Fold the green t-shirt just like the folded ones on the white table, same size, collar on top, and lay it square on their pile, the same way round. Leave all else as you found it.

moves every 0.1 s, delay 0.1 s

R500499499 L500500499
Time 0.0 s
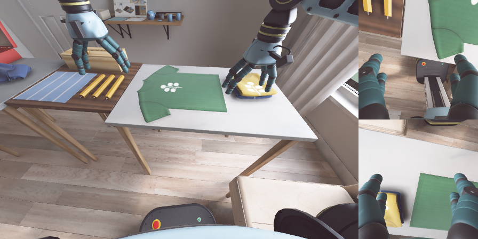C549 R553556333500600500400500491112t519434631i519566631m481566631r481434631e600515274 L438544341500600500600500509111t519566631i519434631m481434631r481566631e412507271

R500497499 L500498499
R500493499e499493501 L500493499e501494501
R499486499e499486501 L499485499e501486501
R499477499e499478501 L499477498e500478501
R499470499e498473501 L499470498e502474501
R500467499e498471501 L500467498e503473502
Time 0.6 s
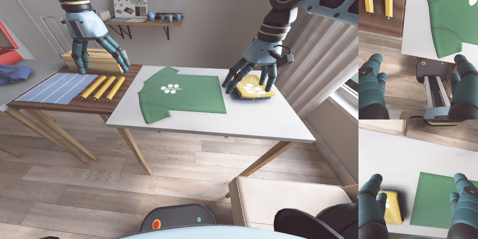C549 R553556332500600500400500491112t519434631i519566631m481566631r481434631e600514273 L438544341500600499600500509111t519566631i519434631m481434631r481566631e412506271

R500468499e498472501 L500468499e503473502
R500470499e499473501 L500471499e502474502
R500472499e499473501 L500472499e501474502
R500472499e499473501 L500472499e501474502
R500472499e499472501 L500472499e501473501
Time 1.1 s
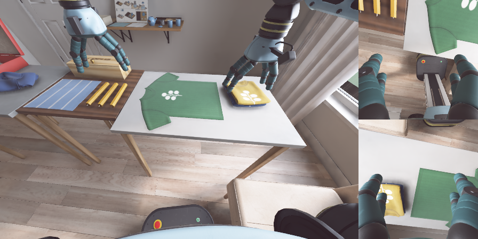C549 R553554333500600500400500491112t519434631i519566631m481566631r481434631e599514274 L438543341500600499600500509111t519566631i519434631m481434631r481566631e413506271

R500472498e499472501 L500473499e501473501
R500472498e499472501 L500472499e501473501
R499472498e499472501 L499472499e501473501
R499472499e499472501 L499471499e501473501
R499472499e499472502 L499472499e500473501
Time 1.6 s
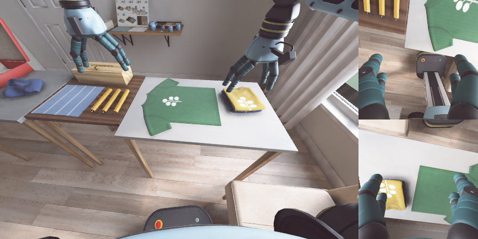C549 R553554332500600500400500491112t519434631i519566631m481566631r481434631e599514273 L438543341500600499600500509111t519566631i519434631m481434631r481566631e413506271

R500474499e500473501 L500474498e499473501
R500479499e501475501 L500479498e498475501
R500486499e500482501 L500487498e499482501
hold
hold
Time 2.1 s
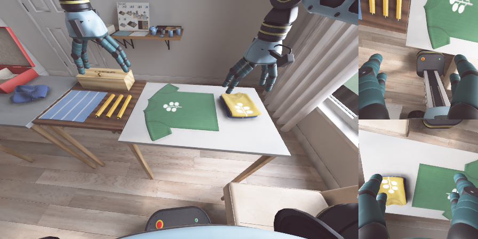C549 R553556332500600500400500491112t519434631i519566631m481566631r481434631e600514273 L438544341500600500600500509111t519566631i519434631m481434631r481566631e412507271

hold
hold
hold
B503500498
B511501494
B522501488
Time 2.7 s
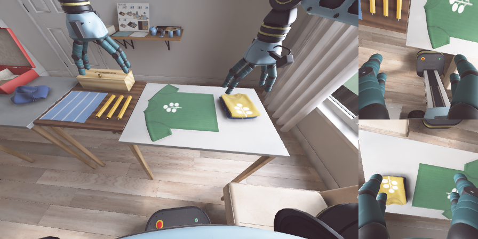C549 R553556333500600500400500491112t519434631i519566631m481566631r481434631e600514274 L438544341500600500600500509111t519566631i519434631m481434631r481566631e412506271

B534501482
B543502476
L500500502 B549502472
B553502470
B554502470
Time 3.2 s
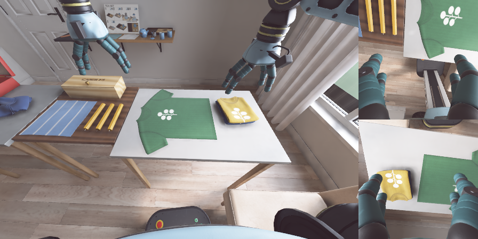C549 R553556333500600500400500491112t519434631i519566631m481566631r481434631e599514274 L438545341500600499600500509111t519566631i519434631m481434631r481566631e413507271

B553502471
B548501474
B541501477
B532501482
B522501488
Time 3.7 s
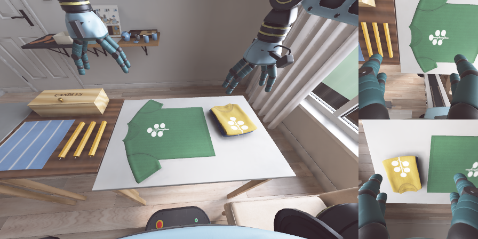C549 R553556332500600499400500491112t519434631i519566631m481566631r481434631e600514272 L438545341500600499600500509111t519566631i519434631m481434631r481566631e412506270

hold
hold
hold
hold
hold
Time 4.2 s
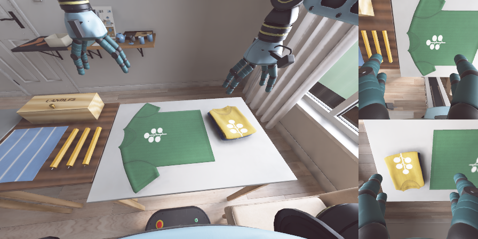C549 R553556332500600500400500491112t519434631i519566631m481566631r481434631e600514273 L438544341500600500600500509111t519566631i519434631m481434631r481566631e412506271

hold
hold
hold
hold
hold
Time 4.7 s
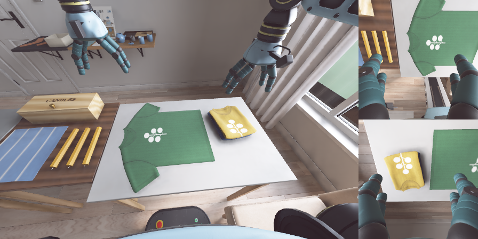C549 R553556332500600500400500491112t519434631i519566631m481566631r481434631e600514273 L438544341500600499600500509111t519566631i519434631m481434631r481566631e412506271

hold
R498504498500497500500t500504500i500496500m500496500r500504500 L500505497500503500500t500495500i500505500m500505500r500495500
R496509496500493500500t500512500i500488500m500488500r500512500 L500511494500507500500t500488500i500512500m500512500r500488500
R494514495500490500500t500512500 L500517491500510500500t500488500i500512500m500512500r500488500
R493517495500488500500t500511500i500489500m500489500r500511500 L500520490500512500500t500489500i500511500m500511500r500489500
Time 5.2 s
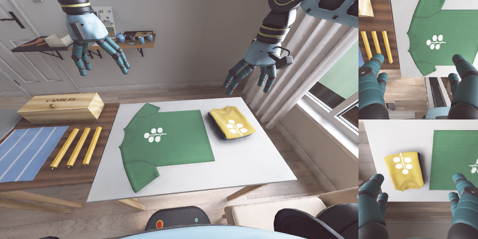C549 R552557332500600500401500488106t519439632i519561632m481561632r481439632e600515273 L438546340500600499600500506105t519560631i519439631m481439631r481561631e411507270

R492519495500487500500t500511500i500490500m500490500r500510500 L500523489500513500500t500489500i500511500m500511500r500489500
R492521494500485500500t500511500i500489500m500489500r500511500 L500525489500515500500t500489500i500511500m500511500r500489500
R491523494500484500500t500511500i500489500m500489500r500511500 L500527488500516499500t500489500i500511500m500511500r500489500
R491524493500483500500t500504500i500490500m500490500r500510500 L500528487500517499500t500500499i500501500m500501500r500499500e480514498
R490526493500482500500t500504500i500496500m500496500r500504500 L500530486500517499500t500492499i500512499m500512499r500488499
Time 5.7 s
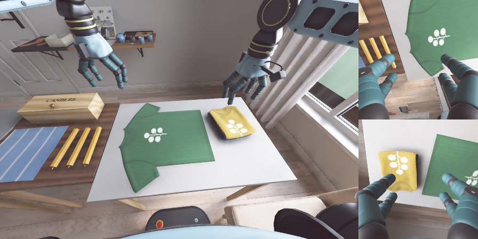C549 R549565331500600500405500470071t519457631i519545632m481545632r481455632e601518275 L439555337500600500599500487070t519542631i519456631m481456631r481544631e405509268

R490527493500482500500i500496500m500496500r500504500e501506504 L500532486500518500500t500497500i500504500m500504500r500496500
R489528493500481501500t500506499i500493499m500493499r500507499e500506505 L500533486500519500500i500504500m500504500r500496500
R489528492500480501500t500501500i500498500m500498500r500502500 L501534485500520500500
R489529492500479500500t500507499i500491499m500491499r500509499 L501535484500520500500
R489530492500479500500t500499500i500502500m500502500r500498500 L501535484500521500500
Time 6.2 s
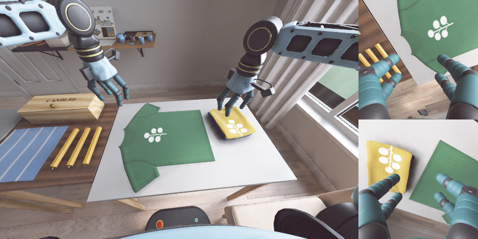C549 R545577328500600499416500446057t519463631i519536631m481536631r481464631e602521277 L439568332500600500593500462060t519538631i519462631m481462631r481538631e397514267

R489531492501479500500i500502500m500502500r500498500 L500536484500521500500
R488531492500479501500 L500537484500521500500
R488531492500479501500e496506508 L500537484500521500500
R488531492500479500500t500499500e495506509 L501537484500521499500
R488531492500478500500e494507510 L501537484499522499500
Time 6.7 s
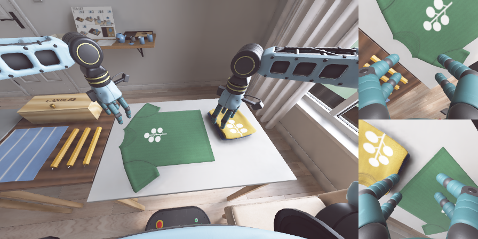C549 R540589325500600499435500424059t519463631i519537631m481537631r481463631e601525280 L439583326500600500577500437060t519538631i519462631m481462631r481538631e391520266

R488531492501479500500e494509511 L501536484499521499500e493512500
R489530492501479501500e493509511 L501536485500521500500
R490530492500479501500 L500535485500520500500e492516501
R490529492500480501500 L501534485500520500500e490521501
R489528493500480500500 L501533485500520500500
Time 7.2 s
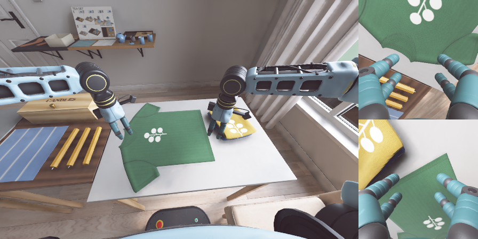C549 R536602323500600500461500408059t519462631i519538631m481537631r481463631e599527284 L439599320500600500555500417060t519538631i519462631m481462631r481538631e388526265

R489527493501481500500 L501532486500519500500
R490526493500482500500 L500531486500518500500
R491525493500483501500 L500529487500517500500e494518501
R492523494500484501500 L501527488500516500500e494520501
R492521495501485500500 L501525489500515500500
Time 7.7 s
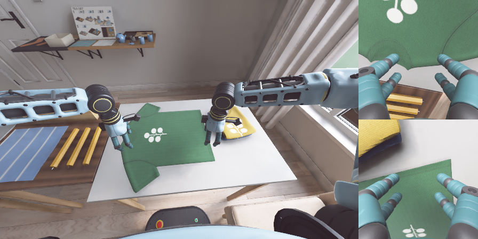C549 R532614320500600499487500401059t519462631i519538631m481538631r481463631e596531289 L439612314500600500531500405060t519538631i519462631m481462631r481538631e385533266

R493520495501486500500 L500524489500514500500
R493518495501488500500 L500521491500512499500
R495515495500490500500 L501518491500510499500
R496510496500493501500 L501512493500507500500
hold
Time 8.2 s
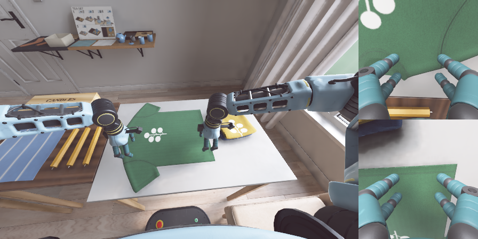C549 R529622318500600500506500400059t519462631i519538631m481538631r481463631e593534292 L440621310500600499513499401060t519538631i519462631m481462631r481538631e384539266

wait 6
R501499499
hold
hold
hold
R500501499 L500501500
R500503499 L500504500
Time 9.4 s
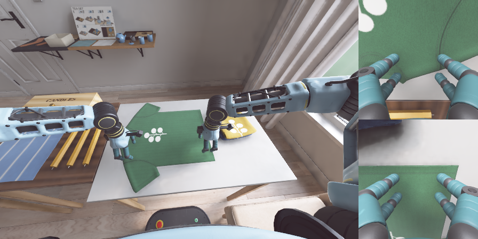C549 R528623318500600500509500400059t519462631i519538631m481538631r481463631e593535292 L440623310500600499509499400060t519538631i519462631m481462631r481538631e384539266

R500506499 L500506500
R500507499 L500507499
R500508499 L500508499
R500509499 L500508499
R500509499 L500509499e500509502
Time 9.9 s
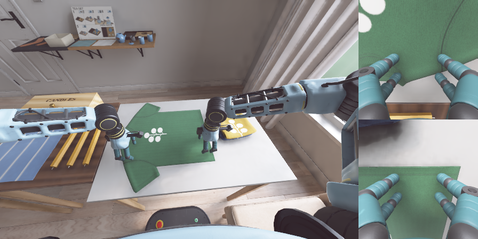C549 R528625318500600500509500400059t519462631i519538631m481538631r481462631e592536293 L440625310500600499509499400060t519538631i519462631m481462631r481538631e384540267

R500508499 L500508499e499511501
R500507499e498508503 L500507499
R500506499e501509502 L500506499
Re502508501
hold
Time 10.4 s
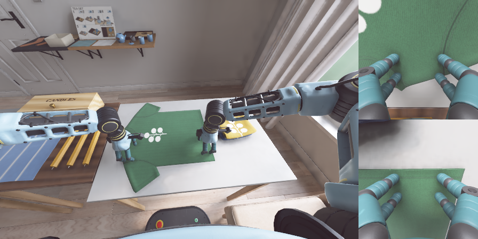C549 R528628318500600500509500400059t519462631i519538631m481538631r481462631e592538294 L440628310500600500509500400060t519538631i519462631m481462631r481538631e384543268

Ri500501500m500501500
Li500501500m500501500
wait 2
Lt500499500
Lr500499499
Rt500505500i500495500m500495500r500505500 Lt500495500i500505500m500505500r500495500
hold
Rt500505500 Lt500495500r500495500
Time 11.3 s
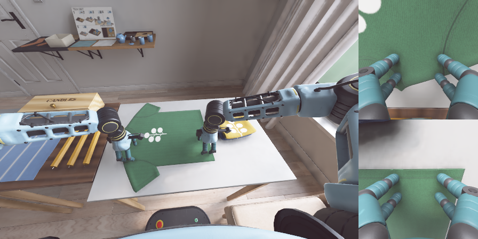C549 R528628318500600500509500400059t519462631i519537631m481537631r481462631e592540294 L440628310500600500509500400060t519538631i519462631m481462631r481537631e384543268

R501502500t500505500i500495500m500495500r500505500 L500503499500500500500t500495500i500505500m500505500r500495500
Rt500505500i500495500m500495500r500505500 Lt500495500i500505500m500505500r500495500
Rt500505500i500495500m500495500r500505500 Lt500495500i500505500m500505500r500495500
Rt500505500i500495500m500495500r500505500 Lt500495500i500505500m500505500r500495500
Rt500505500i500495500m500495500r500505500 Lt500495500i500505500m500505500r500495500
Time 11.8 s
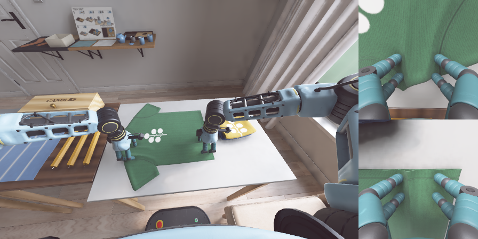C549 R528628318500600500509500400047t519469631i519532631m481532631r481468631e592540294 L440628310500600500509500400049t519532631i519466631m481466631r481531631e383543268

Rt500505500m500495500r500505500 Lt500495500i500505500m500505500r500495500
Rt500505500i500495500m500495500r500505500 Lt500495500i500505500m500499500r500495500
Rt500505500m500495500r500505500 Lt500495500i500505500m500499500r500495500
Rt500505500i500496500m500495500r500505500 Lt500495500i500505500r500495500
Rt500505500i500496500m500501500r500505500 Lt500495500i500505500r500495500
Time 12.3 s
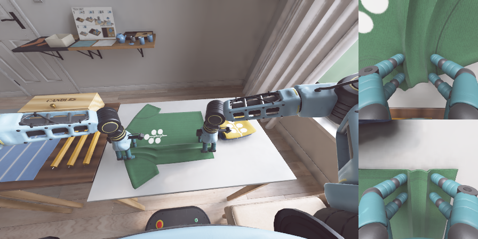C549 R528628319500600500509500400035t519476631i519527631m481527631r481474631e592539294 L440628310500600500509500400039t519526631i519471631m481469631r481526631e383543268

Rt500505500i500496500r500505500 Lt500495500i500505500r500495500
Rt500505500i500496500m500502500r500505500 Lt500496500i500505500r500495500
Rt500505500i500496500r500505500 Lt500496500i500505500r500495500
Rt500504500i500496500r500505500 Lt500496500i500505500r500495500
Rt500504500i500496500r500505500 Lt500496500i500506500r500495500
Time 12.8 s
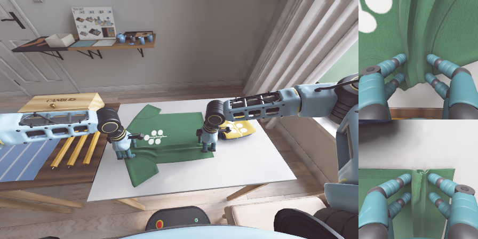C549 R528628319500600500509500400024t519483631i519523631m481526631r481480631e592539294 L440628310500600500509500400029t519520631i519474631m481469631r481519631e383543268

Rt500504500i500501500r500505500 Lt500496500r500495500
Rt500504500r500505500 Lt500496500i500506499r500495500
Rt500504500r500505500 Lt500496500r500495500
Rt500504500r500505500 Lt500496500i500506499r500495500
Rt500504500r500505500 Lt500496500i500505500r500495500
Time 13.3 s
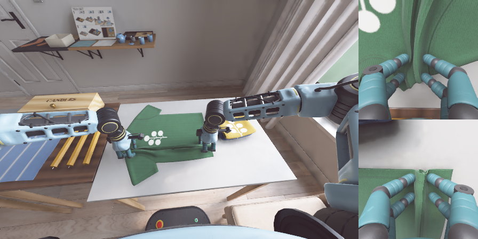C549 R528628319500600500509500400017t519489631i519522630m481527631r481487631e592539294 L440628310500600500509500400019t519514631i519478631m481469631r481512631e383543268

Rt500504500r500505500 Lt500496500r500496500
Rt500504500r500504500 Lt500501500i500505500r500496500
Rt500504500r500504500 Li500499500r500496500
Rt500504500r500504500 Lr500496500
Rt500504500r500504500 Lt500502501i500499500r500496500
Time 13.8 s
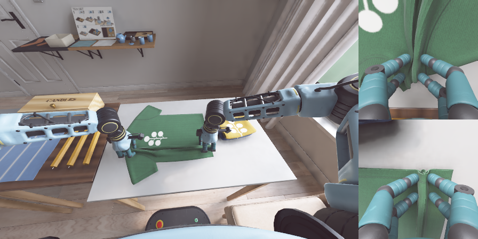C549 R528628319500600500509500400011t519495631i519522630m481527631r481493631e592539294 L440628310500600500510500400014t519511630i519480631m481469631r481506631e383543268

Rt500504500r500504500 Lr500496500
Rr500504500 Li500501500m500501500r500499500
Rt500504498i500492499m500491499r500507497 Lt500492496i500516494m500517496r500486492
Rt500513492i500477492m500475492r500520487 Lt500482491i500530486m500532489r500474482
Rt500521486i500464482m500463483r500530476 Lt500477487i500537479m500538483r500469474
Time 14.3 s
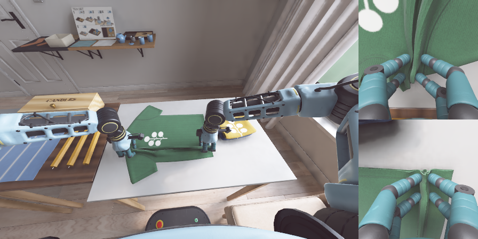C549 R528628318500600500509500400007t519499630i519522630m481526631r481499631e592539294 L440629310500600500509500400012t519510630i519482630m481472630r481501630e383543268

Rt500522485i500464480m500465482r500529476 Li500531481r500472477
L500501499i500531481
Rm500467482r500529476
R500501499
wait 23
R500497501 L500496499
R500492502 L500492500
R501487503 L499487501m500532484
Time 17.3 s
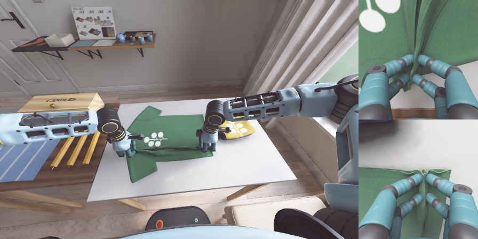C549 R528628318500600500509500400002t518501630i519518630m481519630r481502628e592539293 L440628310500600500509500400002t519505628i519487629m481479629r481497628e383543267

R501483503 L499483502
R501481504 L499481502
R500480506 L499480503
R500479508 L499479504
R500478509 L499477506
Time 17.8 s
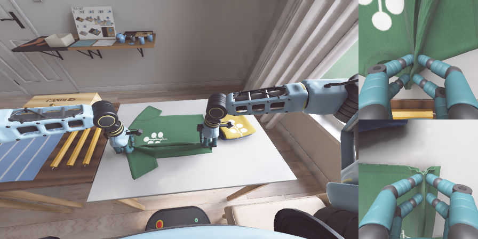C549 R528621320499600500509500400002t518501629i519518630m481519630r481502628e593537292 L439621311500600500509500400002t519505628i519487629m481479629r481497628e383542266

R500477510 L499477506
R500475510501500500500 L499476508501500500500
R500475511502500500500e497488498 L498475509502500500500
R500475513503500500500e497488498 L498475510503500500500
R499474515504500500500 L498474512504500501500
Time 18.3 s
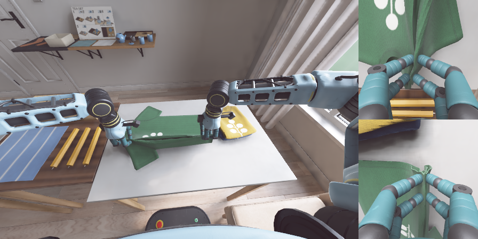C549 R528612325499600501509501400002t518501629i519518630m481519630r481502628e594534291 L439612314500600501509501400002t519505628i519487629m481479629r481497628e383539265

R499474516504500500500 L498474513504500501500
R499474518504500500500 L499474516504500501500
R499475519504500500500 L498474517504500500500
R499475520504500500500 L498475519503500500500
R498475521504500500500 L497475520504500500500e507488504
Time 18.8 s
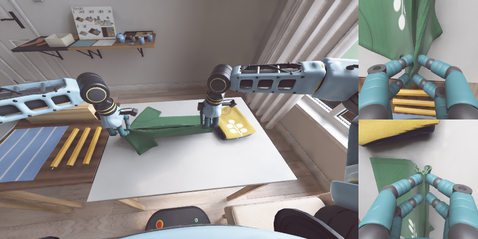C549 R527601332499600506509506401002t518501630i519518630m481519630r481502628e592530290 L438602321500600506510506401002t519505628i519487629m481479629r481497628e383536265

R498476522505500500500 L498476521504500501500e508489506
R498476522 L498476522504500501500e509490507
R499477522504500500500 L498477523504500501500e509493508
R499478523504500501500 L497478523e509493508
R498479523504500501500 L497479522504500500500
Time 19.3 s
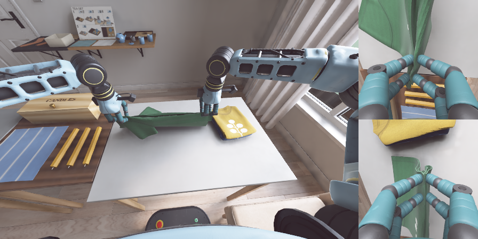C549 R527592341499599511509511401002t518501630i519518630m481519630r481502628e590528291 L437592330499599511509511401002t519505628i519487629m481479629r481497628e386532267

R498481522504500501500 L498481522
R499483521504500500500 L498482521504500500500
R499484519 L498484520503500501500
R499486518503500500500 L498485518503500501500
R499487515 L498487515
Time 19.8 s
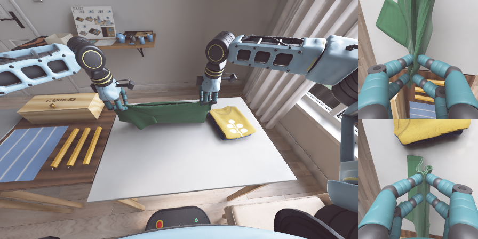C549 R526585351499599515509515402001t518500630i519518630m481519630r481502628e586526293 L436585339499599515510515402002t519505628i519487629m481479629r481497628e390530270

R499491510502500500500 L499491510502500500500
R500495505
hold
hold
hold
hold
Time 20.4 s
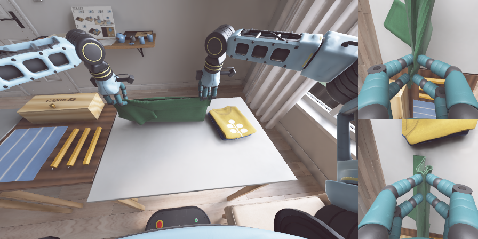C549 R525582354498599517509517402001t518500630i519518630m481519630r481502628e584526294 L436582343499599517510517402002t519505628i519487629m481479629r481497628e392529271

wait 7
R501503498501500500500e500498499 L500504498
R501507496 L500508496501500500500
R501511495502500500500 L500512494
R501514493 L500514493502500500500
R501516492502500500500 L501516492502500500500
R501517491502500501500 L501518491502501501500
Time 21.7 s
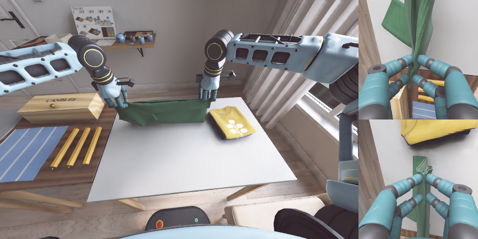C549 R526585353499598518509518402001t518500630i519518630m481519630r481502628e585526293 L436586342499598518510518402002t519505628i519487629m481479629r481497628e390530271

R502518490502500501500 L501519489502501501500
R502519489502500501500 L501520487502500500500e493505494
R502521487503500500500 L501521485502500500500e493503493
R501522485503500500500 L501522484503500500500e493504493
R502523482503500500500 L502523482503500500500e491507492
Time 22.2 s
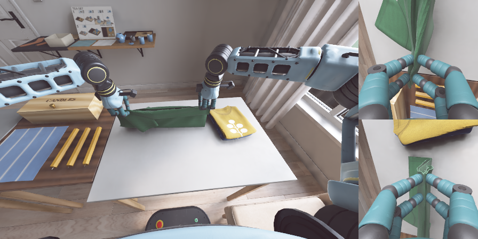C549 R526593350498598521509521403001t518500630i519518630m481519630r481502629e588528292 L436594338498598521509521403002t519505628i519487629m481479629r481496628e387532268

R503524480503500500500 L502524480503500500500
R503525476503500501500e510504495 L502525477503500500500
R503526474503500501500 L503526474503500500500
R503526471504500501500 L503526471504500500500
R503526470504500500500 L503526470504500500500
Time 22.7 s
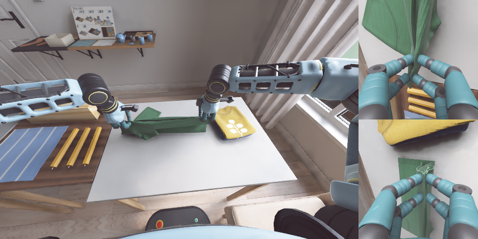C549 R527603342498597526509526404001t518500630i519518630m481519630r481502628e592530290 L437604330498597525509526404002t519505628i519487629m481479629r481496627e383535264

R503525469504500500500 L503525470504500501500
R503524470 L503524470i500532480
R503523471502500500500 L503523471502500500500
R503521472 L503521472
R503519473 L502520473e495507493
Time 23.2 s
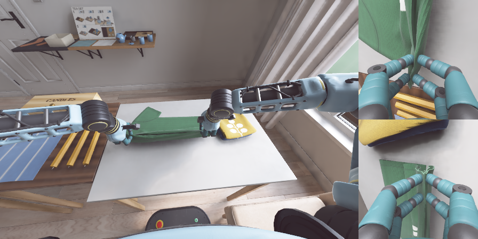C549 R528613330497595530509531405001t518500630i519518630m481519630r481502628e596533289 L438614319497595530509531405002t519505628i519487629m481479629r481496627e379540260

R503518474e507515499 L502518474
R503515476 L502515476
R503513479499500500500 L503512478499500500500e495513494
R502510481 L502510481
R502509482 L502509482498500500500
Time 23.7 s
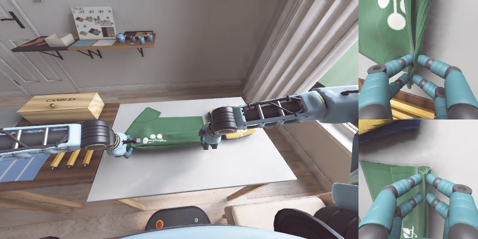C549 R529620320497595531509531405001t518500630i519518630m481519630r481502629e599538288 L439621309497595531509531405002t519505628i519487629m481479629r481496627e377543257

R502508484499500500500 L501508483
R502507485498500500500 L501507485
R502506487 L501506486499500500500
R501505488 L501505488499500500500
R501504489499500500500 L501504489498500500500
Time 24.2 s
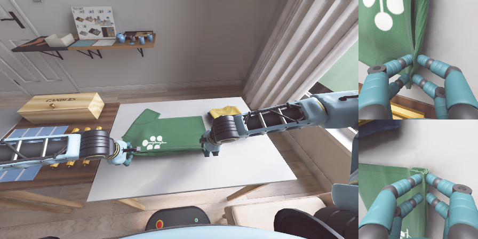C549 R529624314497596529509529405001t518500630i519518630m481519630r481502629e600539288 L440624302497596529509529405002t519505628i519487629m481479629r481496627e376547255

R501503490 L501503490
R501501492499500500500 L501501492
R501500493 L501501494
L500500496
hold
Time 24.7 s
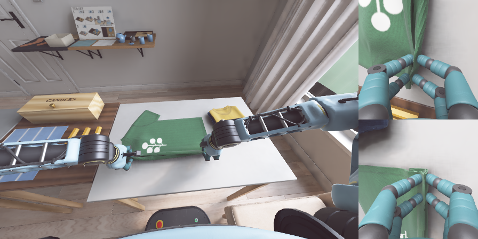C549 R530625311497596528509528404001t518500630i519518630m481519630r481502629e600540288 L440626299497596528509528404002t519505628i519487629m481479629r481496627e375548255

hold
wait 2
R501500499 L500499499499500500500t500483490i500531481m500532485r500473478
R501500498499500500500t500510492i500476488m500477489r500516487 Lt500492496i500521489m500523491r500486489
Rt500486500i500497498m500497498r500488500 Lt500512502i500499499m500504499r500513501
Rt500473501i500513501m500512501r500468502 L500499499499500500500t500526503i500482502m500490501r500534503
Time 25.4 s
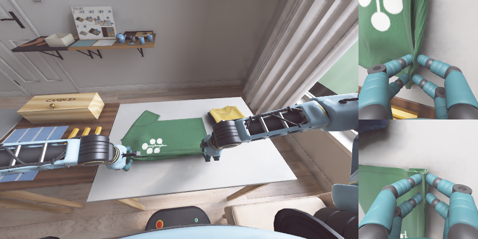C549 R530625310497596527509527404002t518500630i519518630m481519629r481502629e600540288 L440626298497596527509527404002t519505628i519487629m481479629r481497628e375548254

R500499498499500500500t500468501i500518502m500516502r500465502 Lt500528503i500478502m500486502r500536503
Rt500476501m500516503r500472502 L500499499499500500500r500529501
R500499498499500500500t500490500i500509501m500508501r500488500 L500499499499500500500t500507500i500491501m500493501r500513500
R500499498499500500500i500503500 Lt500501500m500498500r500503500
Rt500501500 L500499500498500500500
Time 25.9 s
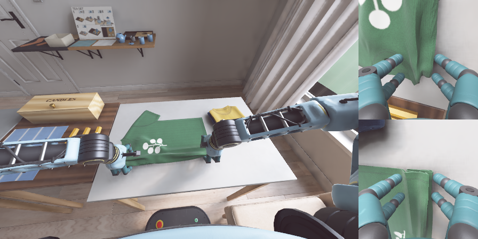C549 R530625310497597526509526404050t518466631i519533631m481533631r481466631e600540288 L440625298497597526509526404050t519534631i519467631m481467631r481534631e375547255

R500499498498500499500r500501500 L501498500
R501498498497500499500 L501497500497500499500
R500497498496500499500 L501496500497500499500
R500496498496500500500 L500495500496500499500
R500494498495500500500 L500494500495500500500
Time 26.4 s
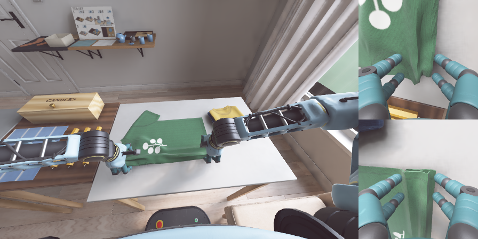C549 R530624309498597523509523403050t518467631i519533631m481534631r481467631e600540288 L440625298498597522509523403050t519533631i519467631m481467631r481533631e376547255

R501493499495500500500m500499500 L500492501495501500500
R501492499495500500500 L500491501495500500500
R501491500494500499500 L500490502494500499500
R500490501494500499500 L499490503494500499500
R500488502493500499500 L499488504493500499500
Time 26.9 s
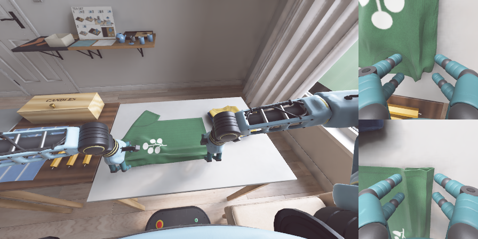C549 R530622309498599516509516402050t518467631i519533631m481533631r481467631e600539287 L440622299499599516509516402050t519533631i519467631m481467631r481533631e376545256

R500487503493500499500 L499487505493500500500
R500485504493500499500 L500485506493500500500
R500484505493500500500 L500484507493500500500
R499482506493500500500 L500482508493500499500e506489508
R499482506494500500500 L500482509494500499500
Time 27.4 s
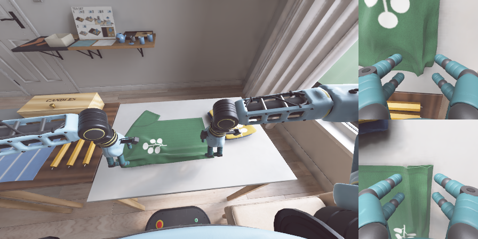C549 R530617310500600506509506401050t518467631i519533631m481533631r481467631e600537287 L440617301499600506509506401050t519533631i519467631m481467631r481533631e378543258

R499486504496500500500 L500486506496500499500
hold
hold
hold
hold
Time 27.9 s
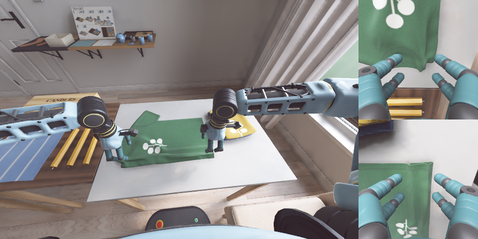C549 R529612312500600500509500400050t518467631i519533631m481533631r481467631e599536287 L440612303501600500509500400050t519533631i519467631m481467631r481533631e379541259

R499501509t500497500i500503500m500503500r500497500 L499501509t500503500i500497500m500497500r500503500
R498502519 L498502519
R496503530e486499511 L497503530
R495504535 L496505535i500499500
R495505538 L495506538
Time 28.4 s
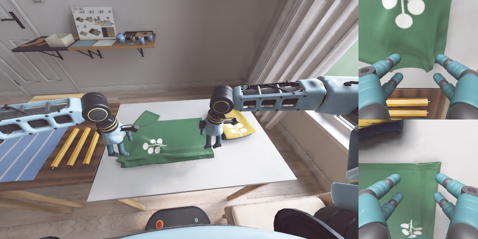C549 R529613318500600500509500400055t518464631i519536631m481535631r481465631e597536289 L439613310501600499509499400055t519536631i519464631m481465631r481535631e380541262

R495506539 L495506540
R495507540 L496507540
R495508539 L496507539
R495509536501500500500 L496509536
R496510532e480506512 L496509531e516502517
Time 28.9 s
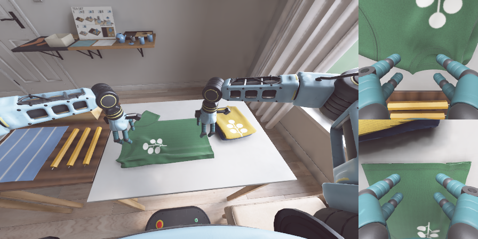C549 R527616334500600499509499400056t518464631i519536631m481536631r481464631e590538295 L437616326501600499509499400056t519536631i519464631m481464631r481536631e386542270

R497510524 L497510524e514503515
R498510518 L498510517
R499510511 L499510511
R499511507 L499511506
R500512504 L500512504
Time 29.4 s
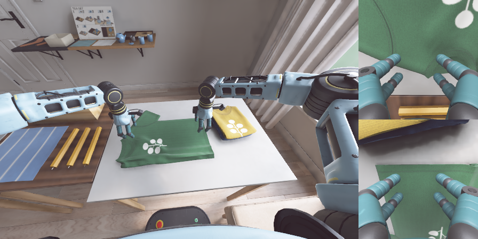C549 R525620343500600500509500400056t518464631i519536631m481536631r481464631e583540298 L436620334501600499509499400056t519536631i519464631m481464631r481536631e391543276

R500512503 L500512502
R500512502 L500512501
R500512501 L500512501
R500511500 L500511500
R500511500 L500511500
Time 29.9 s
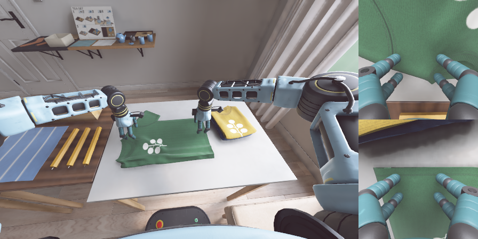C549 R525625344500600500509500400056t518464631i519536631m481536631r481464631e582543299 L436625336501600500509500400056t519536631i519464631m481464631r481536631e392546277

R500510500 L500509500
R500508500 L500508500
R500505499 L500505499
hold
hold
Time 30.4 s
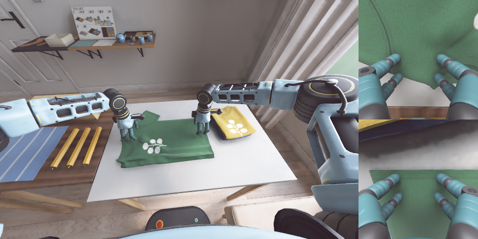C549 R525628345500600500509500400056t518464631i519536631m481536631r481464631e581545300 L436628336501600500509500400056t519536631i519464631m481464631r481536631e393548278

hold
Rt500505500i500495500m500495500r500505500 Lt500495500i500505500m500505500r500495500
hold
Rt500505500 Lt500495500m500505500
Rt500505500i500495500m500495500r500505500 Lt500495500i500505500m500505500r500495500
Rt500505500i500495500m500495500r500505500 Lt500495500i500505500m500505500
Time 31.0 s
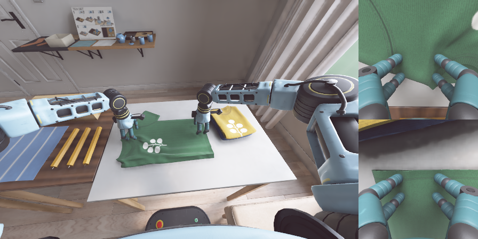C549 R525628345500600500509500400048t518468631i519533631m481532631r481468631e581545301 L436628336501600500509500400048t519532631i519467631m481468631r481533631e393548278

Rt500505500m500495500r500505500 Lt500495500i500505500m500505500r500495500
Rt500505500i500496500m500495500r500505500 Lt500495500i500505500m500505500
Rt500505500i500495500m500495500r500505500 Lt500495500i500505500m500505500r500496500
Rt500504500m500495500r500505500 Lt500495500i500505500m500505500r500496500
Rt500504500i500496500m500495500r500505500 Lt500495500i500505500m500505500r500501500
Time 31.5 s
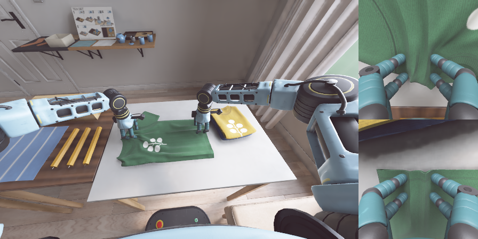C549 R525628345500600500509500400035t518476631i519527631m481527631r481474631e581545301 L436628336501600500509500400037t519526631i519473631m481475631r481528631e393548278

Rt500504500i500496500m500495500r500505500 Lt500495500i500505500m500505500
Rt500504500i500496500m500495500r500505500 Lt500495500i500505500m500505500
Rt500504500i500496500m500501500r500505500 L500503499t500495500i500505500m500505500
Rt500504500i500496500m500501500r500505500 Lt500495500i500505500m500505500
Rt500504500i500496500r500505500 Lt500495500i500505500m500505500
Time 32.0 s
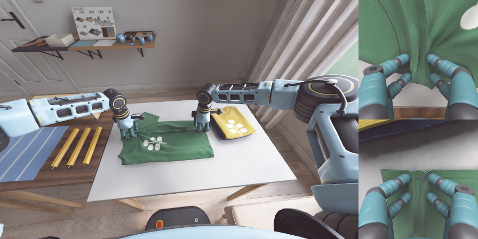C549 R525628345500600500509500400025t518481631i519523631m481523631r481480631e581545300 L436628336501600500509500400025t519520631i519479631m481481631r481528630e393548278

Rt500504500i500496500r500505500 Lt500495500i500505500m500505500
Rt500504500i500501500r500505500 Lt500495500i500505500m500505500
Rt500504500r500505500 L500503499500500501500t500495500i500505500m500505500
Rt500504500r500505500 Lt500495500i500505500m500505500
Rt500504500r500505500 Lt500495500i500505500m500505500
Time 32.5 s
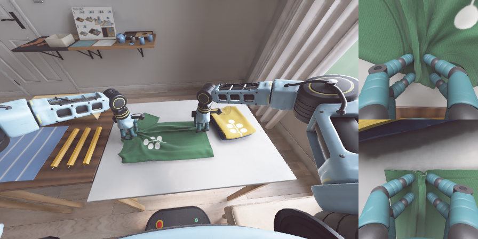C549 R525628345500600500509501400017t518487631i519521630m481523631r481487631e581545301 L436628336501600500509500400013t519515631i519486631m481488631r481528630e393548278

Rt500504500r500504500 Lt500500499i500505500m500505500r500501501
Rt500504500r500504500 Lt500501500i500505500m500505500
Rt500504500r500504500 Li500505500m500505500
Rt500504500r500504500 Li500505500m500505500
Rt500504500r500504500 Li500505500m500505500
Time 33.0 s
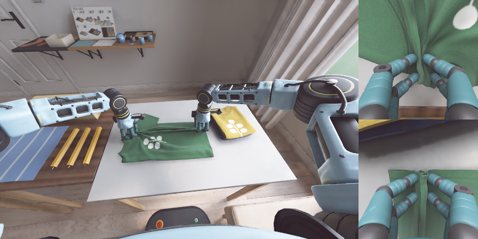C549 R525628345500600500509500400012t518493631i519522630m481523631r481493631e581545300 L436628336500600500509500400006t519514631i519491631m481495631r481529631e393548278

Rt500504500r500504500 Li500506500m500505500
Rt500504500r500504500 Li500506500
Rt500504500r500504500 Lt500494498i500509496m500507496r500491498
Rt500508496i500486496m500486496r500513493 Lt500483493i500522487m500520487r500475493
Rt500516490i500471488m500471488r500525483 Lt500475487i500533475m500530476r500463484
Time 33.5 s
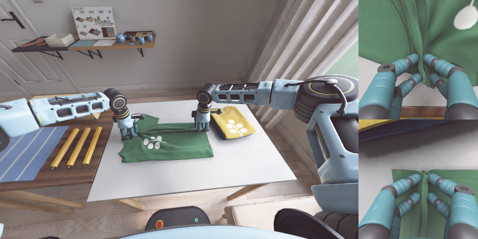C549 R525628345500600500509500400008t518499631i519522631m481523631r481498631e581545300 L436628337500600500509500400003t519515631i519495632m481502630r481525630e393547278

Rt500522484i500461479m500461479r500532473 Lt500473485i500535472m500529475r500466483
Rr500530476
Ri500464480
Rm500465480 Lr500467483
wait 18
R501499499 L499500498
R501496498 L499497497
R501492497 L499493496
R501489495 L499489495
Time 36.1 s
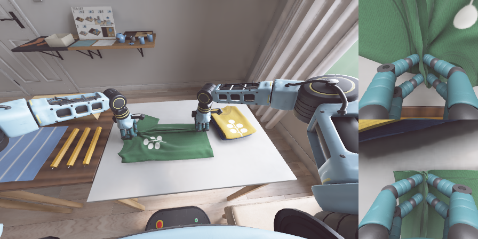C549 R525628344500600500509500400001t518501629i519518630m481519630r481502629e581545300 L436628336500600500509500400002t518514631i519496631m481504629r481521630e393547278

R502486494 L500486494
R503484492 L500485493
R502483491 L500484492
R502483490e505489496 L500483490
R502481488499500500500 L501481489499500500500
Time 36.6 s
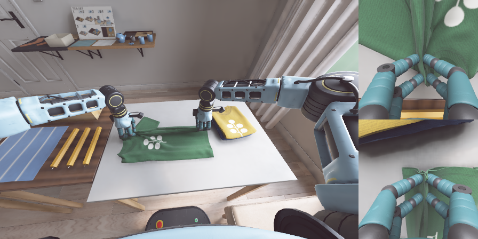C549 R526622342500600500509500400001t518501629i519518630m481519630r481502629e584543298 L436623333500600500509500400002t518514631i519496631m481504629r481521630e391545276

R502480486 L501479486e496489494
R502477482498500499500 L501477483497500500500
R502476479497500499500 L502475481497500500500
R503474475496500499500 L502474477496500499500
R503473473496500500500 L503473474496500499500
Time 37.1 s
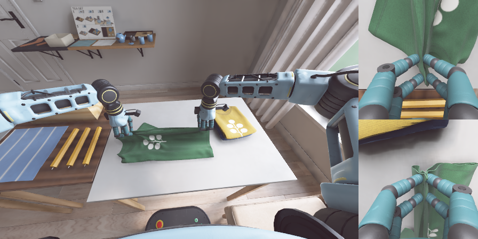C549 R526614336500600498509498400001t518501629i519518630m481519630r481502629e587538296 L436614328500600498509498400002t518514631i519496631m481504628r481521630e388541272

R503473470495500500500 L502473471496500500500
R503474469e510488490 L503474470496500500500
R503477470495500499500 L503477471495500500500
R503480471 L503480472
R503483472496500499500 L502484473496500500500
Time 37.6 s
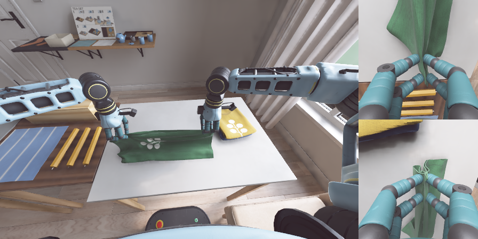C549 R528603324501600493509493401001t518501629i519518630m481519630r481502629e593533292 L437603316501600493509493401002t518514631i519496631m481504628r481521630e384538266

R503485473497499500500 L502485474497500500500
R503487474497500500500 L503487474497500500500
R503488476497500500500r500529476 L503488475497500500500e495495490
R502490477497500500500 L502489477497499500500
R502491478e505495494 L502491478
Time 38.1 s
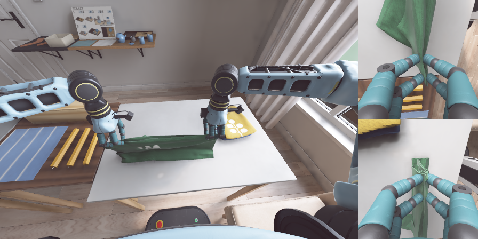C549 R529597314501599490509490401001t518501629i519518630m481519630r481502629e597531288 L438598306501599490509490401002t518514631i519496631m481504628r481521630e381537262

R502493480498500499500 L502492480497500500500
R502494481498500499500 L502494481
R502495483 L501495483
R502496486498500500500 L501496485
R502497490 L501497489499500500500
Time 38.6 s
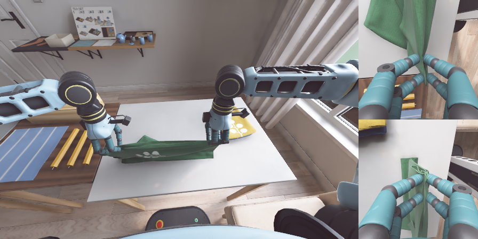C549 R529595306502599487509487401001t518501629i519518630m481519630r481502628e599530285 L439595299501599487509487401002t518514631i519496631m481504628r481521630e379536258

hold
hold
L500500499
hold
hold
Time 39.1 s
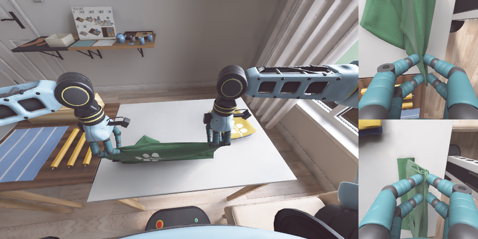C549 R530595305501599486509486401001t518501629i519518630m481519630r481502628e600530285 L439595297501599486509486401002t518514631i519496631m481504628r481521630e378536257

hold
hold
L500499498
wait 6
R500499498 L501496498499500500500
R500498497499500500500 L501493497
R500497497498500500500 L501491496498500500500
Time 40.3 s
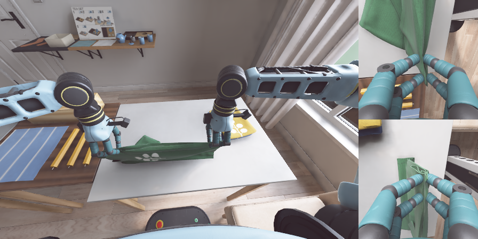C549 R530595304501599486509486401001t518501629i519518630m481519630r481502628e600530285 L439595296501599486509486401002t518514631i519496631m481504628r481521630e378536257

R501497497 L500491497
R501497498498500500500 L500493498498499499500
R500499499498500500500 L500495499497499499500
R500501501497500500500 L500499501497500499500
R499503504496500499500 L500504504496500500500
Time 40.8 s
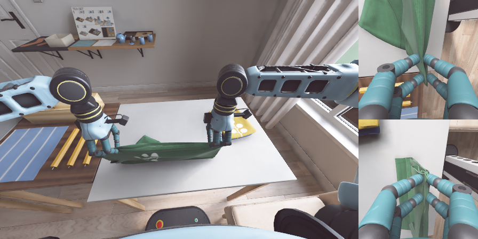C549 R530594304501599484509483402001t518501629i519518630m481519630r481502628e600530285 L439592296502599483509483402002t518514631i519496631m481504628r481521630e379536257

R500506508496500499500 L499509508496500500500
R500509512496500499500 L499512511496500500500
R499511514496500500500 L499514514496500500500
R499513515496500500500 L499516515496500500500
R499514516496500500500 L498517516495500500500
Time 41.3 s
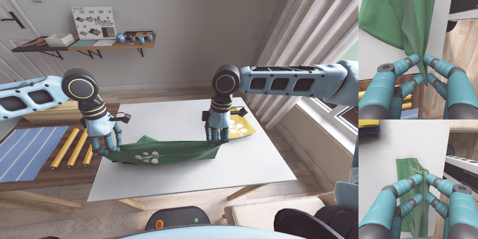C549 R529596307502597478509478403001t518501629i519518630m481519630r481502628e597532288 L439595299502597478509477403001t518514631i519496630m481504628r481522630e381536261

R499516517495500500500e485505512 L498518517495500499500
R499517519495500499500 L498519519495500499500
R498519520495500499500 L498520520495500499500e513506519
R498520521495500499500 L498521521495500500500e515505520
R498521522495500500500 L498522522495500500500e516507521
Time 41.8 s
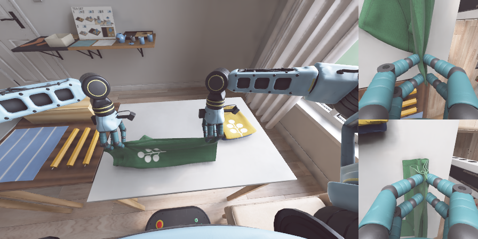C549 R529603314503595470509470405001t518501629i519518630m481519630r481502628e591534293 L438602306503595470509470405001t518514631i519496630m481504628r481522630e385539267

R498522523495500500500 L498522522495500500500i500534474e517509521
R498522523495500500500 L498522523495500500500e518511521
R498522523495500500500 L498521522495500500500e519510520
R498520522495500500500 L498520522495500499500
R499518521495500499500 L498518520495500499500
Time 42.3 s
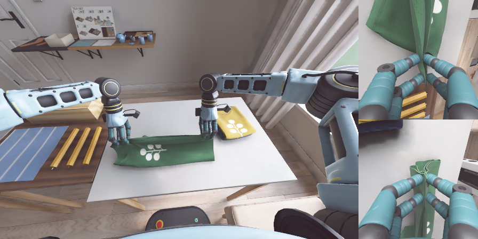C549 R528612324503593462509462408001t518501629i519518630m481519630r481502628e583540298 L437611316503592462509462408001t518514631i519497630m481504628r481522630e392542276

R499517520496500499500 L498517519496500500500
R499515518497500500500 L498515518497500500500
R498514517498500500500 L498514517498500500500
R498512516498500500500 L499512516498500500500
R498511516 L499511515498500500500
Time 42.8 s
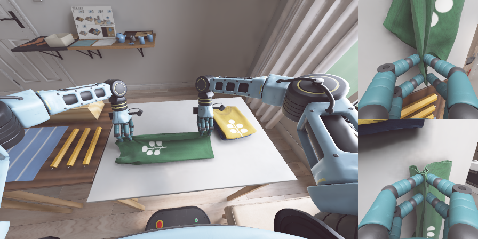C549 R527619332504590456508456411001t518501629i519519630m481519630r481502628e575546302 L436618324504590456508456411001t518514631i519497630m481504628r481522630e399547283

R499510515498500500500 L499510514498500500500
R499509514 L499509513498500500500
R499507512499500500500 L499508512
R499506511 L499507511
R500505510 L499506510
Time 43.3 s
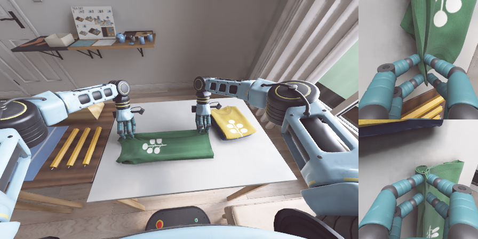C549 R526623338504588453508453412001t518501629i519519630m481519630r481502628e567552304 L436623330505588453508453412001t518514631i519497630m481505628r481522630e407552287

R500505509 L499505509
R500504508 L499504508
R499503507 L499503507
R500502506 L499502506
R500502505 L500502505
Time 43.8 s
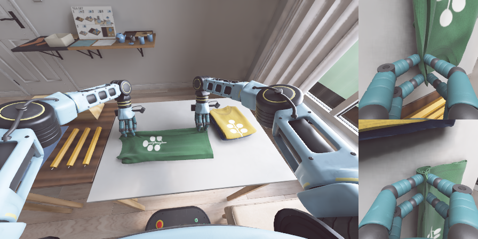C549 R526625343504588453508453412001t518501629i519519630m481519630r481502628e562555305 L436625334505588453508453412001t518514631i519497630m481505628r481522630e411554289

L500501504
R500500501
hold
hold
hold
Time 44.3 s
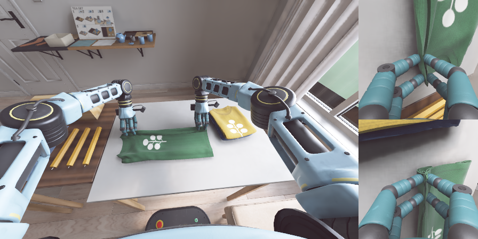C549 R526626344504588453508453412001t518501629i519519630m481519630r481502628e559556305 L435626336505588453508453412001t518514631i519497630m481505628r481522630e414556290

hold
hold
L500499498
R501499498
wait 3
Rt500516489i500468483m500468483r500524481 Lt500476487i500529478m500523481r500470485
Rt500497498i500485493m500485493r500503495 Lt500492495i500508493m500501496r500485494
Rt500475502i500506500m500506500r500475503 L500499499501500500500t500511499i500481500m500473503r500504500
Rt500470502i500515501m500514501r500466503 Lt500518500i500471501m500465503r500511501
R500498499501500500500t500469501i500520502m500518502r500464502 L500498499t500521501i500468501m500462502r500516502
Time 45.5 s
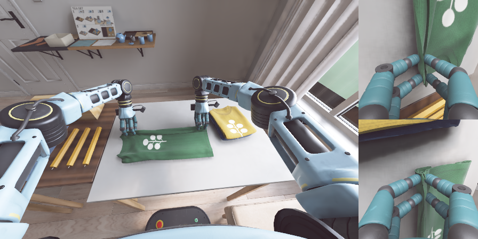C549 R526625344504588454508453412006t518493629i519516629m481518629r481497628e559556305 L435626336505588453508453412006t518516630i519494629m481498628r481520629e414555290

Rt500484500i500513501m500512501r500479500 L500498499t500511501i500481501m500479501r500511502
R500497500t500495500i500505500m500505500r500493499 L500497500i500493500m500492500r500504500
R501498500t500499501m500501500r500498500 L500498500501500500500t500499500
R501498500r500500501 L500498501m500498500
R500497500501500500500t500501500 L500497500
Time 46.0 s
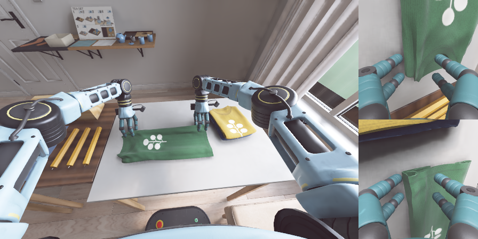C549 R526625345504589454508454412051t518466631i519533631m481533631r481466631e559555305 L435625336505589454508454412050t518534631i519467631m481467631r481533631e413555290

R500495500503500500500r500501500 L500495500503500500500m500499500
R500494501505500500500r500501500 L500494500505500501500
R500492501507500501500 L500492501507500501500m500501500
R500490501507500501500 L500490502507500501500
R500488502507500501500 L501488502507500500500
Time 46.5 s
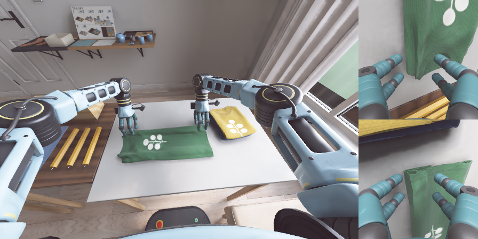C549 R526623346504591458508458410050t518467631i519533631m481533631r481467631e562553305 L435624337504591458509458410050t518533631i519467631m481466631r481533631e411553289

R501487501507500501500e510484498 L500487501507500500500e491487496
R500486500510500501500 L500486500510500501500
R501485498512500501500 L499485498512500501500
R501483496514500501500 L500483496514500501500
R501482494515500501500 L501482494515500501500
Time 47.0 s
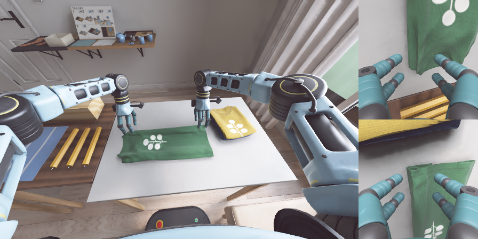C549 R526619347503595470509470405050t518467631i519533631m481533631r481467631e569546303 L435619338503595470509470405050t518533631i519467631m481467631r481533631e405547286

R501480493515500502500 L501480493515500501500
R501479492515500502500 L501479492515500501500
R501478491515500502500 L501478491515500501500
R501478490514500502500 L502478490514500501500
R500484492510500501500 L502483492510500501500
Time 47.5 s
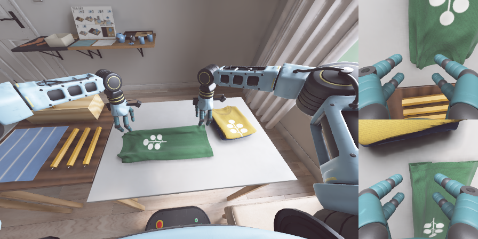C549 R526611345501600491509491401050t518467631i519533631m481533631r481467631e580538299 L435611336501600491509491401050t518533631i519467631m481467631r481533631e394540278

R500490495
Re499495499
hold
R500500499
hold
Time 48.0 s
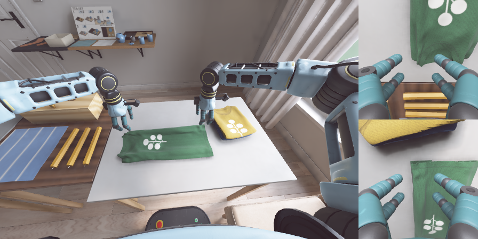C549 R526607344500600500509500400050t518467631i519533631m481533631r481467631e584534296 L436607335500600500509500400050t518533631i519467631m481467631r481533631e391538274

hold
R500499499500508500500t500492500i500508500m500508500r500492500 L501499495500503500500t500508500i500492500m500492500r500508500
R498500499500516500500 L503500491500505500500e498497497
R497500499500522500500 L504500488500507500500
R496500499501524500500m500503500 L505500486500508500500
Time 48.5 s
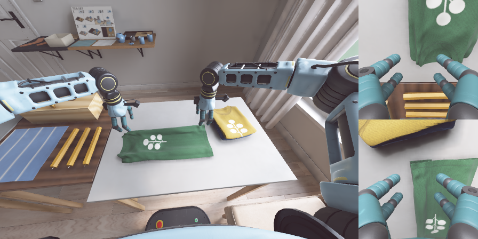C549 R526607343500600500502500400060t518462631i519538631m481538631r481462631e584534296 L436607334500600500507500400060t518539631i519462631m481462631r481538631e391538274

R496499499501525500500 L505499487500508500500
R496499499500525500500 L506499487500509500500
R496499498500525500500e494496501 L506499487500508500500
R496500498500525500500e494496501 L506499487500508500500
R496499498500525500500e494495501 L506499487500508500500
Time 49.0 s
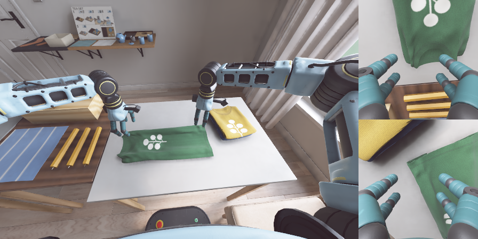C549 R524607343500600500468500405065t518459631i519541631m481541631r481459631e582533297 L438607329500600500495500400065t518541631i519459631m481459631r481540631e389537272

R496499498500525501500e495497501 L506499488500509500500
R496499499500525500500 L506500488500509500500
R496500499500525500500 L506500488500509500500
R495499499500525500500 L506500489500508500500
R495499499500525500500 L506499489499508500500
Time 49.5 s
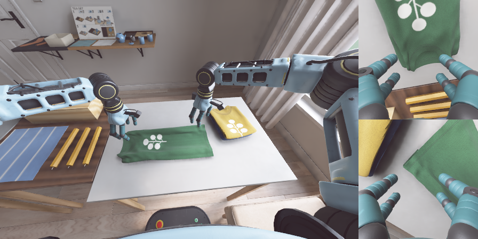C549 R522607343500600500437500422065t518459631i519541631m481541631r481459631e580531297 L440607324500600500483500401065t518541631i519459631m481459631r481540631e388537270

R495499499500525500500 L506499489499508500500
R496500499500525500500e494496501 L506499489499508500500
R496500498501525500500 L506500489500508500500
R495500498501525500500 L506500489500509500500
R495500498500525500500 L507500490500509500500
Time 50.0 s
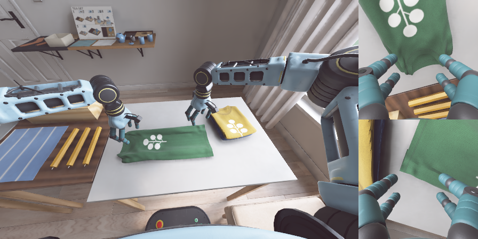C549 R520607343501600500414500449065t518459631i519541631m481541631r481459631e578530298 L443607320500600500472500404065t518541631i519459631m481459631r481540631e387537270

R495499498500525501500 L507499490500509500500
R495499499500525501500 L507499491500508500500
R495499499500525500500e493497501 L506499490500508500500
R495499499500525500500e491495501 L506500490500508500500
R494499498500525500500 L506500491500508499500
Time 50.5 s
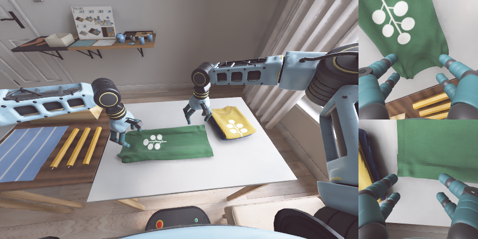C549 R518607343500600500402500483065t518459631i519541631m481541631r481459631e576529298 L445607317500600500461500408065t518541631i519459631m481459631r481540631e387537269

R494500498500525500500 L506500491500508499500
R495500498500525500500 L507499491500509500500
R495500498500525500500 L507499490500509500500e502497501
R495500498501525500500 L507500490500509500500
R495500498501525500500 L507500490500508500500
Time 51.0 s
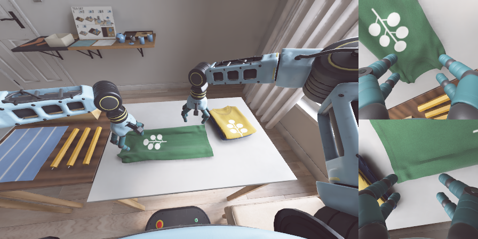C549 R516607343500600499402501518065t518459631i519541631m481541631r481459631e573528298 L448607313500600500450500414065t518541631i519459631m481459631r481540631e387537269

R494500498500525500500e492495500 L507500490500508500500
R494500498500525501500e493498501 L507500490500508500500
R494499499500525501500e496503502 L507500491500508500500
R494500498500525500500e497506503 L506500491500508500500
R494500498500525500500e495504503 L507500492500508500500
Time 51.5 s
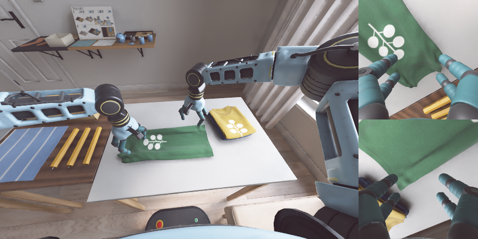C549 R513607342500600500414500551065t518459631i519541631m481541631r481459631e571526299 L450607310500600500440500420065t518541631i519459631m481459631r481540631e387536269

R494500498500525500500 L507500492500509500500
R494501498500525500500 L507501492499509500500
R493500498500525500500 L507500492499509500500
R493501498501525500500 L507500493500508500500
R493500498501525500500 L508500494500508500500
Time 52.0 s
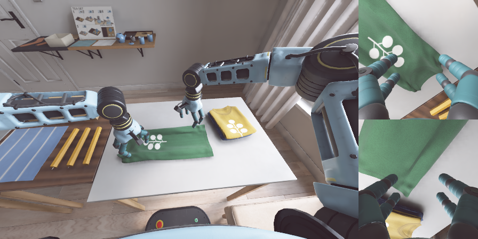C549 R510608342500600499438501578065t518459631i519541631m481541631r481459631e569527299 L453608307500600500431500428065t518541631i519459631m481459631r481540631e388536270

R493500497501525500500e491496500 L508501495500508500500
R493500497500525500500e491498501 L508501495500508500500
R492500498500525501500e494503502 L508501496500508500500
R492501498500525501500e495505503 L508501497500509500500
R492501497500525501500 L509501498500509500500
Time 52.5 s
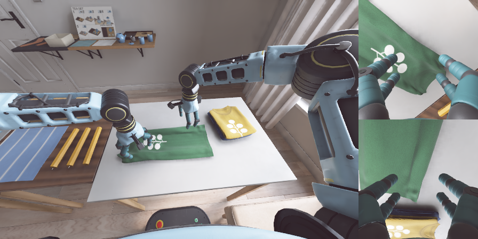C549 R507608341500600500469500595065t518459631i519541631m481541631r481459631e566526299 L456608305500600500423500436065t518541631i519459631m481459631r481540631e389536272

R492501497500525500500 L509501499500509500500
R491501497500525500500 L510501499501508500500
R490501497500525499500 L510501500501508500500
R490502497500525499500 L511501500501508500500
R490502497500525499500 L511502500501508500500
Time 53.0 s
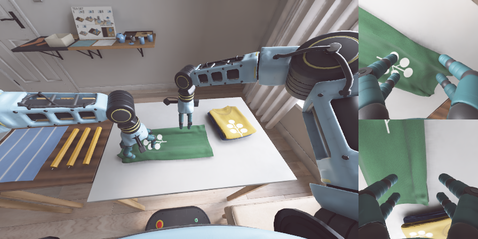C549 R504609341500600499504501600065t518459631i519541631m481541631r481459631e563527300 L459609305500600500416500446065t518541631i519459631m481459631r481540631e392536274

R489503497500525500500e486499500 L512502500501508500500
R489503497500525500500e487501501 L512503500501509500500
R488503497500525500500e490507503 L513503500501509500500
R488503497499525500500 L513504501501509500500
R488504497499525500500 L514504501501508500500
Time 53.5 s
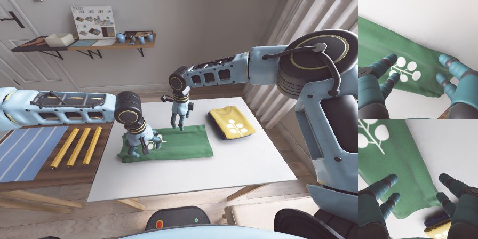C549 R499610340501600499539501592065t518459631i519541631m481541631r481459631e558526300 L464610305500600501410500456065t518541631i519459631m481459631r481540631e395536277

R487504497500525500500 L514505501501508500500
R487505496500525499500 L514505500501508500500
R487505496500525499500 L514505500501508500500e514498509
R486505496500525500500 L515505500500509500500e516499510
R486505496500525500500 L516505501501509500500e516500510
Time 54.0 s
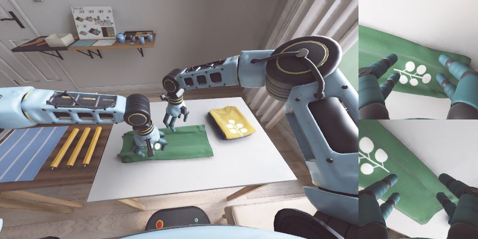C549 R494612339501600497569501573065t518459631i519541631m481541631r481459631e553529301 L470612306500600502406500467065t518541631i519459631m481459631r481540631e400537281

R486505496500525500500 L517505501501508500500
R485506496500525500500e487511503 L517505501501508500500
R485506496500525500500e488512503 L516506501501508500500
R485506496500525500500e486510502 L517506501501509500500
R484506496500525500500 L517506501501509500500
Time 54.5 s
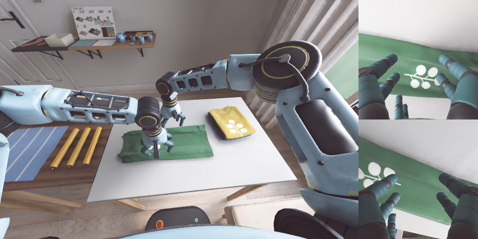C549 R487614338501600497590501544065t518459631i519541631m481541631r481459631e548531301 L476614307500600503402500479065t518541631i519459631m481459631r481540631e406537285

R484506496500525499500 L518506501501508500500
R484506495500523499500 L517506501501508500500
R489504496500517500500 L512504501
L507502500
hold
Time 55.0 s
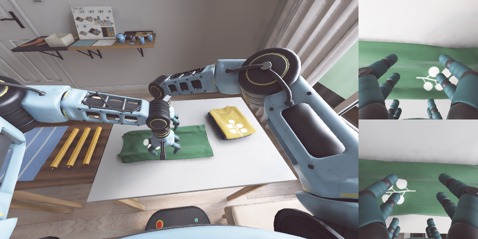C549 R481617336501600496599500512065t518459631i519541631m481541631r481459631e541533301 L483617307500600504400500490065t518541631i519459631m481459631r481540631e412539288

hold
hold
hold
R501502499 L500502500
R501505499 L500505500
R501509499 L500508500
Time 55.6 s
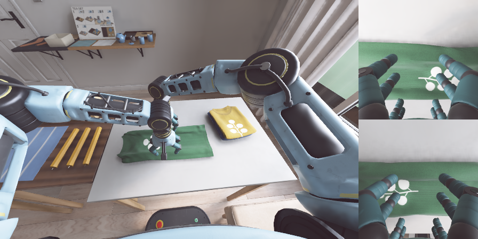C549 R481617336500600496600500509065t518459631i519541631m481541631r481459631e541533301 L483617307500600504400500491065t518541631i519459631m481459631r481540631e412539289

R500511500 L500511499
R500512500 L500512499
R500513499500500500500 L500513499
R501513499 L500513499
R501513499 L501514499
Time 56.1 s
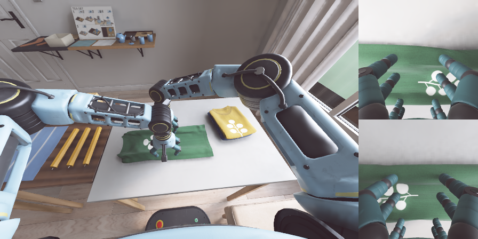C549 R481622336500600496600500509065t518459631i519541631m481541631r481459631e541536302 L483622307500600504400500491065t518541631i519459631m481459631r481540631e413541289

R501513499 L501514499
R500513499e494507500 L500513500
R500511499 L500511500
R500509499 L500509499
hold
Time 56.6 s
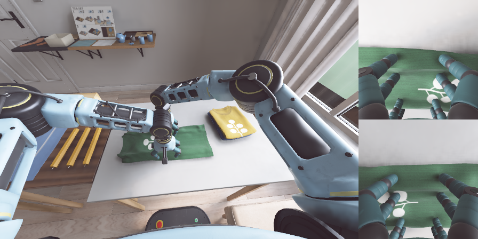C549 R480627336500600496600500509065t518459631i519541631m481541631r481459631e539539302 L483627308500600504400500491065t518541631i519459631m481459631r481540631e414544290

R501503499
hold
Ri500500501 Li500500501r500501501
Rt501499501
hold
Rt500505500i500495500m500495500r500505500 Lt500494500i500505500m500505500r500495500
hold
Rm500495500 Lm500505500
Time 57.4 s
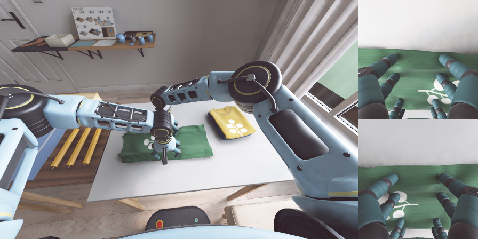C549 R480628337500600496600501509064t519460631i519540631m481540631r481460631e539539302 L483628308500600504400500491065t518541631i519459631m481460631r481541631e414545290

Rt500505500i500495500m500495500r500505500 Lt500495500i500505500m500505500r500495500
Rt500505500i500495500m500495500r500505500 Lt500495500i500505500m500505500r500495500
Rt500505500i500495500m500495500r500505500 Lt500495500i500501500m500505500r500495500
Rt500505500i500495500m500495500r500505500 Lt500495500m500505500r500495500
Rt500505500i500495500m500495500r500505500 L500503500t500495500m500505500r500495500
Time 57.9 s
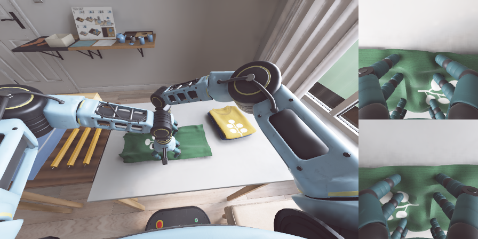C549 R480628337500600496600501509054t518465631i519536631m481534631r481466631e539539302 L483628308500600504400500491056t518535631i519462631m481466631r481535631e414545291

Rt500505500i500495500m500495500r500505500 Lm500505500r500495500
Rt500505500i500501500m500495500r500505500 Lt500495501m500505500r500495500
Rt500505500i500501500m500495500r500505500 Lm500505500r500495500
Rm500495500r500505500 Lt500496500m500505500r500495500
Rt500499500m500495500r500505500 Lt500495500m500505500r500495500
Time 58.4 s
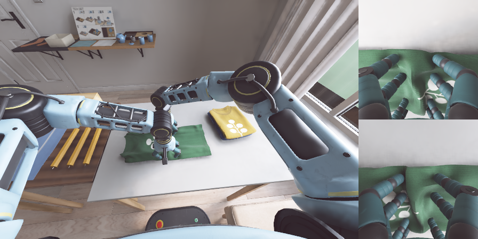C549 R480628337500600496600501509046t518471631i519533631m481529631r481471631e539539303 L483628308500600504400500491052t518530631i519462631m481472631r481529631e414545291

Rm500495500r500506500 Lt500495500m500505500r500494500
Rm500495500r500506500 Lt500495500m500505500r500494500
Rm500494500r500506500 Lt500495500m500505500r500494500
Rm500494500r500506500 Lt500495500m500505500r500494500
Rm500494499r500506499 Lt500495500m500506500r500494500
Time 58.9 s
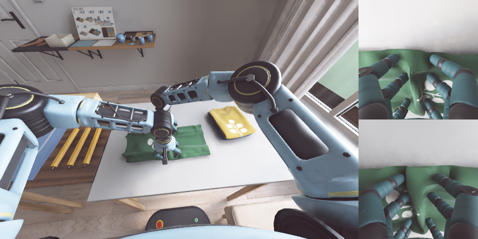C549 R480628337500600496600501509046t518471631i519533631m481524631r481477632e539539303 L483628308500600504400500491047t518526631i519462631m481477631r481523631e414545291

Rm500494499r500506499 Lt500495500r500494499
Rm500494499r500506499 Lt500496500m500506499r500494499
Rm500495500 Lt500496500m500506499r500494499
Rm500495500r500505500 Lt500496500m500506499r500495500
Rm500495500r500505500 Lt500496500m500506499r500495500
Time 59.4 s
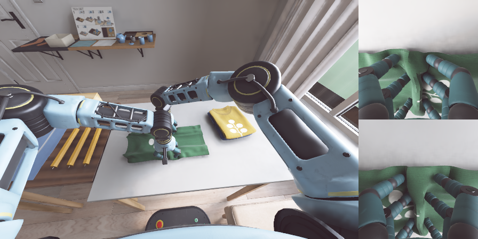C549 R480628337500600496600501509046t518471630i519533631m481518631r481483631e539539303 L483628308500600504400500491041t518520631i519462631m481481631r481516631e414545291

Rm500495500r500505500 Lt500496500r500496500
Rm500494500r500506500 Lt500496501m500505500r500495500
Rr500506499 Lm500505500r500495500
Rm500493499r500507499 Lt500496501m500500499r500495500
Rm500493499r500507499 Lt501495500r500494500
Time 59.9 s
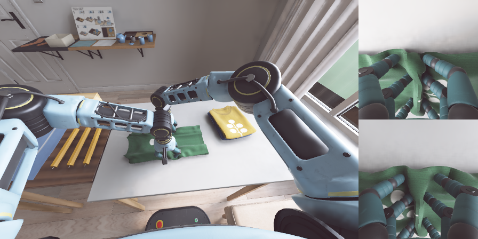C549 R480628337500600496600501509046t518471630i519533631m481514632r481486632e539539303 L483628308500600504400500491036t518514631i519462631m481485632r481511631e414545291

Rm500493499r500507499 Lt501495500r500494500
Rt500500501i500498500m500496499r500504499 Lt500495500r500493499
R501503500t500511498i500483496m500482491r500518491 Lt500495500m500499500r500493499
Rt500521494i500468490m500469481r500531481 Lt500495500r500494499
Rt500526489i500461482m500461472r500539472 Lt500495500
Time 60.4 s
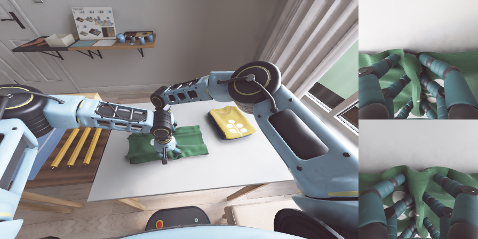C549 R480628337500600496600501509040t518473631i519529630m481511632r481489632e539539303 L483628308500600504400500491029t518507631i519462631m481482631r481505632e414545291

Rt500520491i500470485m500460472r500539472 Lt500496500
Rt500513495i500482491m500459472r500540473 Lt500496500
Rr500540472 Lt500493496i500517498m500515495r500484492
Ri500482491m500459471 Lt500484490i500533492m500530486r500471481
Rt500514494i500480489m500458470r500542470 Lt500479485i500542485m500539477r500463470
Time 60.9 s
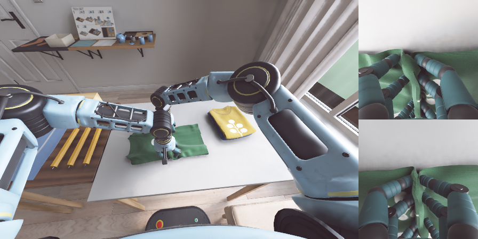C549 R480628337500600496600500509003t518489626i519508625m481509632r481491631e539539303 L483628308500600504400500491019t518500630i519464631m481481631r481502631e414545291

Rt500515493 Lt500483488
Rm500457469 Li500530487m500539477
Ri500479488r500543469
hold
Rm500456468
Rt500516493r500543468
Rm500456467
hold
Rt500516492i500478487r500544467
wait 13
R501501499 L499500499
R501498499 L499497499
R501495500 L498494499m500539476
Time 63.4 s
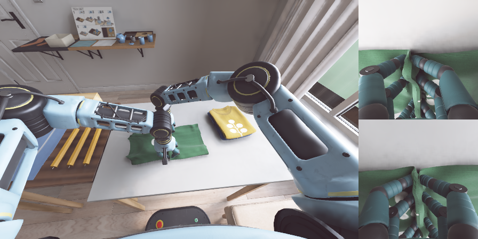C549 R480627337500600495600500509003t518489627i519508626m481509633r481491633e539539303 L483628308500600505400501491002t518495627i519477629m481483631r481501631e414545291

R501492500 L498491499e500493499
R500489499t500517492 L498488499
R500487499500500500500m500455466 L498487498
R500485498i500477486 L497485498
R501484499 L497484499
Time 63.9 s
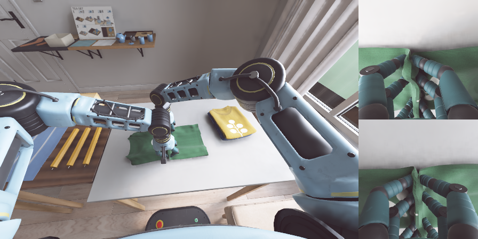C549 R480625336500600496600500509003t518489628i519508626m481509634r481492633e540537302 L482625307500600504400500491002t518495627i519477629m481483631r481501631e413543289

R501483499 L497483499
R501481499 L498482499500500501500
R500480499 L498480499
R501479499 L499479499
R501477499 L499478499
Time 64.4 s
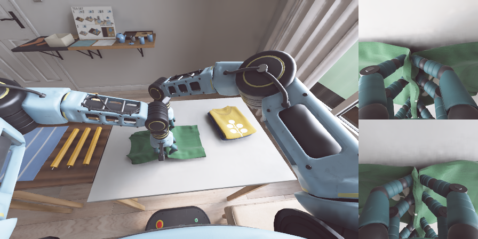C549 R480618336500600495600500509003t518489628i519508626m481509634r481492633e541534301 L481618307500600504400500491002t518495627i519477629m481483631r481501631e411539288

R501476499499500500500 L500476499501500500500
R500475499 L500475499
R500474500e499489496 L500474499e498487495
R500473499 L500473499e499486495
R500471499 L501472499
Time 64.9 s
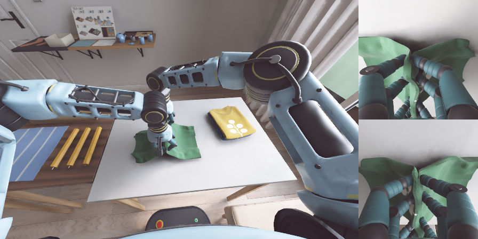C549 R481608336500600495600500509003t518489628i519508626m481509634r481492633e542529300 L481608307500600505400500491002t518495627i519477629m481483631r481501631e409535286

R501471499 L501470499
R501470499 L501469499
R501470499 L500469499
R501468499 L500469499
R501468499 L501469499
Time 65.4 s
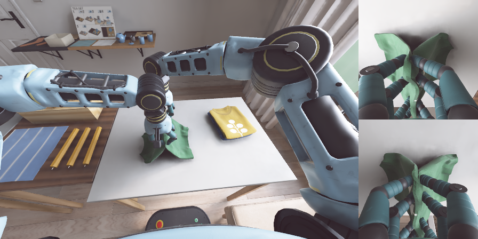C549 R480596336500600495600501509003t518489628i519508626m481509634r481492633e543524298 L481596307500600505400500491002t518495627i519477629m481483631r481501631e408530284

R501468499 L501469499
R500469499e496490494 L501469499e502487495
R500469499 L501469499
R501469499 L500469499
R501470499 L500470499
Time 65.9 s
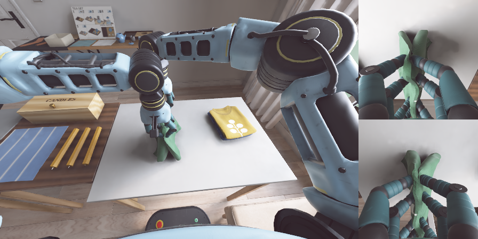C549 R480583336500600495600500509003t518489628i519508626m481509634r481492633e543519296 L481583307500600505400500491002t518495627i519477629m481483631r481501631e408525282

R501471499 L500471499
R501472499 L501473499
R501474499 L501474499
R500475499 L501475498
R500478499 L501477499e503490496
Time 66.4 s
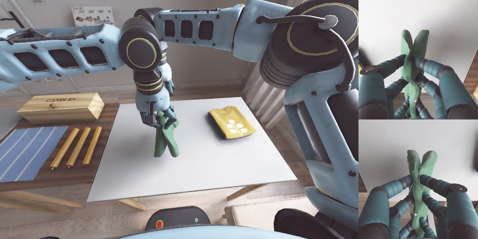C549 R481572336500600495600501509003t518489628i519508626m481509634r481492633e543516294 L481572307500600505400500491002t518495627i519477629m481483631r481501631e409521280

R500480499 L501480498
R501486499 L500486499
hold
L500497499501500500500
hold
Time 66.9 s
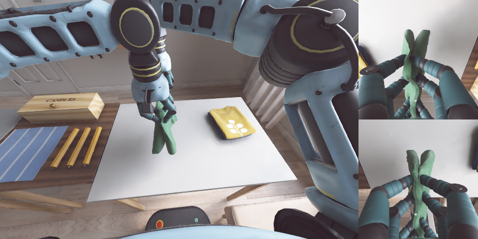C549 R480565336500600494600500509003t518489628i519508626m481509634r481492633e541515293 L481565307500600505400500491002t518495627i519477629m481483631r481501631e410518279

hold
hold
hold
hold
hold
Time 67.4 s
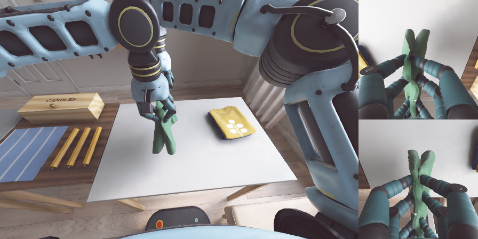C549 R481564336500600494600500509003t518489628i519508626m481509634r481492633e541515293 L481565307500600506400500491002t518495627i519477629m481483631r481501631e409518279

hold
hold
hold
hold
hold
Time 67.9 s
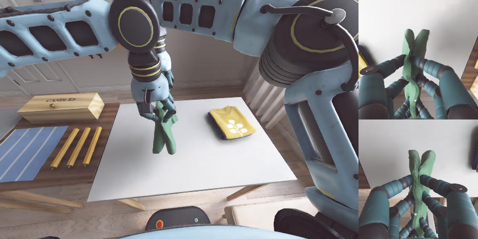C549 R481564336500600494600500509003t518489628i519508626m481509634r481492633e541515293 L481565307500600506400500491002t518495627i519477629m481483631r481501631e409518279

hold
hold
hold
hold
hold
B500500498
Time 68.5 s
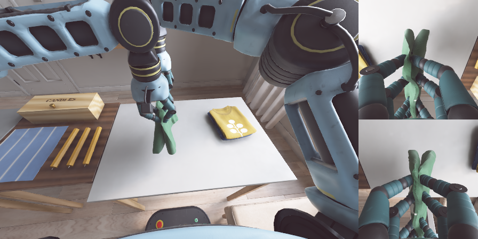C549 R481564336500600494600500509003t518489628i519508626m481509634r481492633e541515293 L481565307500600506400500491002t518495627i519477629m481483631r481501631e409518279

B500500489
B500500474
B500500458
R502500499499500500500 B500500445
B500500435
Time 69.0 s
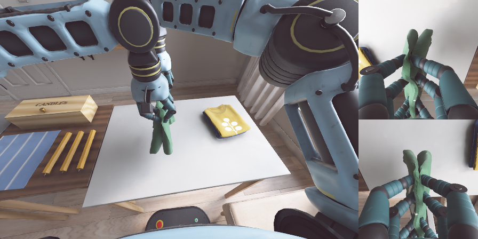C549 R481565336500600494600500509003t518489628i519508626m481509634r481491633e542515293 L481565307500600506400500491002t518495627i519477629m481483631r481501631e410518279

B500500428
R501499498 B500500424
Rt501517491 B500500425
B500500429
B500500437
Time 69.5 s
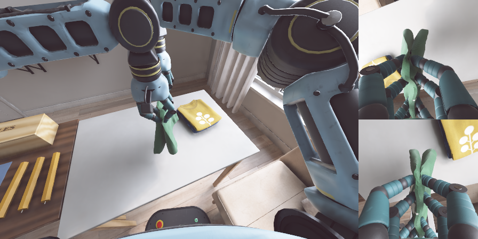C549 R480565336500600493600500509003t518489628i519508626m481509634r481492633e541515293 L481565307500600506400500491002t519495627i519477629m481483631r481501631e409518278

B500500447
B500500461
B500500477
hold
hold
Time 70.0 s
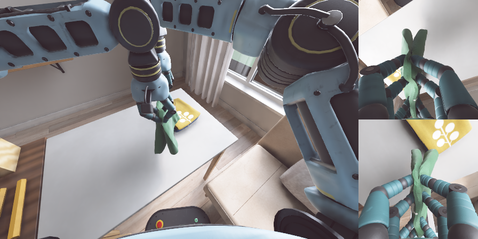C549 R480564336500600493600500510002t518489628i519508626m481509634r481492633e541515293 L480565307499600506400500491002t519495627i519477629m481483631r481501631e409518278

hold
hold
hold
hold
hold
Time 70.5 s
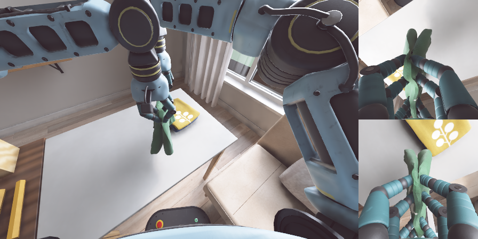C549 R480565336500600493600500510002t518489628i519508626m481509634r481492633e541515293 L481565307500600506400500491002t519495627i519477629m481483631r481501631e409518278

hold
hold
hold
hold
hold
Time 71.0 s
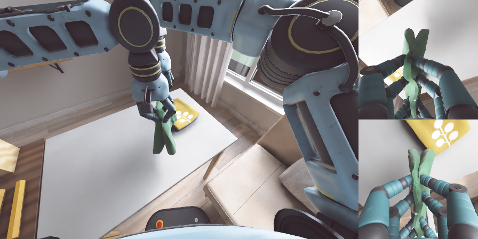C549 R480565336500600493600500510002t518489628i519508626m481509634r481492633e541515293 L481565307500600506400500491002t519495627i519477629m481483631r481501631e409518279

hold
hold
hold
hold
hold
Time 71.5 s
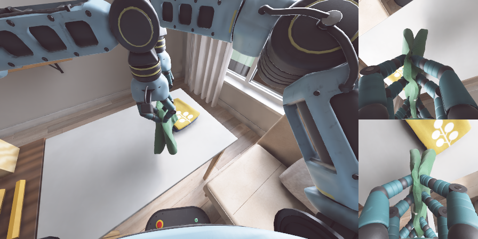C549 R480565336500600493600500510002t518489628i519508626m481509634r481492633e541515293 L481565307500600506400500491002t519495627i519477629m481483631r481501631e409518279

hold
hold
hold
hold
hold
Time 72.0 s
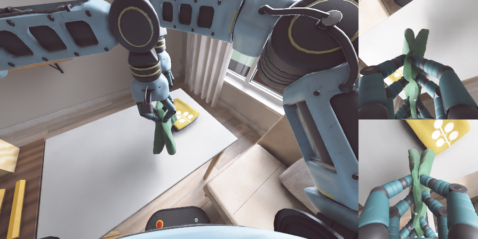C549 R480565336500600493600500510002t518489628i519508626m481509634r481492633e541515293 L481565307500600506400500491002t519495627i519477629m481483631r481501631e409518278

hold
hold
hold
hold
R502499500500501501500 L501499500500501501500
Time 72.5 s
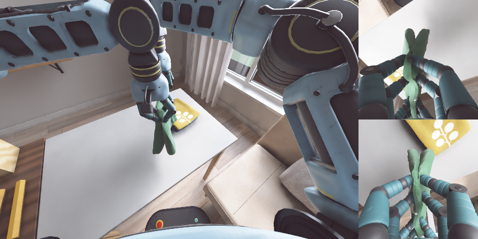C549 R480565336500600493600500510002t518489628i519508626m481509634r481492633e541515293 L481565307500600506400500491002t519495627i519477629m481483631r481501631e409518279

R503499502500503502500 L501499502500502503500
R504499504500504504500 L501498504500503504500
R505499506500505505500 L501498506500504505500
R506499507500505506500 L501498507500505506500
R507498508500506506500 L501498508500506506500
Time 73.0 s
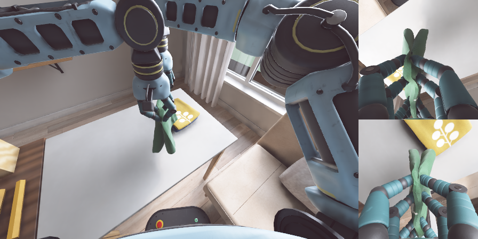C549 R481564338497600493600503506002t518489628i519508626m481509634r481492633e543515293 L481564309496600506400497494002t519495627i519477629m481483631r481501631e411518279

R508498509500507507500 L501498510500507507500
R508498511500508507500 L500497511501508508500
R508498512501508508500 L500497512501508508500
R509498513501508509500 L500497513501509509500
R509498513501509509500 L500497515501509509500
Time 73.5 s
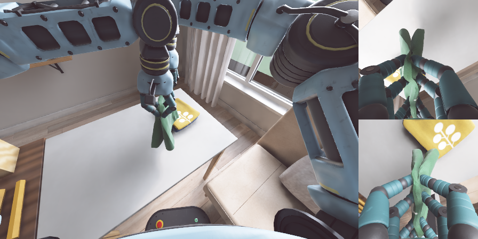C549 R484564342487599494599513497002t518489628i519508626m481509634r481491633e548516295 L480564313487599506401487503002t519495627i519477629m481483631r481501631e417517281

R509498514501509510500 L499498516501509510500
R508498515501510510500 L499498517502509510500
R508498515502510510500 L499498517502510510500e518496502
R508498516502510510500 L499497518503510510500e519492499
R508499516502510510500 L498497519503511510500e520489497
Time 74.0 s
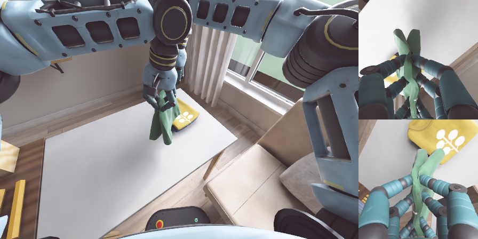C549 R486563348473596498595526485002t518489628i519508626m481509634r481491634e556517296 L480563320475596510405474515002t519496627i519478629m481483631r481501631e424516283

R507499517502510511500 L498498520503511510500e519492498
R507499518503510511500 L497498521504511511500
R506499519503511510500 L496498522504510510500
R506499519504511510500e513502500 L496498522504510510500
R505499519504510510500 L496498523504510510500
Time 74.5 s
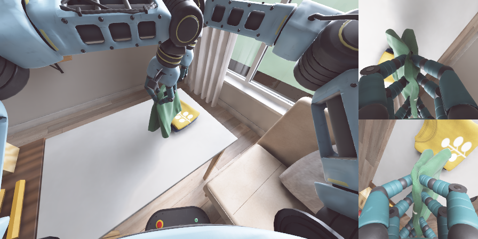C549 R489563356460591505587540473002t518489628i519507626m481509634r481491634e563519296 L478562329464592518413460528002t519496627i519478629m481483631r481501631e431513282

R505499519504510510500 L495499523505510510500
R504499519504510509500 L495499523505510509500
R503500519504510509500 L495499524505510509500
R502500520504509508500 L494499524505510508500
R501500520504509508500 L494500524505510508500
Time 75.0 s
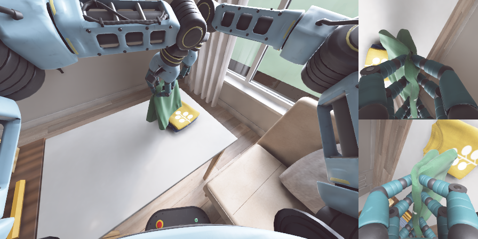C549 R491563364450585516577552463002t518489628i519507626m481508634r481491634e567521296 L476561339456585528423448536002t519496627i519478629m481484631r481501631e435514283

R501500520505509508500 L493500525505510507500
R500500520505509508500 L493501525505509507500e506503502
R500501520505508507500 L493500525505509507500e506503502
R499501520504508507500 L493500525505509507500e506503502
R498501520504508506500 L492500525505508506500
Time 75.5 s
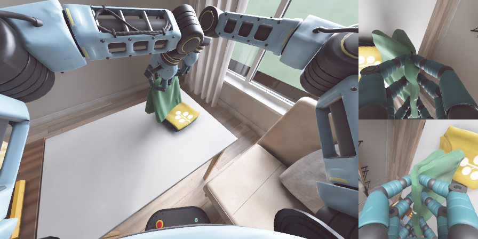C549 R491563373443578527566563458002t518489628i519507626m481508634r481491634e569523297 L474562350451578539434438542001t519496627i519478629m481484631r481501631e438516284

R497501520504508506500 L492502525505508505500
R497502520504507506500 L492502524505508505500
R497502520504507506500 L492502523505508505500
R497502519504506505500 L492502523505507505500
R496502518504506505500 L492502522505506504500
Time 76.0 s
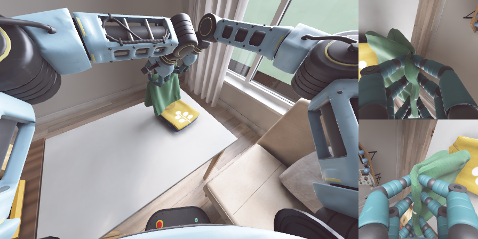C549 R490564382440571537556570455002t518489628i519507626m481508634r481491634e567526299 L471562361450572549444430545001t519496627i519478629m481484631r481501631e439518285

R496502517504506504500 L492502522504506504500
R496502517504505504500 L492502520504506503500
R496502516504505503500 L492502519504505503500
R495501515503504503500 L493502518504505503500
R496501514503504503500r500545466 L493501516503504502500
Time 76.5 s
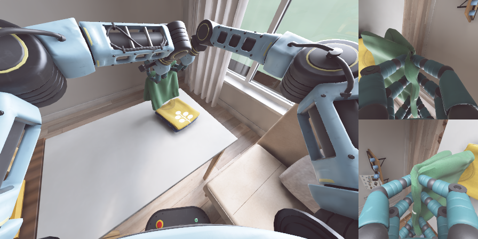C549 R489565390439566544549575455002t518489628i519507626m481508634r481491634e564530301 L468563370451566556451425545001t519496627i519478629m481484631r481501631e439520287

R496501513502504503500 L494501515503504502500
R496501511502503502500 L494501513502504502500
R497501509502503502500 L494501511502503502500
R497501507 L495501509502503501500
R498501506502502502500 L496500507502502501500
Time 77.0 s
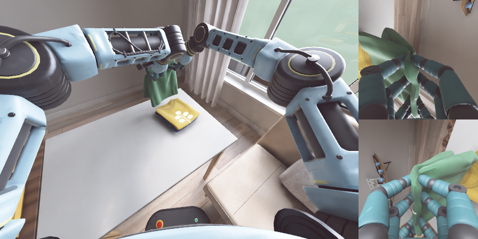C549 R487566396439563549544578455002t518489628i519507626m481508634r481491634e559533302 L465564377452563561456422545001t519496627i519478629m481484631r481501631e439523288

R498500503501502501500 L497500504
hold
R500499499
hold
hold
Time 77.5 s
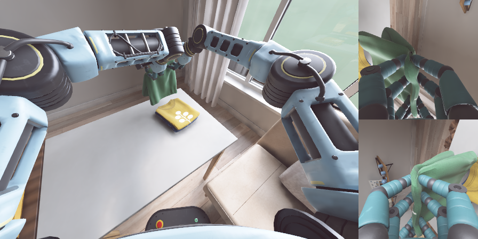C549 R486566398440561551542579455002t518489628i519507626m481508634r481491634e557534303 L464564379452561563457421545001t519496627i519478629m481484631r481501631e439523288

L500499499
hold
hold
hold
hold
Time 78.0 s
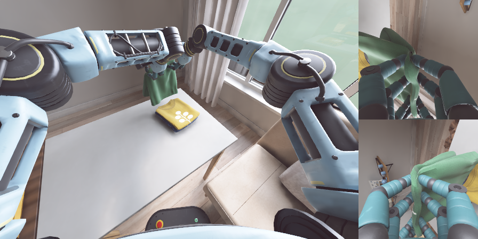C549 R486566398440561551542579455002t518489628i519507626m481508634r481491634e557534303 L465564379452561563457421545001t519496627i519478629m481484631r481501631e439523288

hold
hold
hold
hold
hold
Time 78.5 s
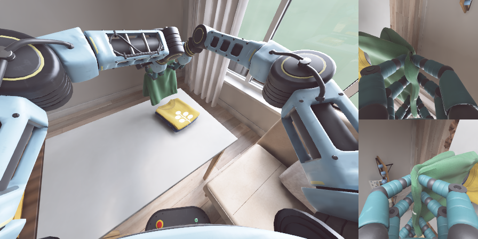C549 R486566398440561551542579455002t518489628i519507626m481508634r481491634e557534303 L465564379452561563457421545001t519496627i519478629m481484631r481501631e439523288

hold
hold
hold
hold
hold
hold
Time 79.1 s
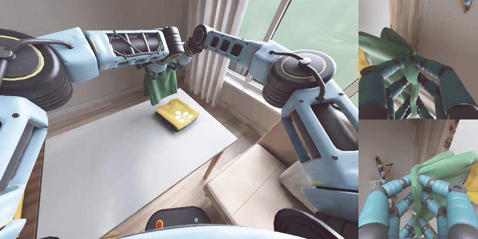C549 R486566398440561551542579455002t518489628i519507626m481508634r481491634e557534303 L465564379452561563457421545001t519496627i519478629m481484631r481501631e439523288

hold
hold
hold
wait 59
R499502499 L499502499
R498505500 L498505500
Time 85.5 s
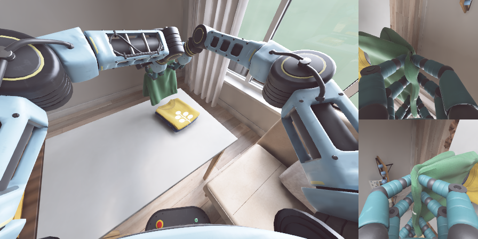C549 R486566398440561551542579455002t518489628i519507626m481508634r481491634e557534303 L465564379452561563457421545001t519496627i519478629m481484631r481501631e439523288

R498508501 L497509501
R498511501 L497511502
R498512501 L497512501
R498513500e493507502 L498513501
R499514500e494507501 L499514500
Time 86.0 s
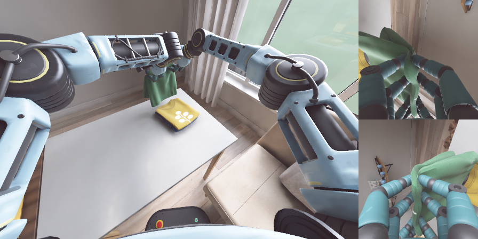C549 R486569399440561551542579455002t518489628i519507626m481508634r481491634e556537303 L464567380452561563457421545001t519496627i519478629m481484631r481501631e439525289

R499514498 L500515499
R501514497 L501514497
R503514495 L502514496
R505514493 L504514494
R506514492 L506514492
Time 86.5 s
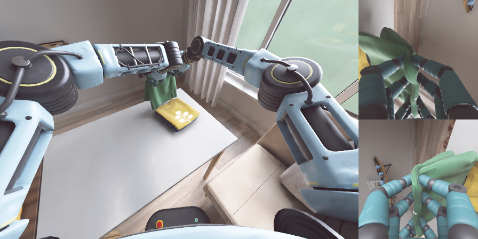C549 R486575399440561551542579455002t518489628i519507626m481508634r481491634e556538304 L464573380452561563457421545001t519496627i519478629m481484631r481501631e439527290

R508514490 L507514491
R509514489 L508514490
R510513488 L509513489
R511513487 L511513487
R512512485 L512512485e506501500
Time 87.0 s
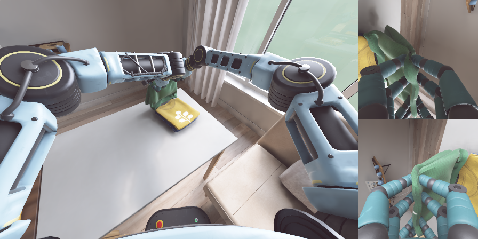C549 R489581396440561551542579455002t518489628i519507626m481508634r481491634e563538303 L467579377452561563458421544001t519496627i519478629m481484631r481501631e439529291

R514512483 L514513483e508500500
R516512481 L515512482
R517513480 L516512481
R517512480 L516513481
R516512481 L516513481
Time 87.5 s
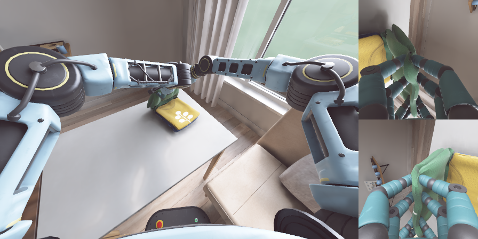C549 R495587390440561551542579455002t518489628i519507626m481508634r481491634e572536301 L473585371452561563458421544001t519496627i519478629m481484631r481501631e441529291

R515513482 L516514481
R515514482 L515514482
R515515483 L515515483
R514515483 L514515483499500500500
R513515483 L514515483
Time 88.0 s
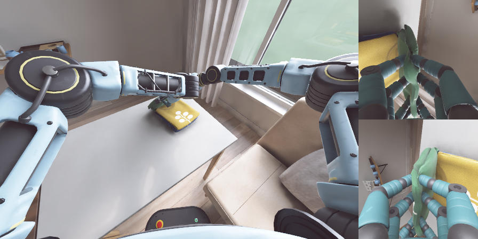C549 R501593383440561551542579455002t518489628i519507626m481508634r481491634e580534298 L479591364452561563458421544001t519496627i519478629m481484631r481501631e444531291

R513515483 L513514484499500499500
R513515484499499499500 L513515484
R513515484 L513515485
R512514485 L512515485
R512514485 L512514485
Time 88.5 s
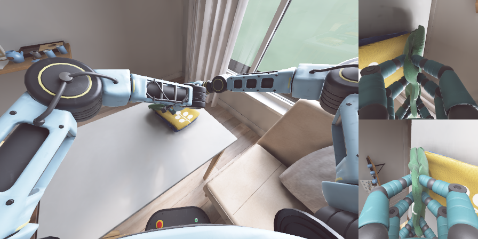C549 R507599377440562551543579455002t518489628i519507626m481508634r481491634e585534295 L485597358452562562457422545001t519496627i519478629m481484631r481501631e448534291

R511514486499500499500 L511514485499500499500
R511514486 L511514486
R510514487 L510514487e505514502
R510513487 L510514488e505516502
R509513488499500499500 L509513489499501499500
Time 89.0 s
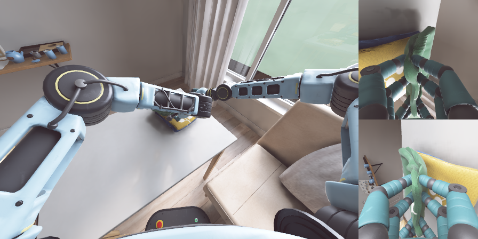C549 R512605372440563550544578455002t518489628i519507626m481508634r481491634e589534293 L490603353453563562456422546001t519496627i519478629m481484631r481501631e451537292

R508512489e503500498 L508512490
R508511489e502499498 L508511490
R508510489 L508511490
R508509490499500500500 L508510490
R507509490 L507508490e505512501
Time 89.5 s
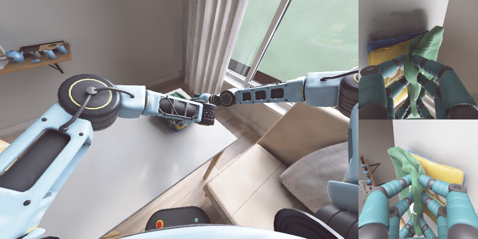C549 R516610368441563550544577454002t518489628i519507626m481508634r481491634e591533292 L494608349454564562456423547001t519496627i519478629m481484631r481501631e453541292

R507507491 L506507491e503512501
R506506492 L506507491e503513501
R505505492 L505505492
R505504493 L505505493
R504503494 L504503494
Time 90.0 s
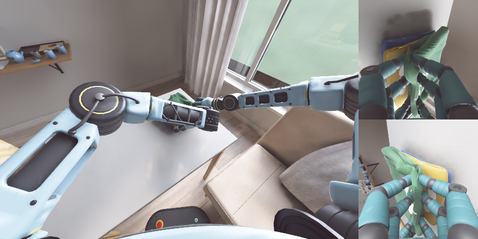C549 R519614365441564549544577454002t518489628i519507626m481508634r481491634e593534291 L497612346454564562456423547001t519496627i519478629m481484631r481501631e455545292

R503503494 L503503495
L502501496
hold
hold
hold
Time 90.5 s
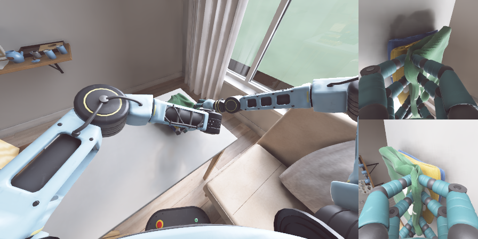C549 R520615363441564549544577454002t518489628i519507626m481508634r481491634e594534290 L498613344454564562456423547001t519496627i519478629m481484631r481501631e456546292

hold
hold
R499499499
L498499499
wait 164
Rt500517491i500479488m500458468r500543467 Lt499484490i500528488m500537478r500466472
Rt500507496i500491496m500474483r500527482 Lt499498497i500518494m500524488r500482486
Rt500491502i500511504m500504496r500497496 Lt499521503i500502500m500500498r500511498
Rt500481502i500523505m500521497r500480497 Lt500530504i500492502m500487501r500528500
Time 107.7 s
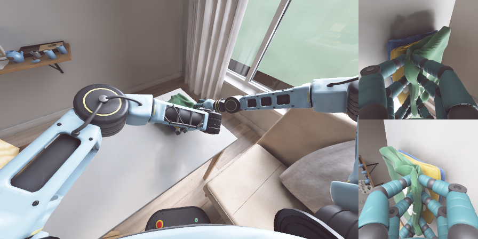C549 R520615363441564549544577454002t518489628i519507626m481508634r481491634e594535290 L498613344454564562456423547002t519496627i519478629m481484631r481502631e456546292

Rt500480503i500525505m500524498r500477498 Lt500528503i500488502m500483501r500530500
R499498498t500487502m500521499r500479499 Lt500520501m500484501r500524500
R499499498t500496500m500509499r500491499 Lt500509500i500495501m500493500r500510500
Ri500510501m500506500r500498500 Lt500503500i500499500m500498500r500502500
Rt500501500i500509501m500504501r500501500 L500499499r500499500
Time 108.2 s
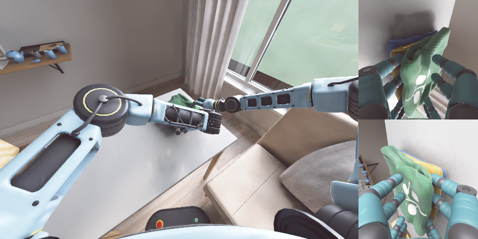C549 R520614363441564549544577454041t518468631i519526630m481529630r481468631e595534290 L498613344454564562456423547045t519531631i519469631m481469631r481532631e456546292

R500500498i500510501m500504501 Lm500501500
Ri500510501r500501500 L500498498r500499500
R501499497i500510501m500503501 L501498497
R501498497 L501497497
R502498496i500510501m500502501 L502496496
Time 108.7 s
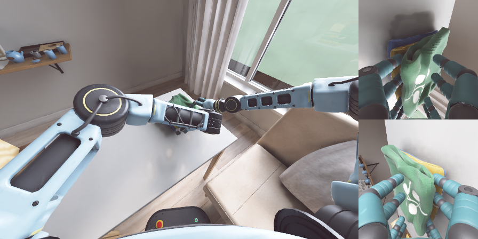C549 R520614363441564549544577454043t518469631i519529631m481531631r481469631e595534290 L498612344454564562456423547045t519531631i519470631m481469631r481531631e456546292

R502497496m500499500 L502496496
R502497495m500498500 L502496496
R502497495 L503496496
R503496495i500501500 L503496496
R503495495i500495500 L503496495
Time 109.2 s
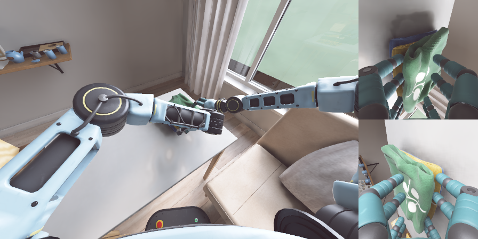C549 R521613362441564549544577454051t518469631i519537632m481532631r481469631e596533289 L499611343454564562456423547045t519531631i519470631m481469631r481531631e456546292

R504495493500500499500i500493500 L504496494500499499500
R505495492 L505495492499499499500
R507494491499500498500 L507495490498500498500
R509494490498500498500 L508494489498500498500
R510493489497500497500 L509493489498500497500
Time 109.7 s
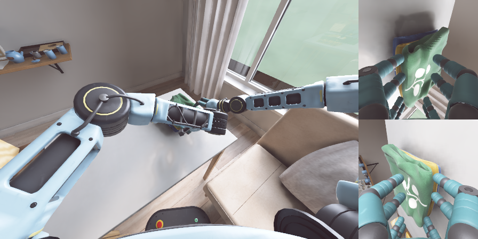C549 R524612359441564549545576453046t518469631i519531632m481531631r481469631e597531286 L502610341454565561455424547045t519531631i519470631m481469631r481531631e457545291

R509492489496500497500 L508492490497500497500
R508489491496500496500 L507490491496500497500
R505486492495499496500 L505487492495500496500
R504483493495500495500 L505484493495500495500
R504480494494500494500 L504480494494500494500
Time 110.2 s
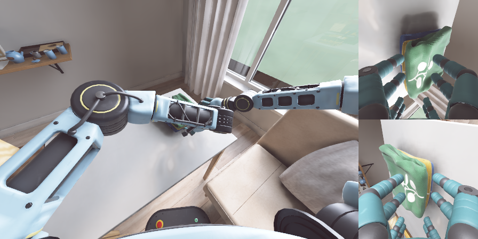C549 R527608356444569545548572450045t518469631i519531632m481531631r481469631e601529282 L505606337457569558452428551045t519531631i519470631m481469631r481531631e457544291

R503476494493500493500 L503477495493500493500
R504476496492500492500e495484496 L499476494492500493500
R505479501493501492500 L490480490492499493500
R507483507495502493500 L481485486493499494500
R508486511496503494500 L474488483493499495500
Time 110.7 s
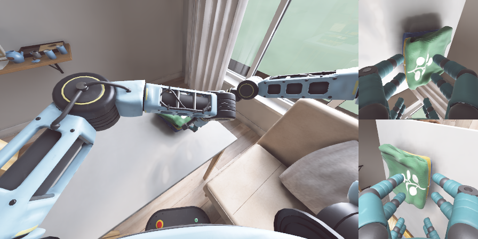C549 R530600354451578538554562443045t518469631i519531632m481531631r481469631e601524280 L506598334464578550446438557045t519531631i519470631m481469631r481531631e452540292

R510488513496503494500 L471490482493499496500
R511489513496503494500 L470490482493499496500e465492501
R511489514496502494500 L470490481493499496500e464492499
R510489514496502494500 L470490481493499496500
R510489514496503494500e493503508 L470490481493499496500
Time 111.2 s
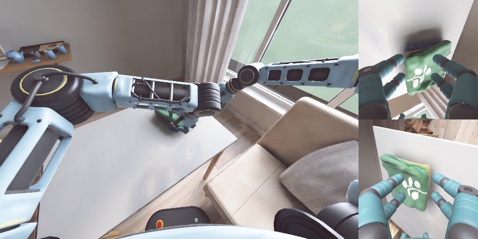C549 R534595360459584535557554438045t518469631i519531632m481531631r481469631e598522281 L496594328469585543442448562045t519531631i519470631m481469631r481531631e437536293

R510488514496503494500e493504509 L470491481493499496500
R511488514496503494500e493506510 L470491481493498496500
R511489514496502494500e492506510 L470491481492498496500
R511489514496503494500e490504510 L470491481492498496500
R511489514497503494500 L470490482492499496500
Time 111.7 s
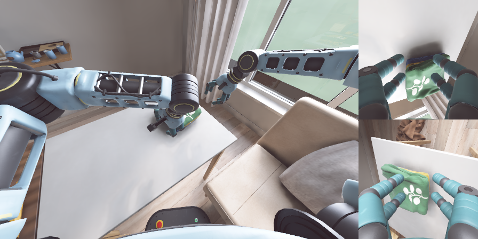C549 R539591366467589531559545433045t518469631i519531632m481531631r481469631e595523284 L484590320474590534438457566045t519531631i519470631m481469631r481531631e423535291

R510488514497503494500 L470491482493499497500
R510488514497502494500 L470491481493499497500
R510488514496502494500 L470491481493499497500
R511489514496503494500e485506513 L470490481493499496500
R509490512496503495500 L473492483493499496500
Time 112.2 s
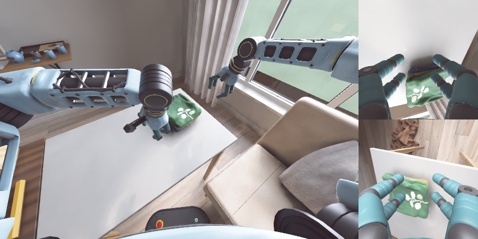C549 R544587372475593527560536428045t518469631i519531632m481531631r481469631e590523288 L473586313479594525435467569045t519531631i519470631m481469631r481531631e409535286

R507493508 L482494488
R503496504 L491497493
L497499497
hold
hold
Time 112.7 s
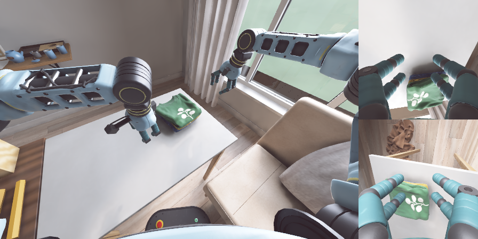C549 R547584375480595524559531426045t518469631i519531632m481531631r481469631e587525291 L466584308482597519433474570045t519531631i519470631m481469631r481531631e401536282

R496501502502500500500t500503500i500497500m500497500r500502500 L498502505501500501500t500498500i500502500m500502500r500498500
R493503505503499501500t500512500i500487500m500488500r500512500 L497504510502500503500t500488500i500512500m500512500r500488500
R489505509504499503500t500512500m500488500 L495506516504500504500t500488500
R487507511504499504500t500512499i500487499m500487499r500512500 L495507519505500505500t500488500i500512500m500512500r500488500
R486508512505499505500t500506499i500493499m500494499r500505500 L494508522506500505500t500497499i500505499m500505499r500495499
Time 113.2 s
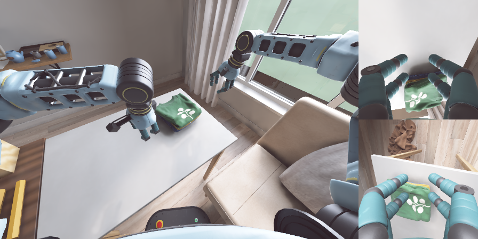C549 R545585377479594526559533427027t518479631i519522632m481523632r481477631e586525292 L465585311480596521434471569028t519522631i519477631m481477631r481523631e402536283

R484509513506499505500t500504500m500495500r500505500 L494509523506500505500t500489496i500517494m500517494r500483494
R483509514507498505500t500502500i500496499m500496499r500503499 L494510524507500506500t500496499i500505499m500505499r500495499e506500504
R483510514507498505500t500506498i500489496m500489496r500511496 L494511525507500506500t500489496i500514494m500515494r500485494e509500505
R482511515507498506500t500502499i500497499m500497499r500503499 L494512526508500507500t500501501i500500501m500500501r500500501
R482512515507498506500t500499501i500502501m500501501r500500501 L494512526508500507500t500495498i500510496m500510496r500490496
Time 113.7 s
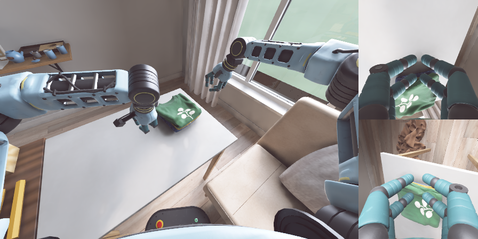C549 R539589383472590532558543431010t518487630i519513630m481513630r481486630e584529295 L463589321473592528437461567004t519511629i519491628m481491628r481509628e404537284

R481513515507498506500 L494513526508500507500t500506503i500492504m500492504r500507504
R481514515508498506500 L495514526508501507500
R481514515508498507500 L495515525509501508500
R481515515508498507500 L496515524509500508500r500504501
R482516515508498507500 L496515523510500508500
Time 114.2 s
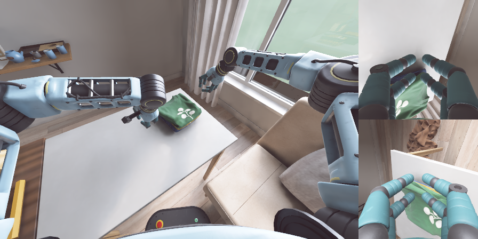C549 R531595390464584540556554437012t518486631i519514631m481514631r481486631e581535298 L460595332464585537441448562010t519514631i519487630m481487631r481513631e409538287

R482517514509499507500 L497515522509500508500
R482517514508499507500 L497516520509500507500
R482517513508499507500 L498516519508500507500
R483516512506499506500 L498516517507501506500
R484517511506499505500 L498516516506501505500
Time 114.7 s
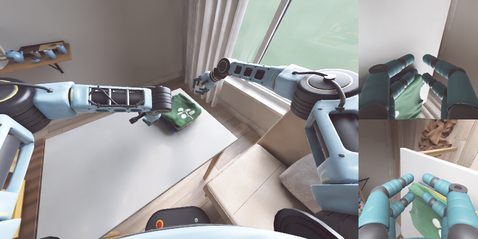C549 R524601396455576547552565445013t518486631i519514631m481514631r481486631e577543301 L459601342455576547447435555012t519515631i519486631m481486631r481514631e414541290

R484517511505500504500 L498516514505501503500
R485517510504500503500 L498516513504500503500
R486517510504500503500 L499516512504500503500
R487517509504500503500 L499515511503500503500
R488516508504501503500 L500515510503500503500
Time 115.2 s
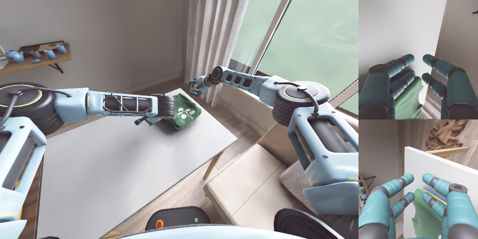C549 R517608402451570551549571449013t518486631i519514631m481514631r481486631e571552303 L458608348451570551452429551012t519515631i519486631m481485631r481514631e419545291

R489515507503501503500 L500514508503501502500e512506504
R490514506503501502500 L500513507503500502500e510507503
R491513505503500502500 L500512506503501502500e510506503
R492512503503500502500 L500511505503500502500
R493510503 L501510503
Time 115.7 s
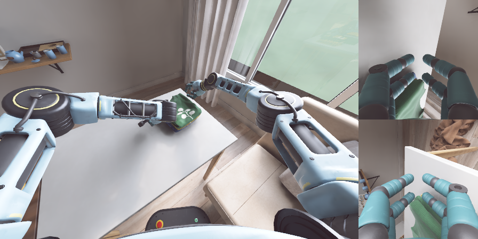C549 R513615405448566554546575452013t518486631i519514631m481514631r481486631e564560304 L458614352448566554454425548012t519515631i519486631m481485631r481514631e422548293

R496507501
L500503500
hold
hold
hold
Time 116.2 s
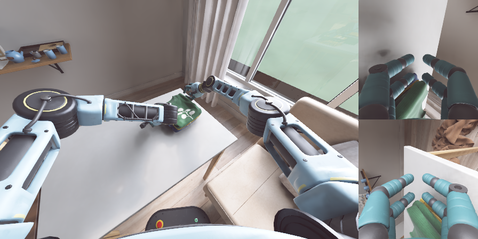C549 R511618407447565555545576453013t518486631i519514631m481514631r481486631e560564304 L458617354447564555455424547012t519515631i519486631m481485631r481514631e424550293

hold
hold
R500498496
hold
hold
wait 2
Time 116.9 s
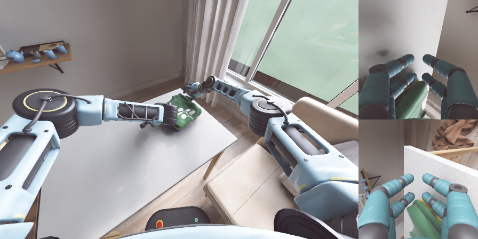C549 R511618406447565555545576453013t518486631i519514631m481514631r481486631e561563304 L458617354447565555455424547012t519515631i519486631m481485631r481514631e424550293

R500498496 L501499499
R500498494 L503499499
R500498493 L505499500
R500498492 L505500500
R499498491 L506500500
R498498490 L506500500
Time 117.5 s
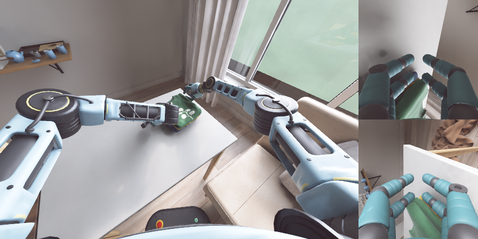C549 R511618405448564556545576453013t518486631i519514631m481514631r481486631e564562304 L460617354447565555455424547012t519515631i519486631m481485631r481514631e425550293

R497499490 L507499501
R497499491 L506499502
R496500491 L506499503
R496499492 L506500503
R495498492 L507499504
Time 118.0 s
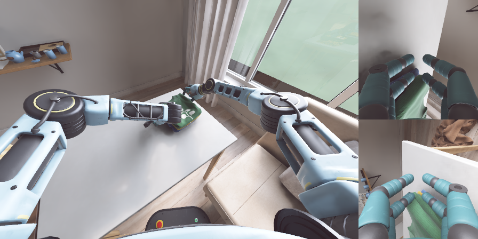C549 R510618402448564556544576453013t518486631i519514631m481514631r481486631e568560304 L462617355447565555455424547012t519515631i519486631m481485631r481514631e428551294

R494498492 L507499504
R494498492e499493501 L507499504
R493499492 L506499504
R494499492 L505499504
R493499493 L505499505
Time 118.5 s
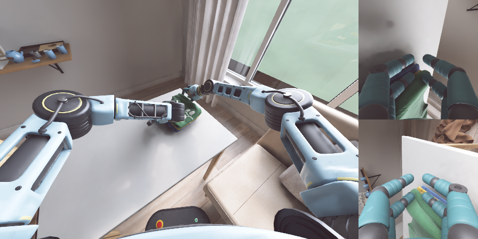C549 R508618399447564556544577453013t518486631i519514631m481514631r481486631e569557304 L465617357447565555455424547012t519515631i519486631m481485631r481514631e431551294

R493499493 L505499505
R493499493 L505500505
R493499493m500502501 L504500504
R493499493 L503500504
R494499494 L503500504
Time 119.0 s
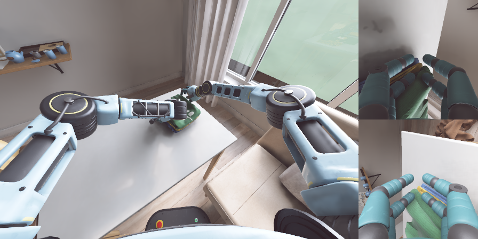C549 R506618397448564556545576453013t518486631i519514631m481513631r481486631e569554304 L467617359447565555455424547012t519515631i519486631m481487631r481514631e434552294

R494499495m500503501 L502500503
L501500502m500497500
hold
R498500497 Lm500497501
Lm500497501
Rm500503500
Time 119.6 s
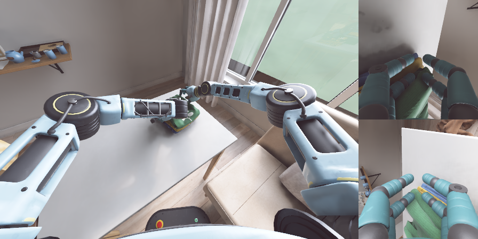C549 R504617397447564556545576454013t518486631i519514631m481514631r481486631e569553304 L468617361447565555455424547012t519515631i519486631m481487630r481514631e435553295

Lm500496501
R499499498m500504501 Lm500496502
R499498498 L499499499
R499496498
R500496498 Lm500495501
R500496499m500503501 L499499499m500495501
R500496499
L498499499
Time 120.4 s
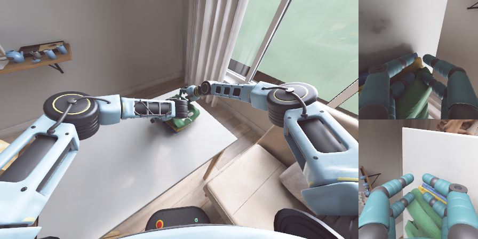C549 R504617396447565555545576453013t518486631i519514631m481516631r481486631e569553304 L468616361447565555455424547012t519515631i519486631m481486631r481514631e435553295

R499498498m500501500 L498500498
Rm500498499
R498499497 L498500497
R497498496 L497500497m500498501
R496498495 L497499497
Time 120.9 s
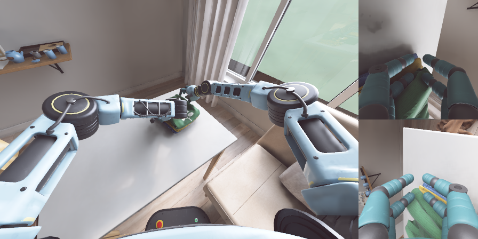C549 R504616396447565555545576453013t518486631i519514631m481516631r481486631e569552304 L468616360447565555455424547012t519515631i519486631m481484631r481514631e435552295

R495499494m500499500 L496499497
R494499494 L496500496m500499501
R494499493 L496500496
R494499493 L496500495
R495499494 Lm500499500
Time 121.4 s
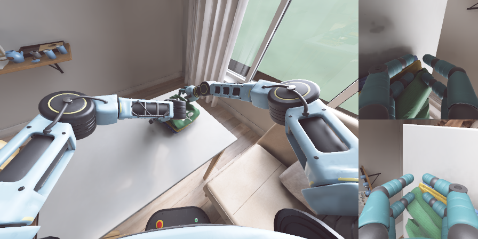C549 R502616395447565555545576453013t518486631i519514631m481515631r481486631e569550304 L467616359447565555455424547012t519515631i519486631m481484632r481514631e433552294

L497499497
R498499497 Lm500499500
Lm500500501
Lm500501500
hold
hold
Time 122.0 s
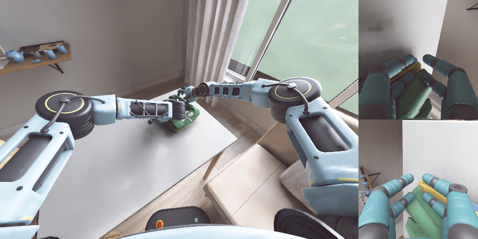C549 R501616394447565555545576453013t518486631i519514631m481515631r481486631e568549304 L466616358447565555455424547012t519515631i519486631m481485632r481514631e432552294

L500500499
R499499499
hold
Lm500500499
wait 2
R501499500 L498499497
R503499502 L496499496
R506498503 L494498494
R507498504 L493498493
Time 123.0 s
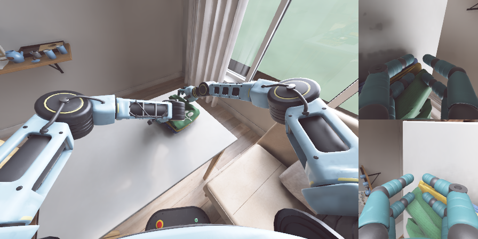C549 R502616394447565555545576453013t518486631i519514631m481515631r481486631e568550304 L465616358447565555455424547012t519515631i519486631m481486631r481514631e432552294

R509498505 L493498492
R509498505 L492498492
R510498506 L491498491
R509498506 L491498491
R510497506 L491498491
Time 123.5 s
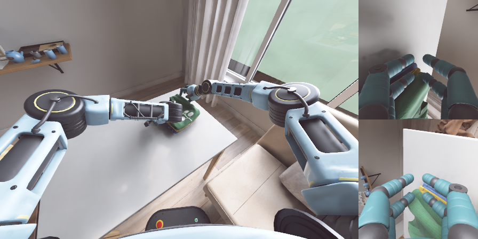C549 R505616397447565555545576453013t518486631i519514631m481515631r481486631e569552304 L462616355447564556455424547012t519515631i519486631m481486631r481514631e428551294

R509498506 L492498491
R509497506 L492499491
R508498505 L492499492
R507498504 L493499493
R506498503 L494498494
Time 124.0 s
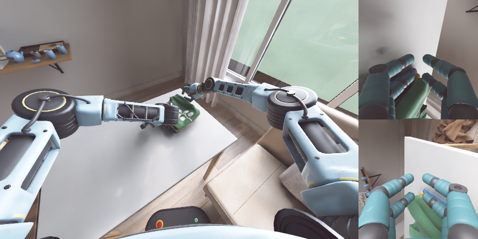C549 R509615400447565555545576453013t518486631i519514631m481515631r481486631e570555303 L459615352448564556455424547012t519515631i519486631m481486631r481514631e424550293

R504498502
L498499497
hold
hold
hold
R503493498t500488500i500512500m500511500r500488500 L498494496t500512500i500487500m500487500r500513500
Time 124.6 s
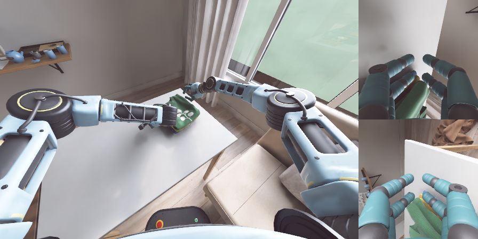C549 R510615401447565555545576453013t518486631i519514631m481515631r481486631e570556303 L458615351447565555455424547012t519515631i519486631m481486631r481514631e422549293

R507487498499500499500t500477500i500524500m500523500r500476500 L497488493499500499500t500524500i500475500m500476500r500525500
R511481498498500498500t500467500i500534500m500533500r500466500 L495483489497500498500t500534500i500465500m500466500r500534500e488488496
R512478498t500464500i500538500m500538500r500462500 L495480486496500497500t500537500i500461500m500462500r500538500e487484495
R514476497497500497500t500470499i500532499m500533499r500468499 L494478483496500496500t500527500i500472500m500471500r500528500e485485494
R516475497497500497500m500521499 L494476482496500496500i500480499m500480499r500520499
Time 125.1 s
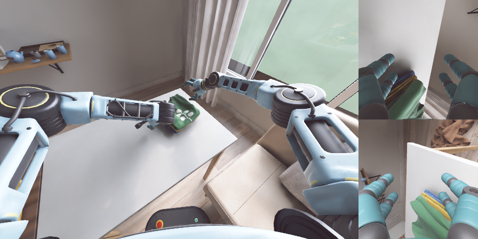C549 R514609401449566554546575452089t518446633i519551632m481551633r481449632e572553303 L457610347449567554454426549091t519555632i519448632m481448632r481552632e419546292

R516473495496500497500 L493475480495500496500t500507499
R517473494496500497500 L493475478495500496500
R516473491496500496500r500498500 L494475476494499495500
R516474489495500495500i500501500e505477496 L494476474493499494500
R516474488494500494500e503477496 L494475472493499493500
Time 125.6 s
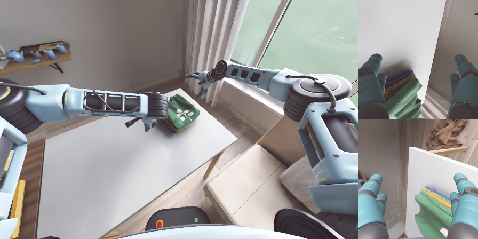C549 R521599399452571551549570448112t518434631i519566631m481566631r481434631e576546302 L455600339454574549449433554111t519566631i519433631m481434631r481566631e411540288

R516474487493500493500 L494476470492500493500
R516475486493500493500 L494476469492500492500
R516475484492500493500 L495478468491500492500
R516477483492500493500 L496478467491499492500
R516477483493500493500 L496479467491499493500
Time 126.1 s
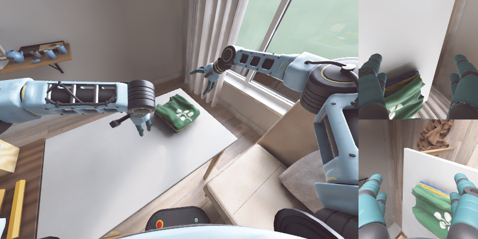C549 R527589394459580544555560442112t518434631i519566631m481566631r481434631e579536299 L453591327463583541443444560111t519566631i519433631m481434631r481566631e402536282

R516479482493499493500 L497481466491499493500
R515480482493499493500 L497482466491500493500e485494486
R515482482493500493500 L498484467492500493500e486494486
R514484482493500494500 L498485468492500493500
R513486482494500494500 L499487469493500494500
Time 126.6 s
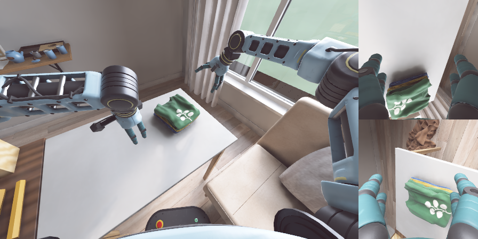C549 R534582387467587536560549437112t518434631i519566631m481566631r481434631e581530296 L452584314471590531438457566111t519566631i519433631m481434631r481566631e395534276

R512488483494500495500 L499489471493499495500
R511490484495500495500 L499491473494499495500
R509492486496500496500 L500493477495499496500
R506494490 L500495484496500497500
hold
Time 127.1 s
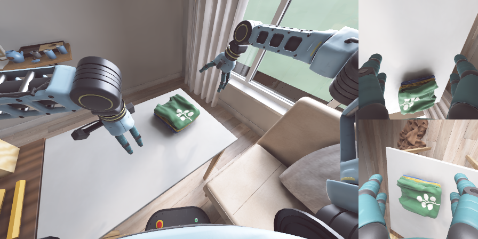C549 R539578381472592529563540434112t518434631i519566631m481566631r481434631e583526294 L452580303478594524435467568111t519566631i519433631m481434631r481566631e390533272

R501498497
hold
hold
hold
hold
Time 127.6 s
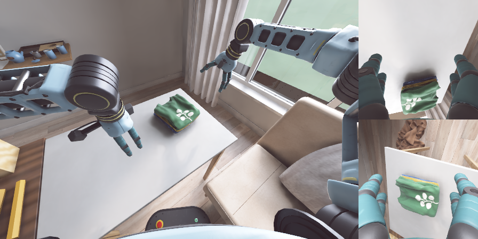C549 R539577380473592529563540434112t518434631i519566631m481566631r481434631e584525293 L452580302479595522435469569111t519566631i519433631m481434631r481566631e389533271

hold
hold
hold
hold
hold
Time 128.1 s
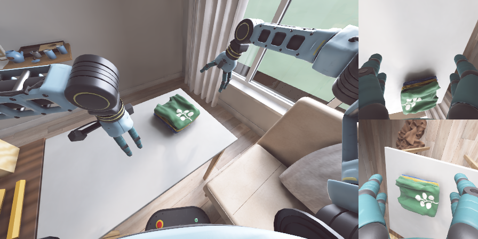C549 R539577380473592529563540434112t518434631i519566631m481566631r481434631e584525293 L452580302479595522435469569111t519566631i519433631m481434631r481566631e389533271

done
